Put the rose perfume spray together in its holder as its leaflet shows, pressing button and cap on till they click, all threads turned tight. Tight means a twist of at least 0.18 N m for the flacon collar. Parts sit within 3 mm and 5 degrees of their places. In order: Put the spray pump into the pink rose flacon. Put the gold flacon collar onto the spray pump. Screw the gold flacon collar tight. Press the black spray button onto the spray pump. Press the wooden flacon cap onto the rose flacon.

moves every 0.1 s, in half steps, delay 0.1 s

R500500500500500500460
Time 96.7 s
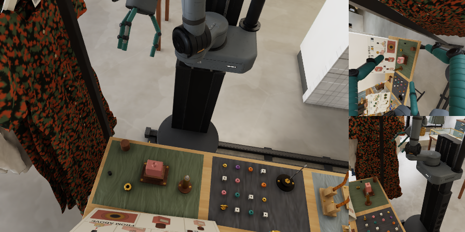C556 R470656423480572433429536560128e515570434

R501500497500500500460
R504500492500500500460
R514502478502496503460
R526504460504492509460
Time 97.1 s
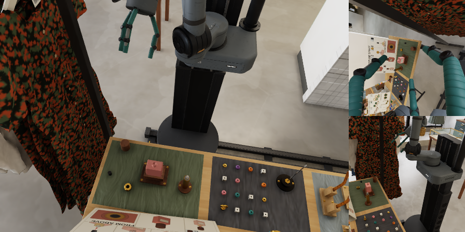C556 R471656421480572433428535560105e517570432

R539506437510480518460e562498455
R548508421516466530460e587498450
R555508414523452540460e606500456
R554508417527440547462e614500475
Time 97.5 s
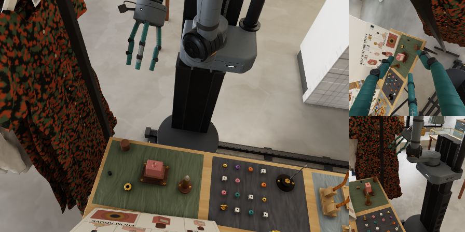C556 R481657405480575437410512542069e534569422

R549508420528434551500e611500496
R548506421528432551500e601500516
R548506421528430551500e584500527
R549506420528428548500e564500529
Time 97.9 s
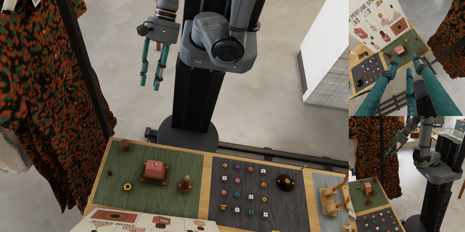C556 R491659387482581444405472490040e555569425

R548506418527426547500e543500524
R545506418527426547500
R547506419526424545500
R547506417526422541500
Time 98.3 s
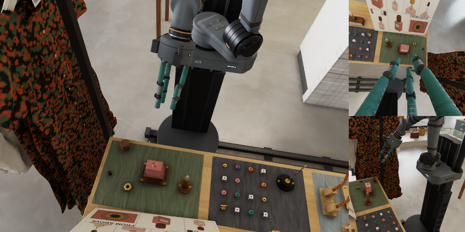C556 R502661369482586453441453435040e561569428

R549506416526424538500
R550508414525424536500
R550508414520432530500
R549508416516444523500
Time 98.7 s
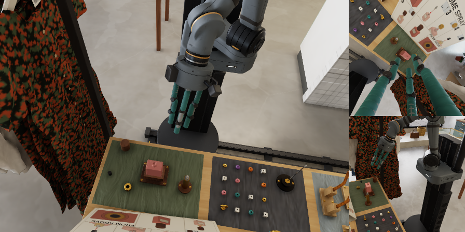C556 R513663351483591461498460408040e559570421

R542506427510462515500
R534504443506480508500
R521504464502490503500
R509502482
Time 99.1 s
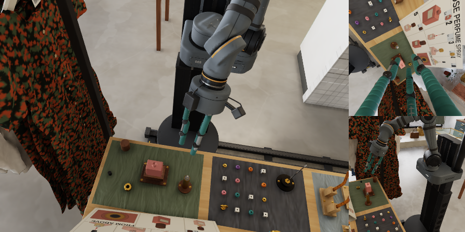C556 R521664338483592464519467407040e558573413

hold
R499500498
hold
hold
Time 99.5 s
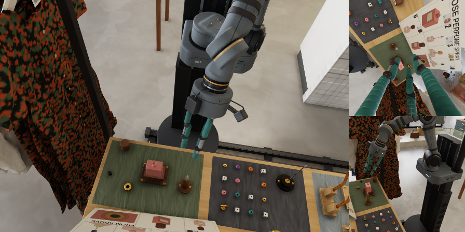C556 R521664337483592463519467408040e558573412

hold
R500508500e503510501
R500520500e503524501
R500534500e501536502
R500546500e500542500
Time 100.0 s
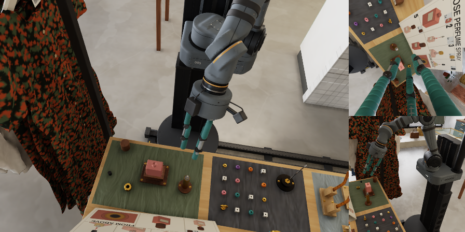C556 R521667337483592463519466408040e558577412

R500552500e499544498
R500550500e499544498
R500546500e500544500
R500542500e500542500
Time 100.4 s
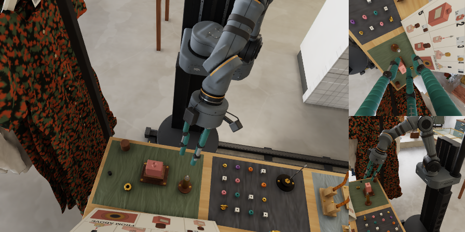C556 R521678337483592463519467408040e558587412

R500538500e501540502
R500540500e500540500
R500540500e500540500
R500540500e500540500
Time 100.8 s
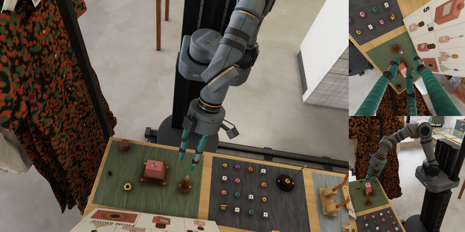C556 R521687337483592463519467408040e558596412

R500538500e500540500
R500538500e501540502
R500530500e502538503
R500516500e501526504
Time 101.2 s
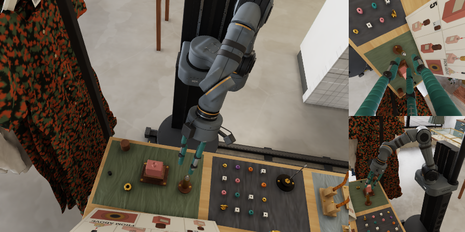C556 R521696337483592463519467408040e558605412

hold
hold
hold
hold
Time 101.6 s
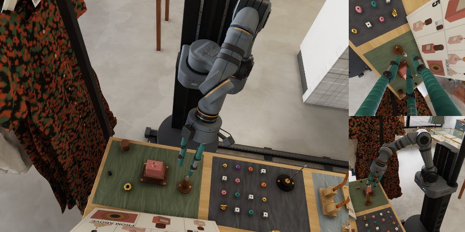C556 R521697337483591463519466408040e558606412

hold
R499504498502500499492
R501508497503500498500
R500512493509500496500
R499518488519500492500
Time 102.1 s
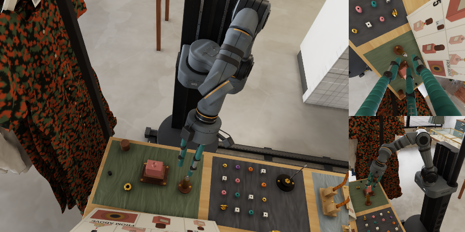C556 R521698337484593465519468407032e557607409

R499524484528500488500
R499528484533500485500
R500528486533500485500
R499526488529500485500
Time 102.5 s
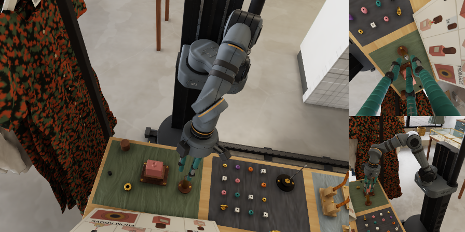C556 R521703333493599486516488402032e547613393

R500526493519500489500
R499526496511500495500
R502518499
R502510499
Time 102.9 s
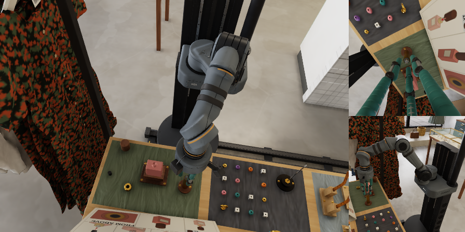C556 R521709332500600500516500401032e542618384

hold
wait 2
R500500500
R500500500500500500468
hold
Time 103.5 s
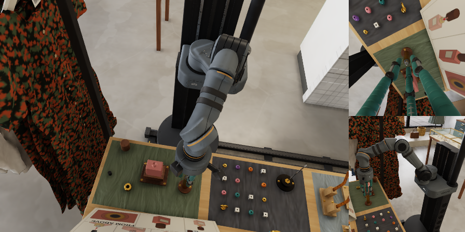C556 R521709332500600500516500401032e542618384

hold
hold
hold
hold
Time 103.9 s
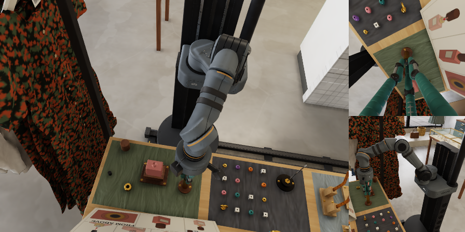C556 R521709332500600500516500401011e542618384

hold
hold
hold
R500494500
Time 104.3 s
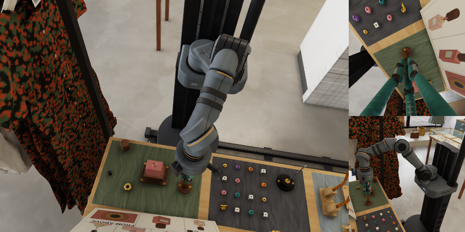C556 R521709332500600500516500401010e542618384

R500484500
R500460500
R498434501
R498412501
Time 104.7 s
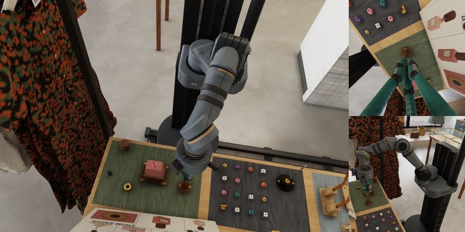C556 R521703332500600499516500401010e543616386

R498404501
R489420505
R475442510
R447468522
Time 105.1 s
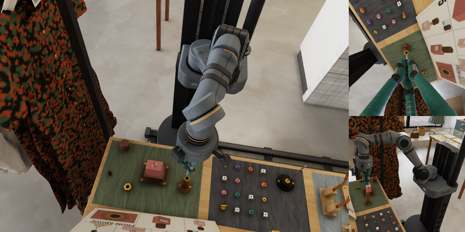C556 R519684333499600499516499401010e540613388

R419488534
R403504542
R403512542502500499500
R423520533
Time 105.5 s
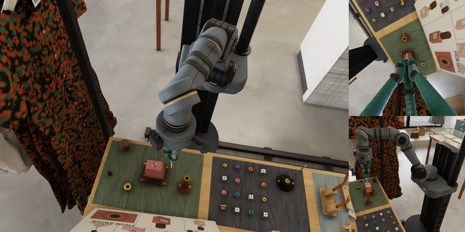C556 R501682340500600500516500401010e529612392

R447522522
R472516512
R489508505
R498504501
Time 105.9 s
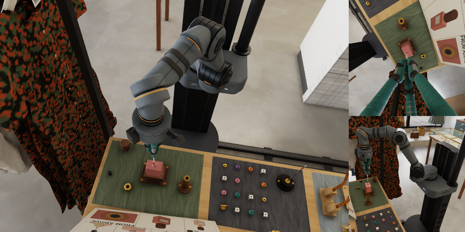C556 R491686345500600500516500401010e525612392

hold
hold
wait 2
R502500499
R505498497
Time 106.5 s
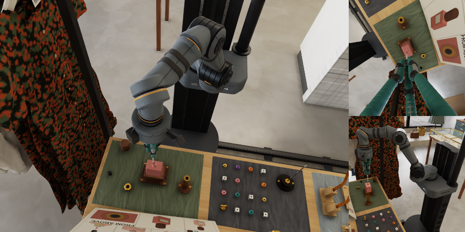C556 R491686345500600500516500401010e526612392

R507498495
R505498497
hold
hold
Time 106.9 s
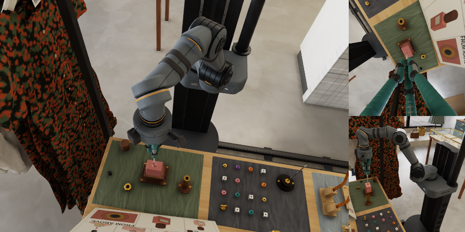C556 R492686344500600500516500401010e526612392

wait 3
R500502500
R502508499
R502520499
R500532500
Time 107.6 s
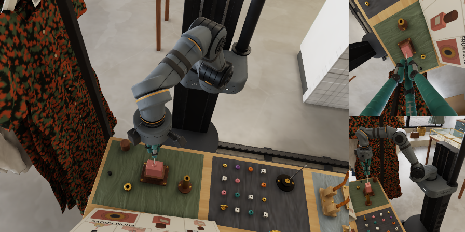C556 R492687344500600500516500401010e526613391

R500544500
R500550500
R500544500e505510494
R500536500e507510495
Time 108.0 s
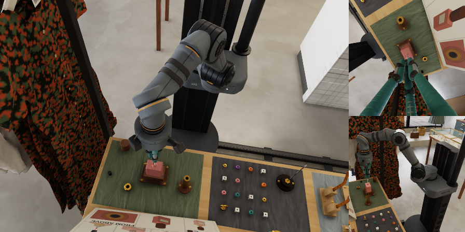C556 R492697344500600501516501401010e527614390

R500522500e503506498
R500510500e502502499
R500504500e502502499
hold
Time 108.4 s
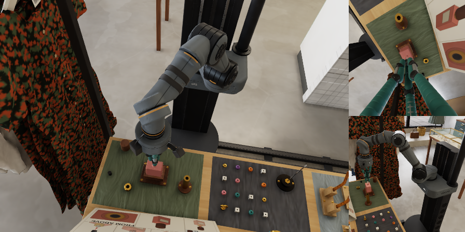C556 R492701344500600500516500401010e527615389

hold
hold
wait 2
R500502500
R500506500
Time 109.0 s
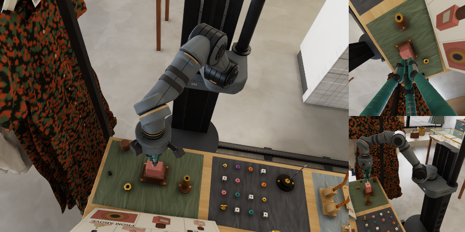C556 R492701344500600500516500401010e527616389

R501510502
R501512502
R500512500
R500510500
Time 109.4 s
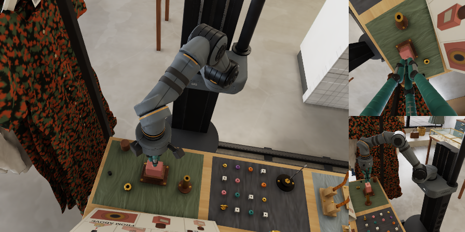C556 R492704344500600500516500401010e527616389

R500510500
R500510500
R500512500
R500512500
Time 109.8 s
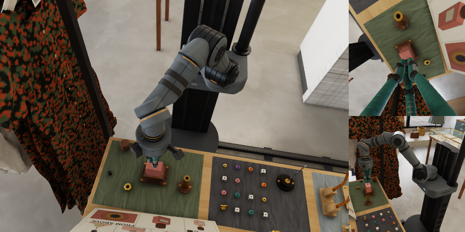C556 R492706344500600500516500401010e527617389

R500510500
R500506500
R500500500
hold
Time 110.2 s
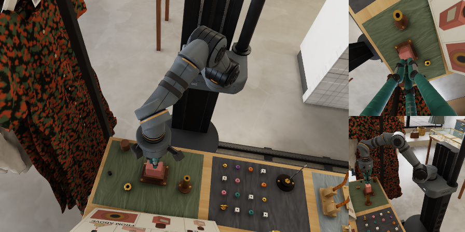C556 R492707344500600500516500401010e527617388

hold
hold
hold
hold
R500500500500500500518
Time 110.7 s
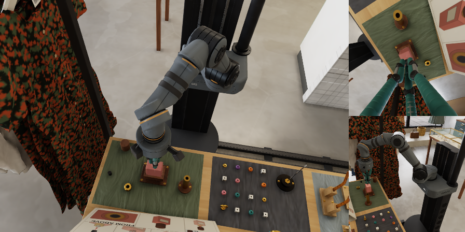C556 R492707344500600500516500401010e527617388

hold
hold
hold
hold
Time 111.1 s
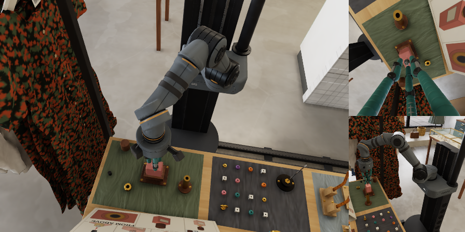C556 R492707344500600500516500401029e527617388

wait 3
R500496500499500498525
R500488500499498498500
R497474499498492501500
R493464497498482504500
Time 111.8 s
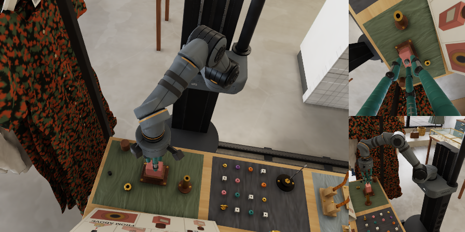C556 R492705344501600500517500402038e527616389

R484470491493466507500
R473486485491450511500
R463510482489434520500
R456530479488424525500
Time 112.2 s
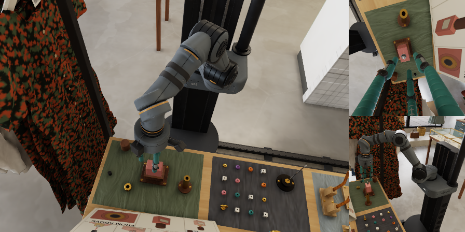C556 R488701341494600493547497412054e528614392

R455544477490418531500
R455552477491416536500
R458554478493422536500
R462552480495432535500
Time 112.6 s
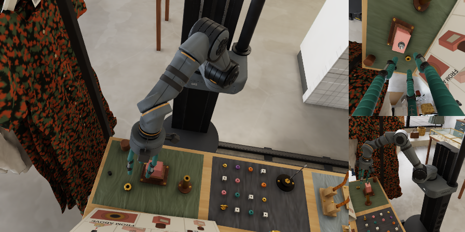C556 R478711337479595478589509455054e527614393

R467544484498452528500
R475534488500472517500
R485522493500486507500
R493512497499496503500
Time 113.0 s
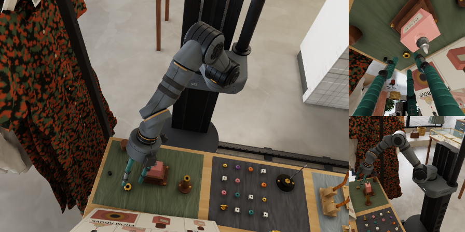C556 R471719333471591469596525485054e524617391

R497504499
hold
hold
R499504498503496501492
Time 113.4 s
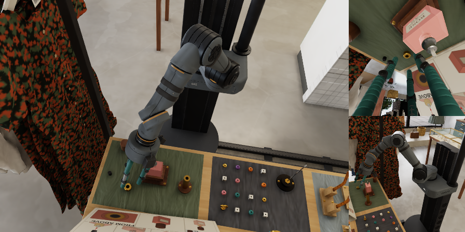C556 R471720333471590469595526485054e524617390

R498506497507490500500
R497512495517472500500
R493516493528452498500
R490522492539432493500
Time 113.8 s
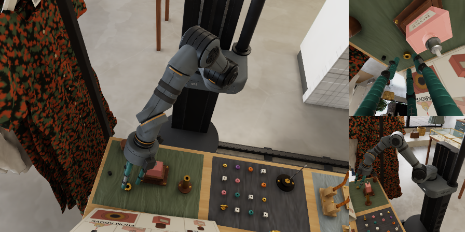C556 R470722333475593474596527503046e519619387

R489522491542418491500
R490522490537416487500
R494522492529426482500
R495524496519446485500
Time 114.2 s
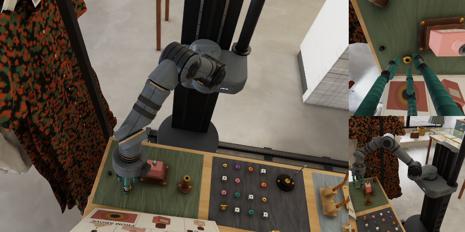C556 R468727330493600493578510562046e503628376

R497526499510468490500
R502520499504484495500
R502512499
hold
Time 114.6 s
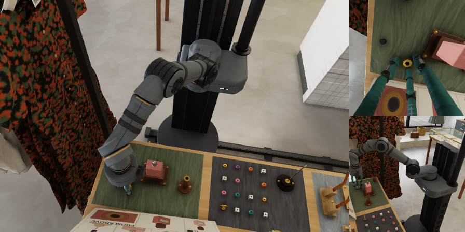C556 R468732330500600500562499578046e499633373

hold
R500500500
hold
R500500500500500500460
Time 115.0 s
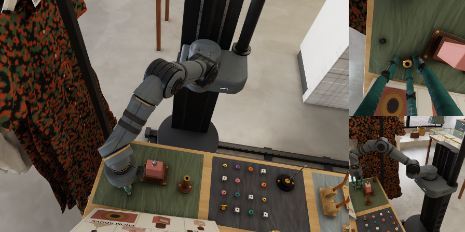C556 R468732330500600500563500578046e499633374

R500500500500500500460
R500500500500500500460
R500500500500500500460
hold
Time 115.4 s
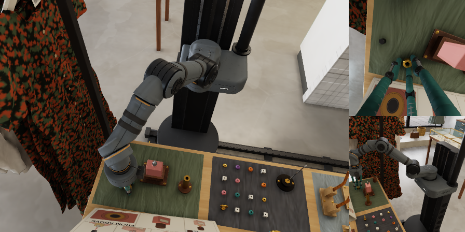C556 R468732330500600500562500578026e499633374

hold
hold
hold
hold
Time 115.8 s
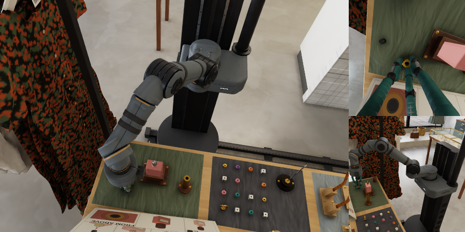C556 R468732330500600500562500578025e499633374

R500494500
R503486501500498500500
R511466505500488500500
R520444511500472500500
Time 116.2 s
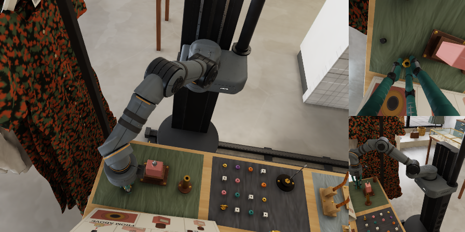C556 R469728330500600500559500580026e500631375

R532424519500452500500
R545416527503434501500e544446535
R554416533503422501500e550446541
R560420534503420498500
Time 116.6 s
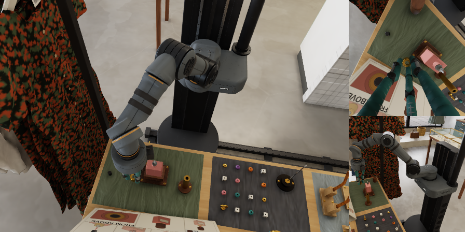C556 R478711336499600499517501599026e509619383

R561430536503426498500
R557446534503438498500
R547474526502458499500
R532500519502476499500
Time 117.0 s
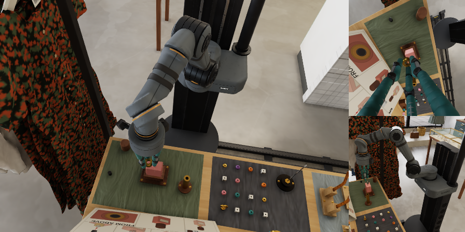C556 R490699342499600499472501596025e518610393

R517522510502488499500
R507534503
R503528501
R500514500
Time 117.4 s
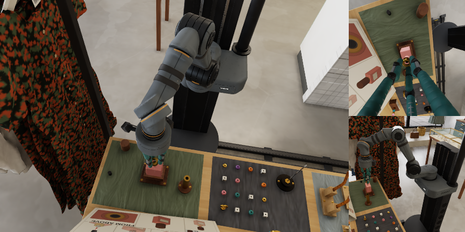C556 R492705344500600500467500594025e518610393

R500504500
hold
hold
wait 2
R500500500505500504500
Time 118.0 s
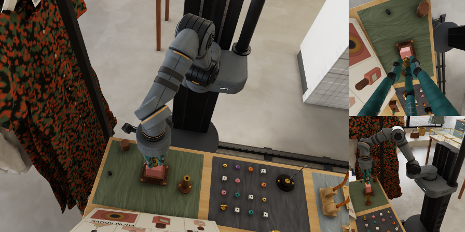C556 R492705344500600500467500594025e518610392

R500500500507500507500
R502500499506500505500
hold
hold
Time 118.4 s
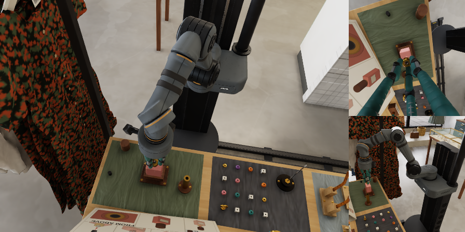C556 R493705344496600504467495594025e520611390

hold
hold
hold
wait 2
R498504501
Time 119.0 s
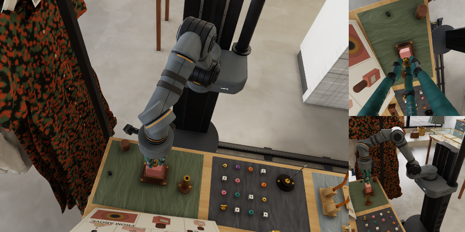C556 R493705344497600504467495594025e519611390

R498506501
R500508500
R500512500
R500514500
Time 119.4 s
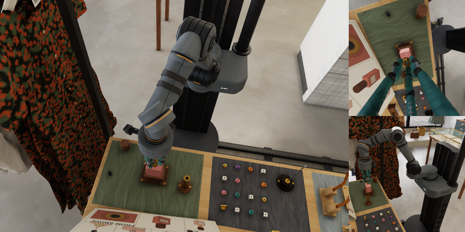C556 R492706344497600503467496594025e519611390

R499502498
hold
hold
hold
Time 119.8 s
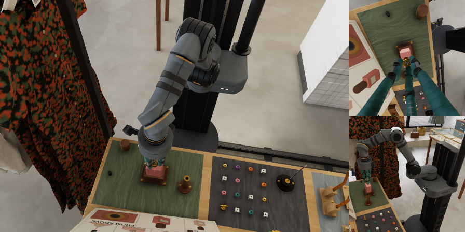C556 R492706344497600504467495594025e519612390

hold
hold
R500498500
hold
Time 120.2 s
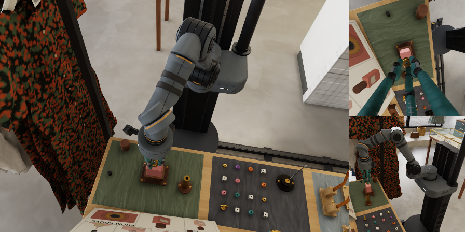C556 R492706344497600504467495594025e519611390

R501498502
R501502502
R500506500
R500508500
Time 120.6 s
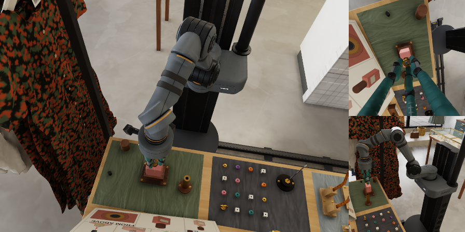C556 R492706344497600504467495594025e519611390

R500508500
hold
hold
R500502500500500500511
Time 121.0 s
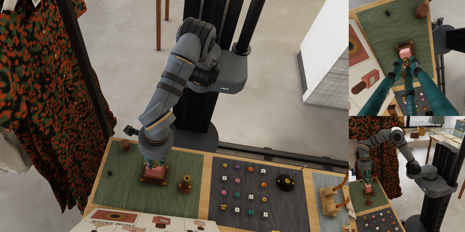C556 R492707344496600503467496594025e519611390

hold
hold
hold
hold
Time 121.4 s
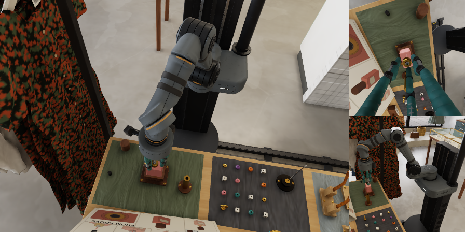C556 R492707344496600503467496594036e519611390

R498500501499500498500
R498502501497500495500
R498504501495500496500
R500502500495500496500
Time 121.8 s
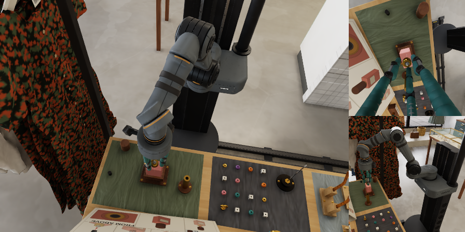C556 R492708344499600501467498594036e518611391

hold
R500500500
hold
R500500500500500500464
hold
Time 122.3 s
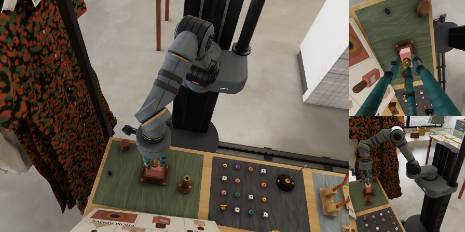C556 R492708344500600500467500594036e518611392

hold
hold
hold
hold
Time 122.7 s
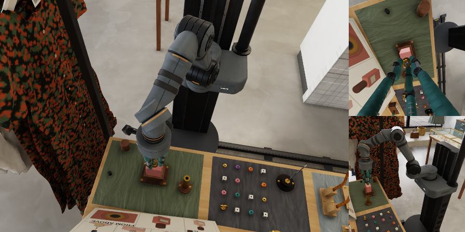C556 R492708344500600500467500594026e518611392

hold
hold
hold
hold
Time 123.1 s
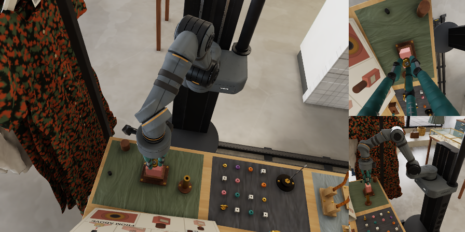C556 R492708344500600500467500594025e518611392

R500500500500528500500
R500500500500560500500
R500500500500584500500
R500500500500600500500
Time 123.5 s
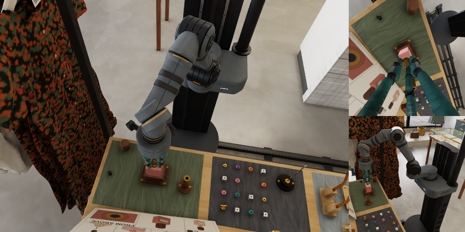C556 R492708344500600500506500600025e519611391

R500500500500606500500
R500500500500606500500
R500500500500606500500
R500500500500608500500
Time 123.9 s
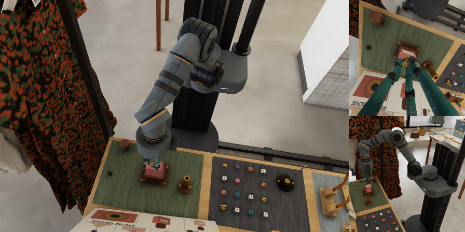C556 R492708344500600500576500565025e520612390

R500500500498608501500
R500500500499606503500
R500500500501606502500
R500500500500606500500
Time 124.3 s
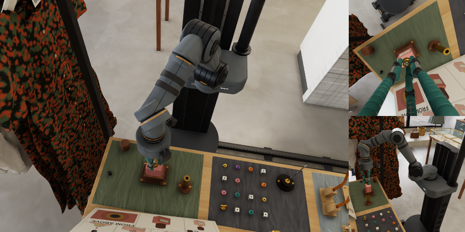C556 R492708344500600500599500489025e522613389

R500500500500606500500
R500500500501606502500
R501500502501606502500
R501500502501608502500
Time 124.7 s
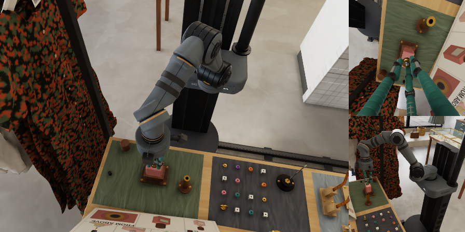C556 R492708344501600500560499420025e524614389

R501502502501606502500e514512495
R501502502501606502500
R501500502501608502500
R500500500503606501500
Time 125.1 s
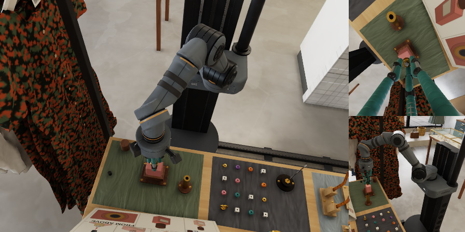C556 R492708344500600499483499401025e526616389

R500500500502606499500
R501502502500606500500
R501500502501606502500
R501500502503608501500
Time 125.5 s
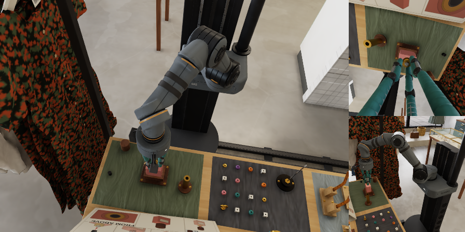C556 R492708344500600499417499444025e527617389

R500500500502608499500
R500500500500606500500
R501502502500606500500
R500502500500604500500
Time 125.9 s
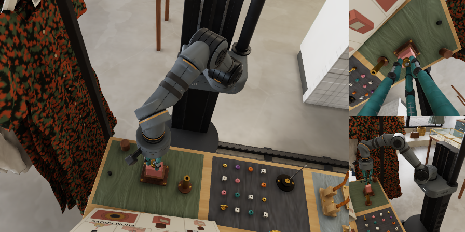C556 R492708344500600499402500522025e528619389

R500500500502592499500
R500500500502572499512
R500500500500540500500
R500500500500514500500
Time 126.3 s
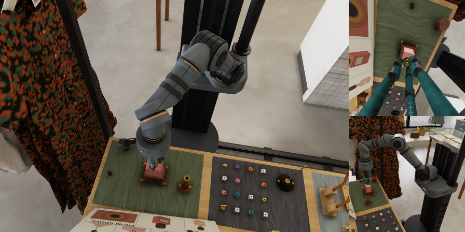C556 R492708344500600500427500569030e529620388

hold
R500500500500494500500
R500500500500468500500
R500500500500440500500
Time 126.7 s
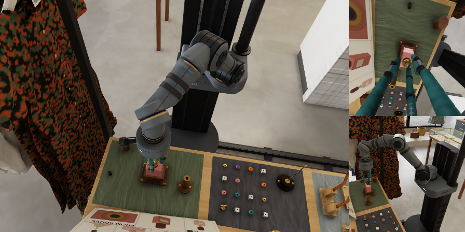C556 R492708344500600500421500562037e528620388

R500500500500416500500
R500500500500400500500
R500500500501392497500
R500500500501392497500
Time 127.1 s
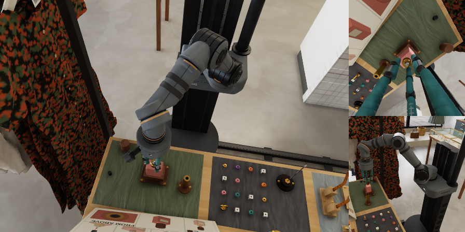C556 R492708344500600500400500495037e527618388

R500500500499392498500e498498501
R500500500500392500500
R502500499500392500500
R500500500499392498500
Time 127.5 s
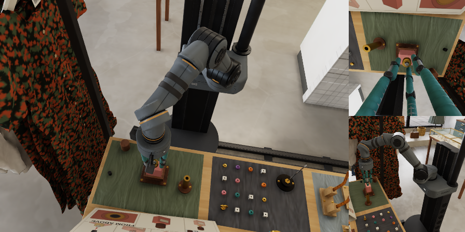C556 R493708344500600500436500423037e527617388

R498500501499392498500
R498500501500392500500
R500500500500392500500
R500500500499392498500
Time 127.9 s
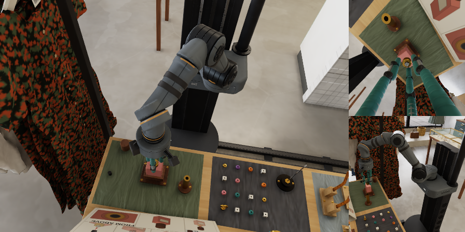C556 R492708344500600500514500401037e526615389

R500500500499392498500
R500500500502392499500
R500500500502392499500
R500500500500392500500
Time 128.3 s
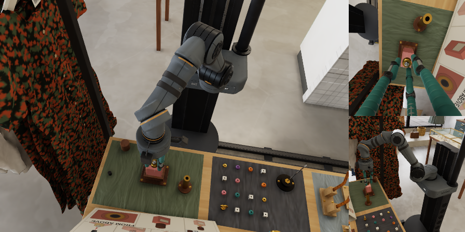C556 R492708344500600500582500443037e524614389

R500500500499392498500
R500500500501392497500
R499500498500392500500
R500500500500396500500
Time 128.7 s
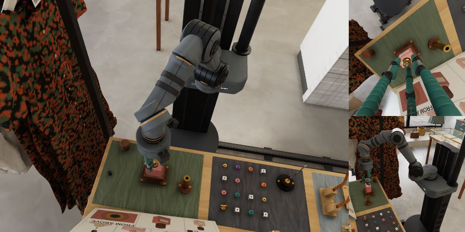C556 R492708344500600500598500522037e522612390

R501500502502408499500e497500499
R500500500502428499500
R502500499499460498500
R500500500499486498500
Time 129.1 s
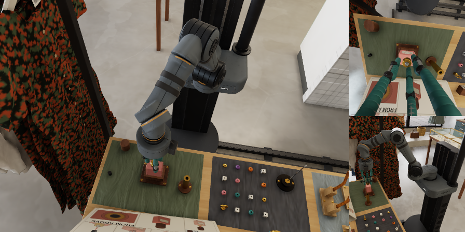C556 R492708344500600500573500568037e521612390

R498500501500498500500
R500500500500500500463
hold
hold
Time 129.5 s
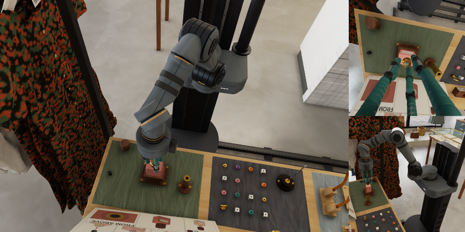C556 R492708344500600500572500569030e521612390

R498500501
hold
hold
hold
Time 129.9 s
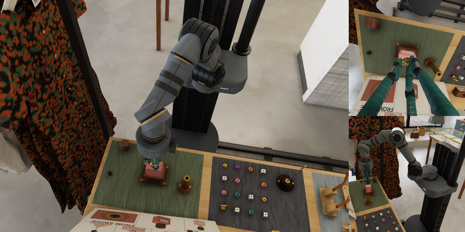C556 R492708344500600500572500569025e521612390

hold
hold
hold
R500500500501530502500
R500500500501564502500
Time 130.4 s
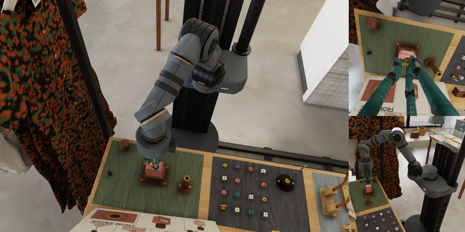C556 R492708344500600500578500562025e521612390

R500500500501586502500
R500500500500600500500
R500500500500606500500
R500500500501608502500
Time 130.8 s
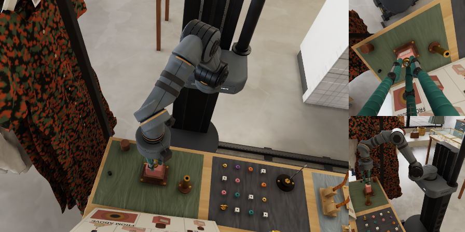C556 R492708344501600500600499495025e522613389

R500500500501608502500
R501500502501608502500
R501500502501608502500
R501500502501608502500
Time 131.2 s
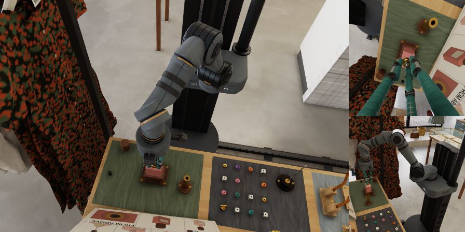C556 R492708344500600500564500423025e524614389

R500500500500608500500
R501500502500608500500
R500500500500608500500
R500500500503608501500
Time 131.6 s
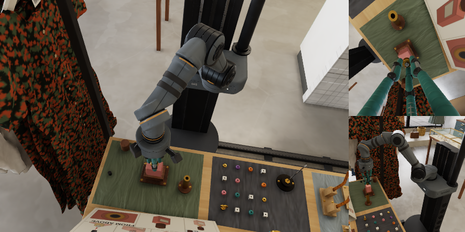C556 R492709344500600499487499401025e526615389

R500500500503608501500
R501500502500608500500e512514499
R501500502500608500500
R501500502501608502500
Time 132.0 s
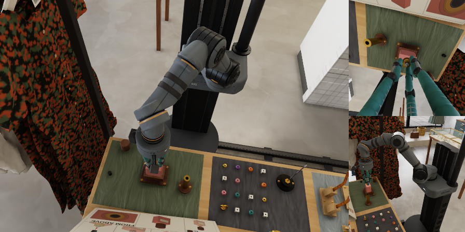C556 R492709344500600499418500442025e527618388

R500500500501608502500
R500500500500608500500
R500500500500608500500
R500500500500606500500
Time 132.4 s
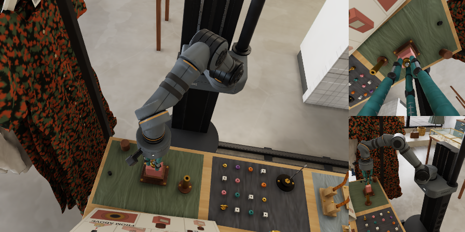C556 R492709344500600500402500521025e528620388

R500500500500592500500
R500500500500572500512
R500500500500542500500
hold
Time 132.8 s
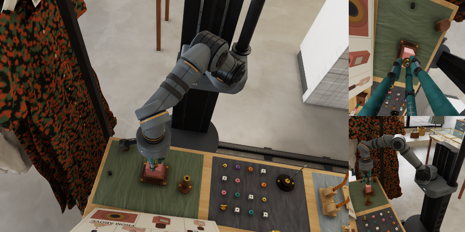C556 R492709344500600500427500568032e529621388

hold
R500500500500494500500
R500500500500470500500
R500500500502442499500
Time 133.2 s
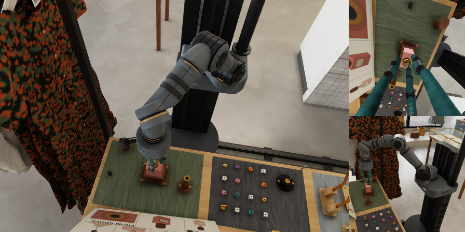C556 R492709344500600500421500562037e529620388

R500500500502416499500
R500500500500400500500
R500500500499394498500
R500500500499392498500
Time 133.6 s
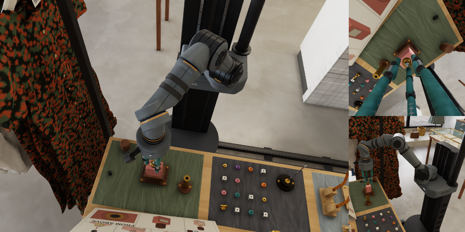C556 R492709344500600500400500495037e528619388

R500500500500392500500
R500500500500394500500
R500500500499394498500
R500500500499394498500
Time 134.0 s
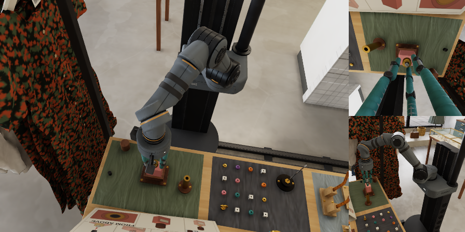C556 R492709344500600500436500424037e527617388

R500498500500392500500
R500500500500392500500
R500500500502394499500
R498500501501394497500e494500499
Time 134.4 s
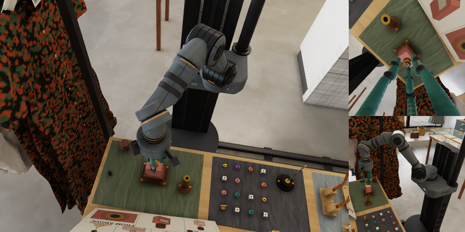C556 R492709344500600500512500401037e525615389

R498500501501392497500
R500500500500392500500
R500500500500394500500
R500500500499394498500
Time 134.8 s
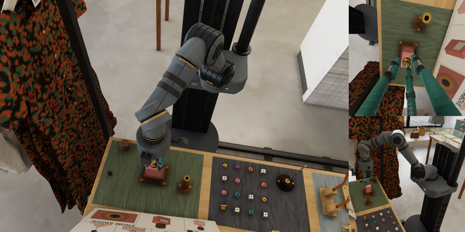C556 R492709344500600500580500441037e524614389

R500500500501392497500
R500500500500392500500
R500500500500394500500
R500500500500396500500
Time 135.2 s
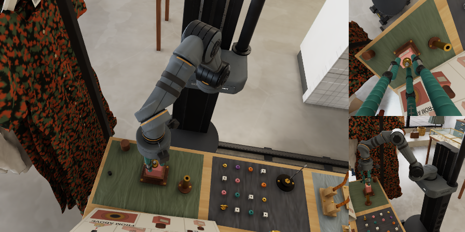C556 R492709344500600500598500518037e522613390

R500500500502408499500
R500500500501428497500
R500500500499460498500
R500500500500486500500
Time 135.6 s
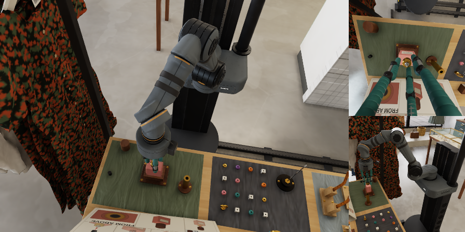C556 R492709344500600500575500566037e521612390

hold
R500500500500502500463
hold
hold
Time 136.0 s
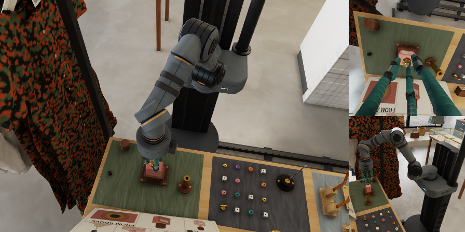C556 R492709344500600500575500566032e521612390

hold
hold
hold
hold
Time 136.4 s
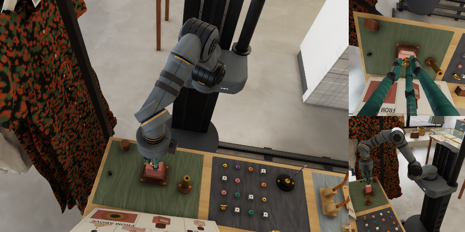C556 R492709344500600500575500566026e521612390

hold
hold
hold
R500500500500530500500
R500500500500562500500
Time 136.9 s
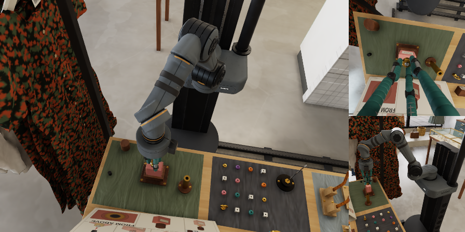C556 R492709344500600500577500564026e521612390

R500500500500584500500
R500500500501598502500
R500500500501606502500
R500500500501608502500
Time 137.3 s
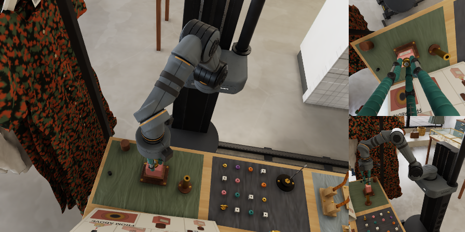C556 R492709344501600500600499502026e522613389

R500500500499606503500
R500500500501606502500
R500500500501608502500e514512495
R498502501501608502500
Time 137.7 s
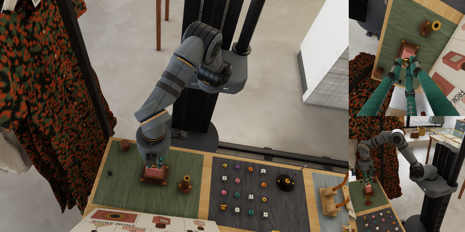C556 R492709344501600500570500429026e524615389

R501502502501606502500
R501502502501606502500
R500502500501608502500
R500502500501608502500
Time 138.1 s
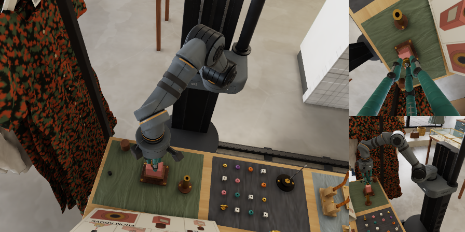C556 R492709344500600499496499400026e526616389

R501502502501606502500
R501502502503606501500
R500502500503608501500
R500502500503608501500
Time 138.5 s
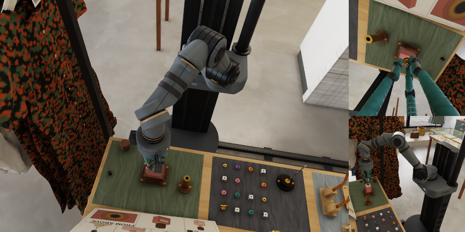C556 R492709344500600499424500435026e527618388

R501502502500606500500
R501502502500606500500
R500502500502608499500
R500502500502606499500
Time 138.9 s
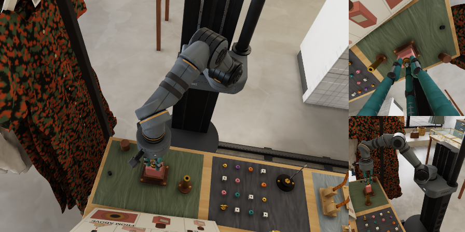C556 R492709344500600499401500510026e528619388

R500502500502592499500
R500502500500572500511
R500502500502540499500
R500502500502514499500
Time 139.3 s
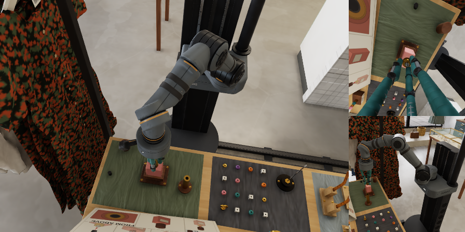C556 R492709344500600499425500566028e528620388

hold
R500500500500494500500
R500498500500470500500
R500500500500442500500
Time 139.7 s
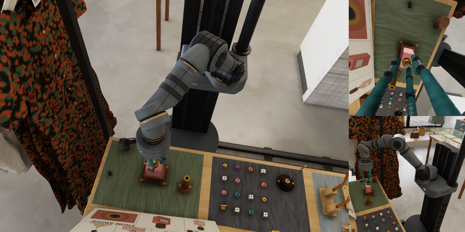C556 R492709344500600500424500565037e528620388

R500500500500416500500
R500500500500402500500
R500500500499396498500
R500500500499394498500e498500501
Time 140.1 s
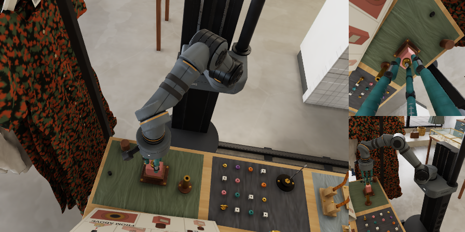C556 R492709344500600500400500506037e527618388

R500500500500396500500
R502500499500396500500
R500500500500394500500
R498500501500394500500
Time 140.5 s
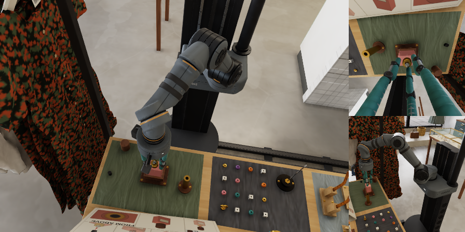C556 R492709344500600500427500432037e527618388

R500500500501394497500
R500498500501396497500
R500500500500396500500
R500500500500394500500
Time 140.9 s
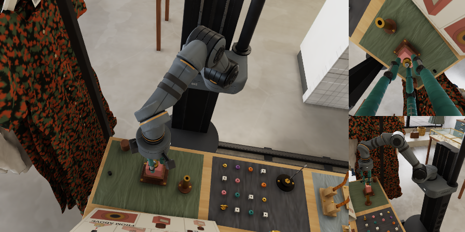C556 R492709344500600500498500400037e526616388

R500500500499394498500
R497500499499396498500
R498500501500396500500
R501500502502394499500
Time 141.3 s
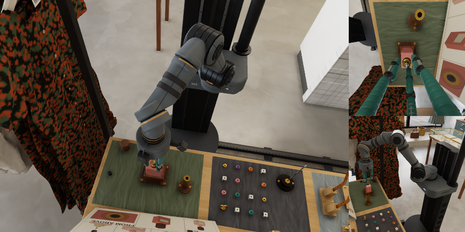C556 R492709344500600500571500429037e524614389

R502500499502394499500
R500500500499396498500
R500500500499396498500
R500500500502398499500
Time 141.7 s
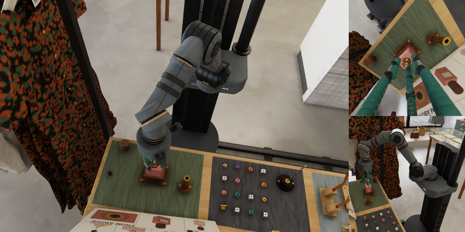C556 R492709344500600500600500502037e522613390

R500500500500410500500
R500500500500428500500
R500500500500460500500
R500500500
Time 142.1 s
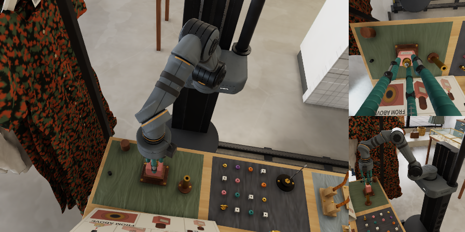C556 R492709344499600500580500559037e521612390

hold
R500500500500500500463
hold
hold
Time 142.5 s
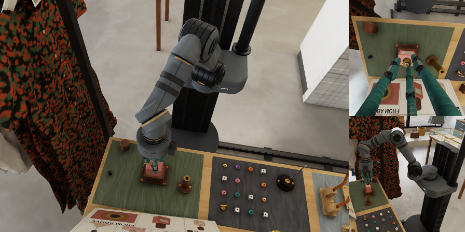C556 R492709344500600500579500561036e521612390

hold
hold
hold
hold
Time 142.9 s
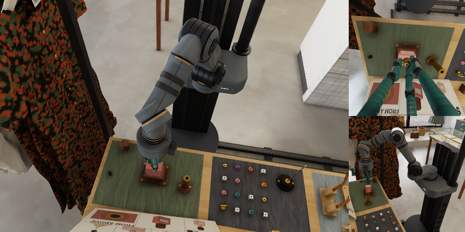C556 R492709344499600500579500561025e521612390

hold
hold
hold
R500500500502530499500
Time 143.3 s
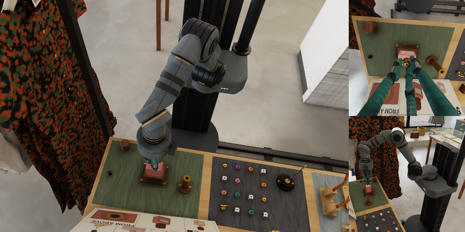C556 R492709344499600500579501561025e521612390

R500500500502562499500e508508494
R500500500500584500500
R501500502500598500500
R501500502500604500500
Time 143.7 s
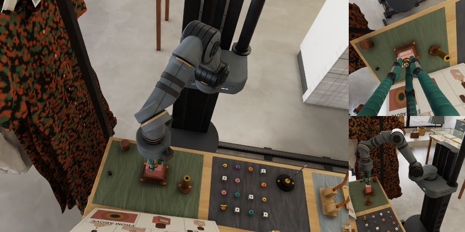C556 R492709344500600500600500506025e523613389

R500500500500606500500
R500500500500608500500
R500500500500608500500
R500500500500606500500
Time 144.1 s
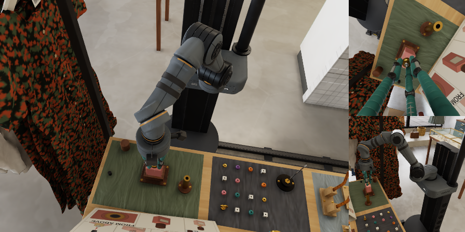C556 R492709344500600500572500431025e524615389

R500500500501606502500
R500500500501606502500
R500500500500606500500
R500500500498606501500
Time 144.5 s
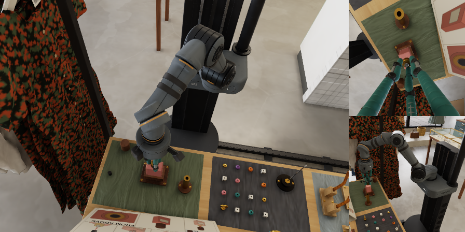C556 R492709344501600500500500400025e525616388

R500500500501606502500
R500500500501606502500
R500500500501606502500
R500500500499606503500
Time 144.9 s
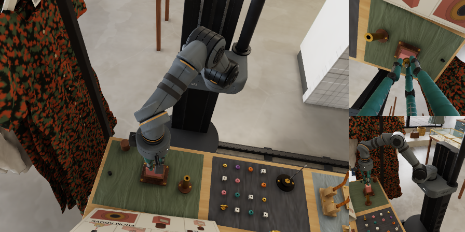C556 R492709344500600500428500431025e526617388

R500500500501604502500
R500500500501592502500
R500500500500576500500
R501500502500566500500e507512500
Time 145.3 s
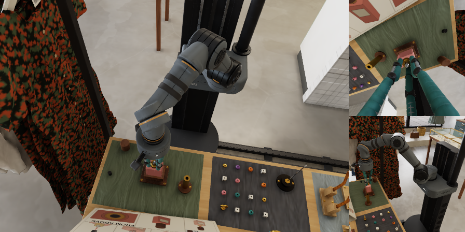C556 R492709344500600500400500494025e527619388

R500500500501560502500
R501500502501552502500
R500500500501542502500
R500500500502534499500
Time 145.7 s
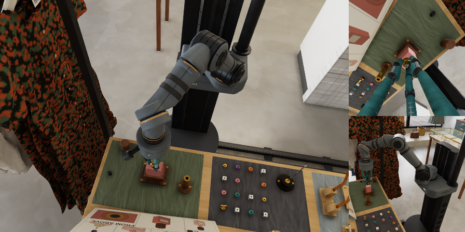C556 R492709344500600499405500532025e528620388

R500500500500526500500
R500500500501516502500
hold
hold
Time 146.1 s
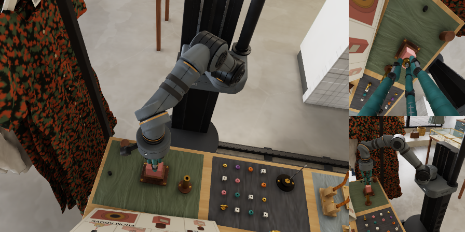C556 R492709344500600500410500543025e528621388

R498500501500502500519
hold
hold
hold
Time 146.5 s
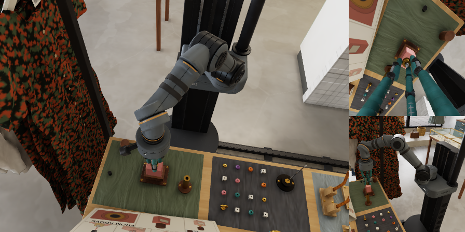C556 R492709344500600500410500544036e528621388

R502500499
hold
hold
hold
R500494500500500500496
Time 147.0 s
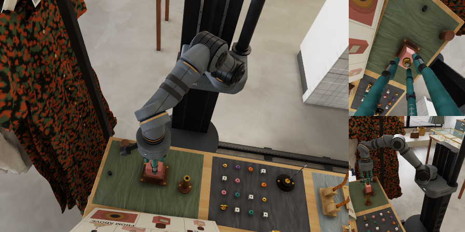C556 R492709344500600500410500544044e528621388

R498486501500496500500
R496472501500482500500
R493462500498464501500
R483466500499440503500
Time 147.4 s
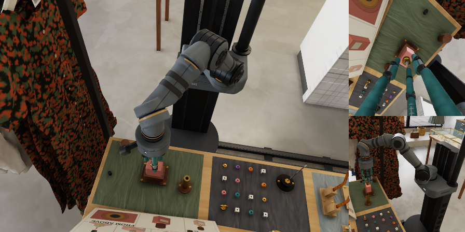C556 R491704344499600499405500530040e528618389

R474476501499418503500
R467488501498404504500
R465498502499396506500
R465500502498394508500
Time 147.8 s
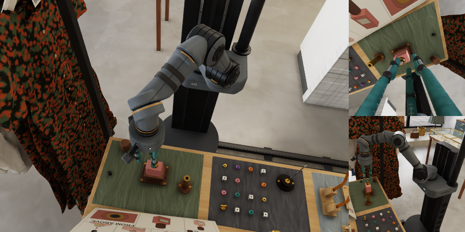C556 R485701344497600498408496462040e525616390

R467502501500394510500
R468504500502392511500
R470506502504392512500
R468508503503392512500
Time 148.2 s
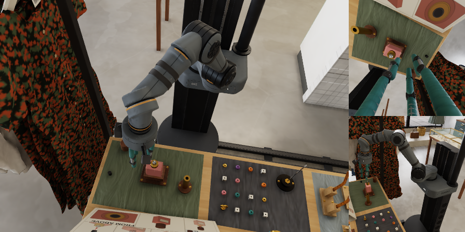C556 R478702344492599494465492407040e522615392

R468508503505394514500
R470508502507394514500
R470508502509394516500
R470510502509394516500
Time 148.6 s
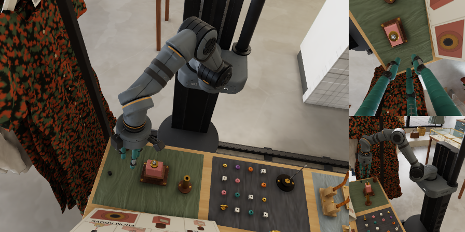C556 R471703345486599491545498411040e519613393

R470512502511394516500
R470514502512394518500
R471514500512394518500e488500504
R472514502514396520500
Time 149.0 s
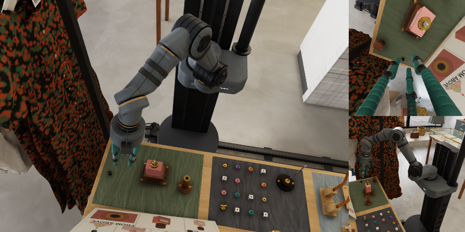C556 R464706345482597487595513471040e516613394

R474516501516396520500
R472518502518396522500
R472520502519396524500
R475522503520396525500
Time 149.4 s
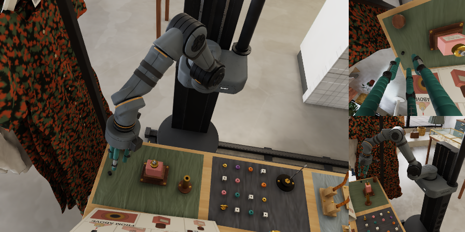C556 R458710346477596484583528549040e512612395

R477524501520398525500
R477530501520404525500
R477536501520414522500
R484540501517434518500
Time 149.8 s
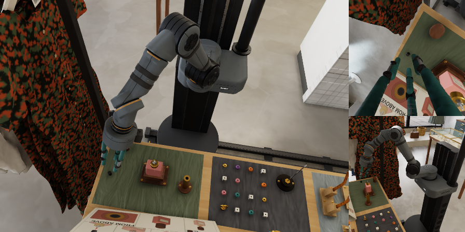C556 R453717346473594481523526594040e506613395

R488538501511456512500
R496526501505476507500
R498512501
hold
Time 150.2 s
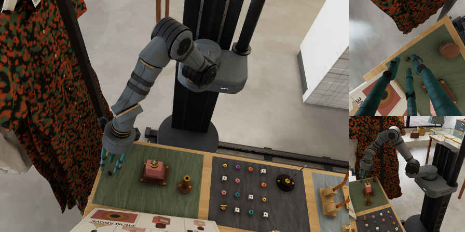C556 R451723346471594479500522598040e503615393

hold
R500500500500500500500
hold
R499500498500500500496
R499502498502500499500
R499504498502498496500
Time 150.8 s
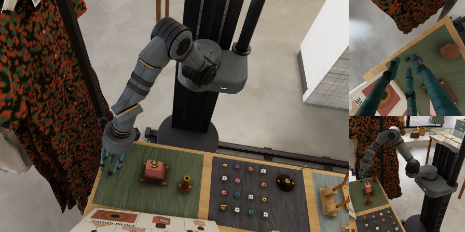C556 R451723346472594479500522598037e503615393

R497504495509496489500
R494506492515494483500
R493508490520492476500
R495510489522490473500
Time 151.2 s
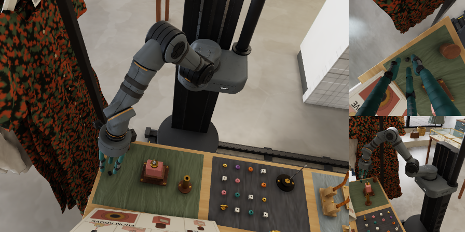C556 R451724345482597487499513599036e495619389

R495508489519490475500
R497508492514494481500
R499504496506496488500
R501502497502498496500
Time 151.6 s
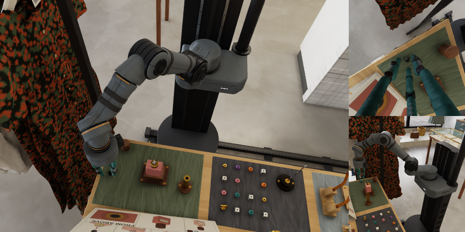C556 R450726343499600499494500600036e486629383

hold
R500502500500500500500
hold
R500500500
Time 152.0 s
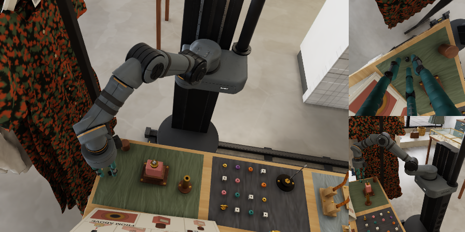C556 R450726343500600500493500600036e486629383

R500500500500500500496
R502504499
R501512502
R501522502
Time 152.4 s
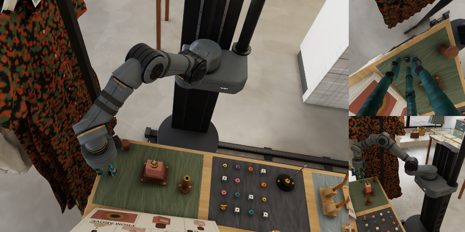C556 R450727343500600500493500600032e485630383

R501528502
R502524499
R500514500
R500506500
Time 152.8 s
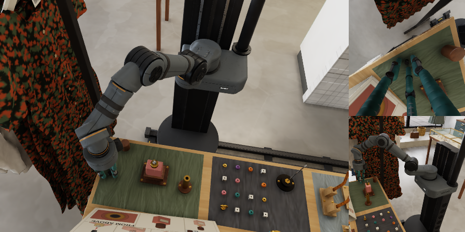C556 R450732343500600500493500600032e485631382

hold
hold
hold
R500500500500500500468
hold
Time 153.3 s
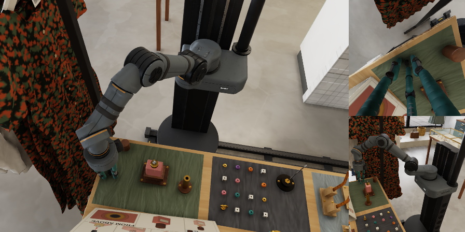C556 R450732343500600500493500600032e485631382

hold
hold
hold
hold
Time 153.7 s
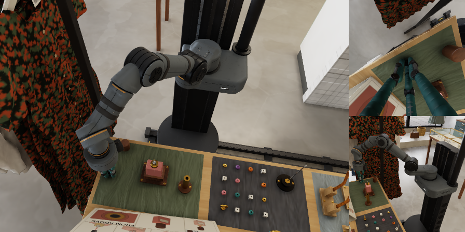C556 R450733343500600500493500600013e485631382

hold
hold
R500496500
R500492500
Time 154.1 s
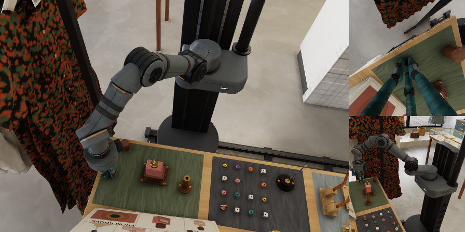C556 R450732343500600500493500600012e485631382

R506478501500508500500
R514456500500518500500
R532438500500536500500
R550428502500558500500
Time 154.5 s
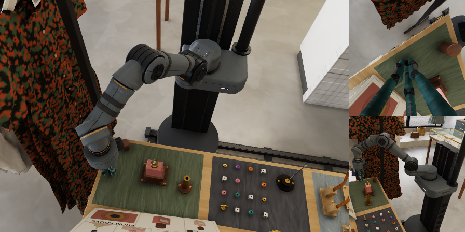C556 R452725343499600499503501600012e489626384

R566428504502574499500
R574434502502582499500
R582442502502586499500
R587446503502588499500e576472511
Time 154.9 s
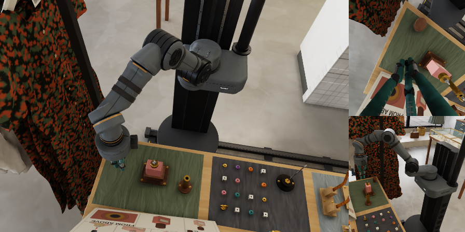C556 R467710343499600499557501582012e503616389

R587452503502582499500
R587462503502572499500
R574476502503554498500
R557490502503532498500
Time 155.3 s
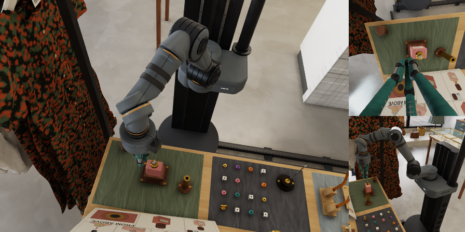C556 R486700344499600499593501538012e518611392

R536500499502514499500
R517506500
R506504501
hold
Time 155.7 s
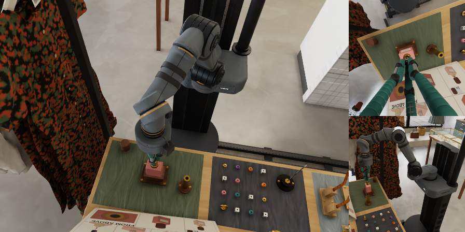C556 R492700344500600500596500528012e522611392

hold
hold
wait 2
R500502500500494500500
R500502500500482500500
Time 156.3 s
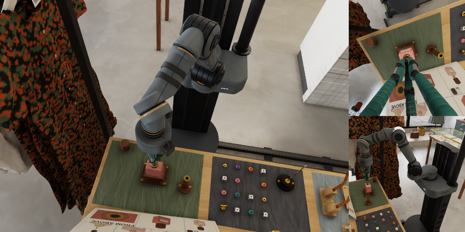C556 R492700344500600500596500529012e522611392

R500500500500472500500
R500500500500468500500
R500504500500474500500
R500508500
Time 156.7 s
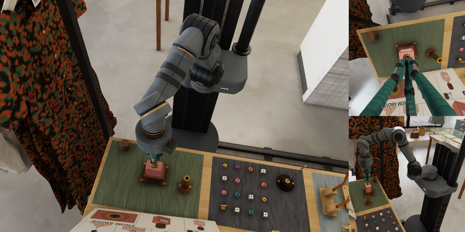C556 R492701344500600500588500548012e521610392

R500510500
R500510500
R500510500
R500510500
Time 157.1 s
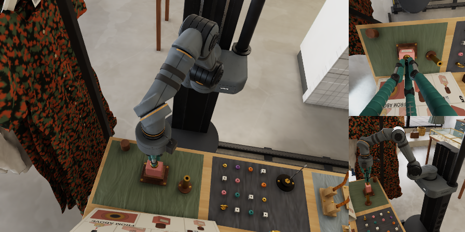C556 R492703344500600500587500550012e521611392

R500512500
R500510500
R500512500
R500516500
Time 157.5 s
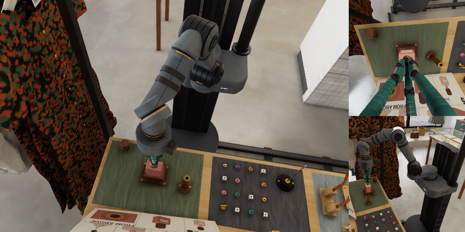C556 R492704344500600500587500550012e521611392

R499502498
hold
hold
R500502500
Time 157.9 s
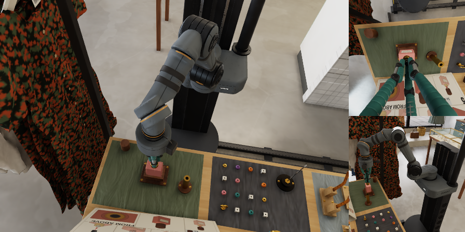C556 R492704344500600500587500550012e521611391

hold
hold
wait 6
R500504500500500500519
hold
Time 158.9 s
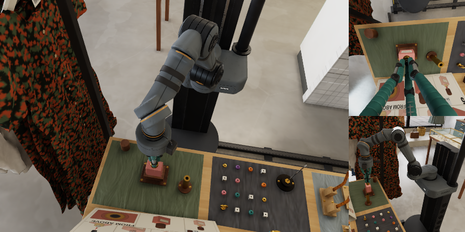C556 R492704344500600500587500550012e521611392

hold
hold
hold
hold
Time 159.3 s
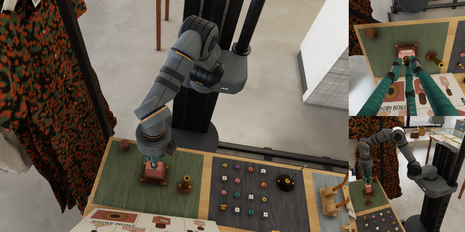C556 R492705344500600500587500550032e521611392

hold
hold
R500496500500500500532
R500488500
R498478501
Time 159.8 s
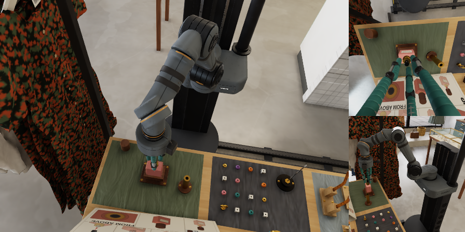C556 R492704344500600500587500550036e521611392

R495470503498500501500
R484478516498500504500
R473492531495500506500
R455510548491500511500
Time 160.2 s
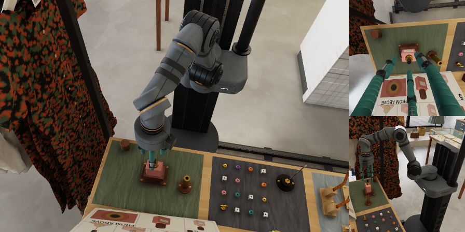C556 R489699347497600498587504550064e522608397

R441526560490500517500
R437538567488500521500
R436544569486500522500
R439544566486500519500
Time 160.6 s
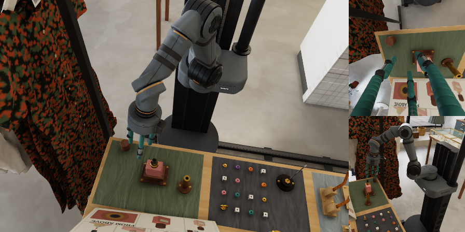C556 R476707361483598488585521549064e523605407

R444540560488500518500
R454534546492500513500
R468524532497500507500
R482514520
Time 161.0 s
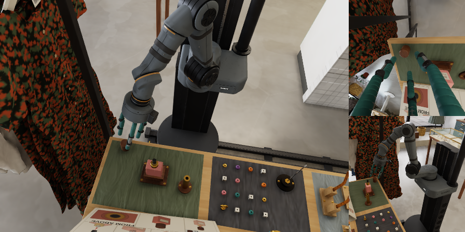C556 R465714372474595481582532547064e519604412

R492506510
R498502504
hold
hold
R499502498500500500492
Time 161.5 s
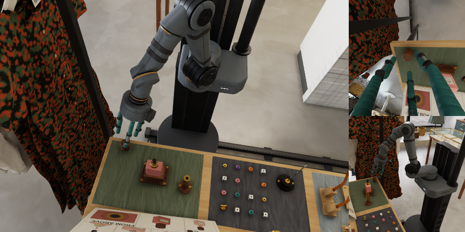C556 R464715373474595482582532547064e518604412

R496506498501500497500
R493512497506500491500
R492518496513500484500
R491522494517500476500
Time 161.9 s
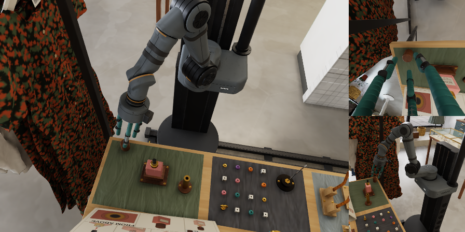C556 R463718373480597486584524549056e513606409

R489526495520500472500
R489530495517500476500
R493532497512500482500
R499532498505500489500
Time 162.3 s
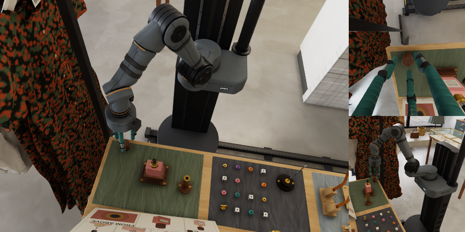C556 R461724372498600499587502550056e498613400

R500530500
R500520500500500500500
R500510500
hold
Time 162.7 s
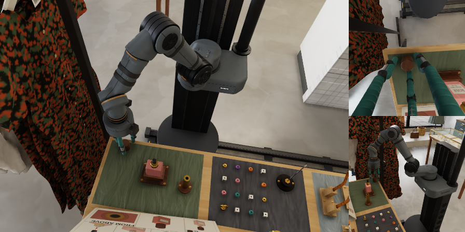C556 R461729372500600500587500550056e495615398

hold
hold
R501500497
R501500497500500500460
R501500497500500500460
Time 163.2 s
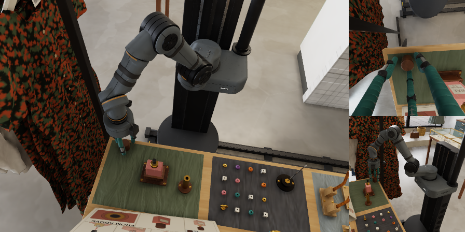C556 R461729371500600500587500550055e495615398

R502500499500500500460
R500500500500500500460
R500500500500500500460
R500500500500500500490
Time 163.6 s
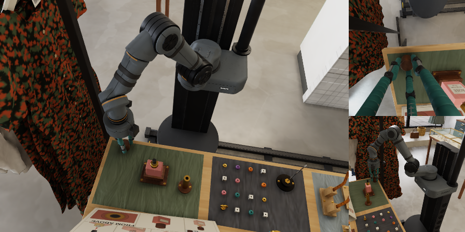C556 R461729371500600500587500550034e495615398

R500502500500500500490
R500502500500500500490
R500500500
R500496500
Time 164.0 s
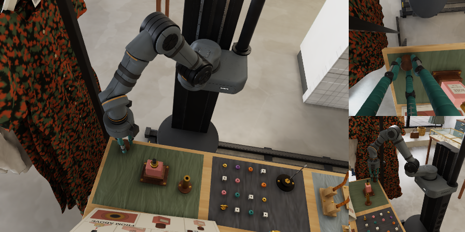C556 R461729371500600500587500550033e495615398

R501488497
R507470493
R517450486
R533430470
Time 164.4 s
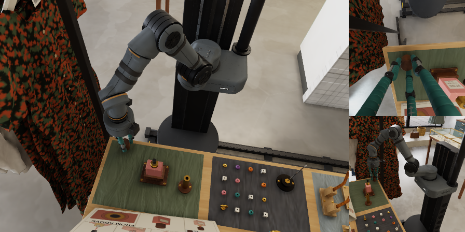C556 R463722369500600500587500550033e499612400

R547420458
R556420451
R562424445
R566428440
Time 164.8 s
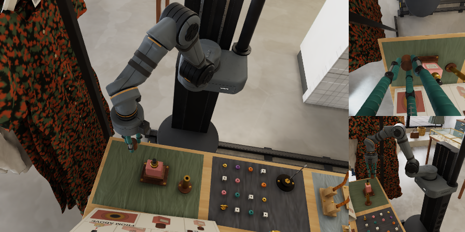C556 R475705359499600500587501550033e511608401

R567434439
R565450443
R558468450
R543496463
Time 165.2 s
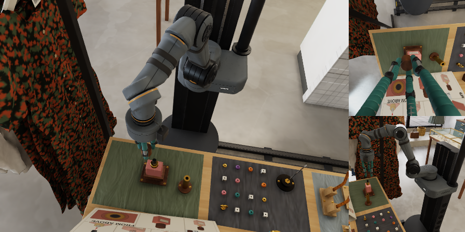C556 R489693347500600500587500550033e518608397

R526522475
R513536487
R505538497
R500526500
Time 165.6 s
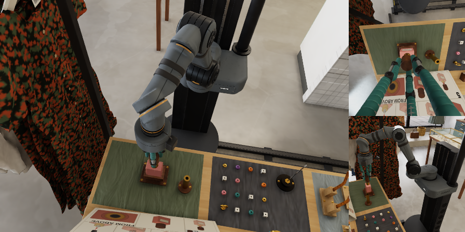C556 R492700344500600500587500550033e519610393

R500512500
R500504500
R500502500
hold
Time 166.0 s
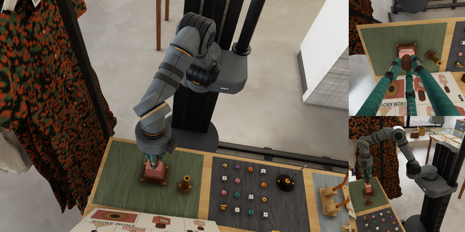C556 R492702344500600500586500550033e519610393

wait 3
R499500498
R501504497
R502508499
R500510500
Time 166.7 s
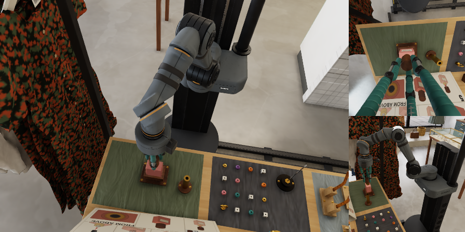C556 R492703343500600500587500550033e519610393

R498510501
R500512500
R500512500
R500510500
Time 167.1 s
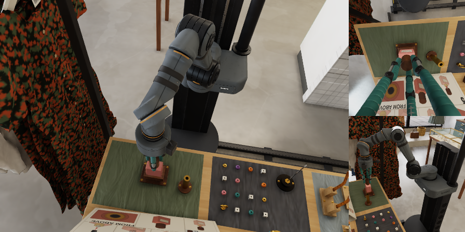C556 R492705343500600500586500550033e519611392

R500510500
R500516500
R500520500
R499502498500500500500
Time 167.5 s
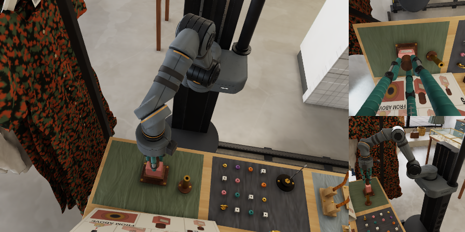C556 R492705344500600499586501550033e519611392

hold
R499502498503500501500
hold
hold
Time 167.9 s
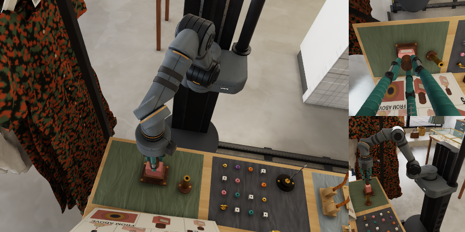C556 R492705343500600499586500550033e519611392

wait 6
R500504500
R500504500501500502520
hold
R500504500
hold
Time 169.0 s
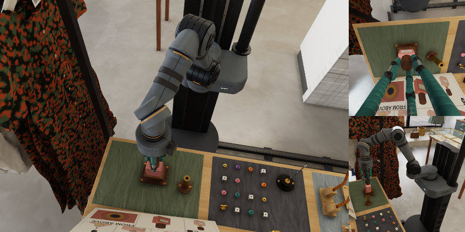C556 R492706343500600500586500550044e519611392

hold
hold
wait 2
R500494500500500500540
R500486500500500500540
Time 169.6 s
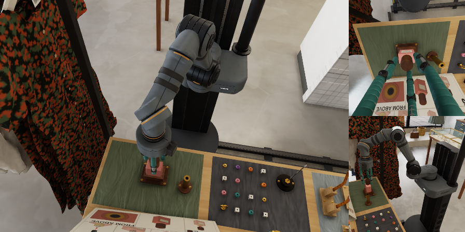C556 R492706343500600500586500550054e519611392

R501466504495500503540
R505446511489500505540
R514434527481500511540
R520432540476500514540
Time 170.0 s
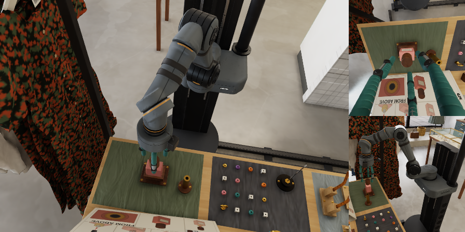C556 R493697345496600493586506550078e525606403

R523442540477500513540
R519458535484500509537
R512478521492500503500
R507492510
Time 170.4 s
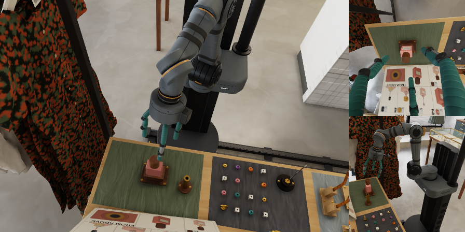C556 R498685353488597477585522548113e536602421

R502498503
hold
hold
hold
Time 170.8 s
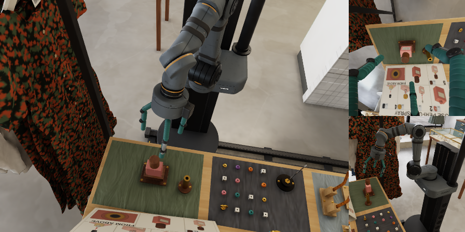C556 R498685354488597478585522548128e536602421

hold
hold
hold
hold
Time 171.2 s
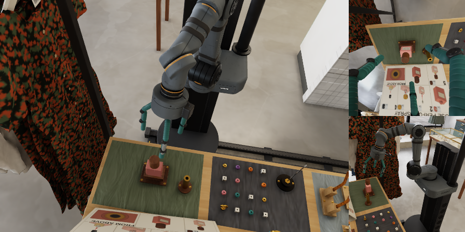C556 R498685354488597478585522548128e536602421

hold
hold
hold
hold
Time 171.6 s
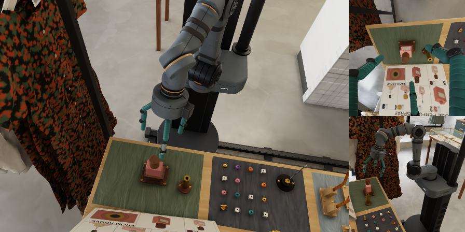C556 R498685354488597478585522548128e536602421

done
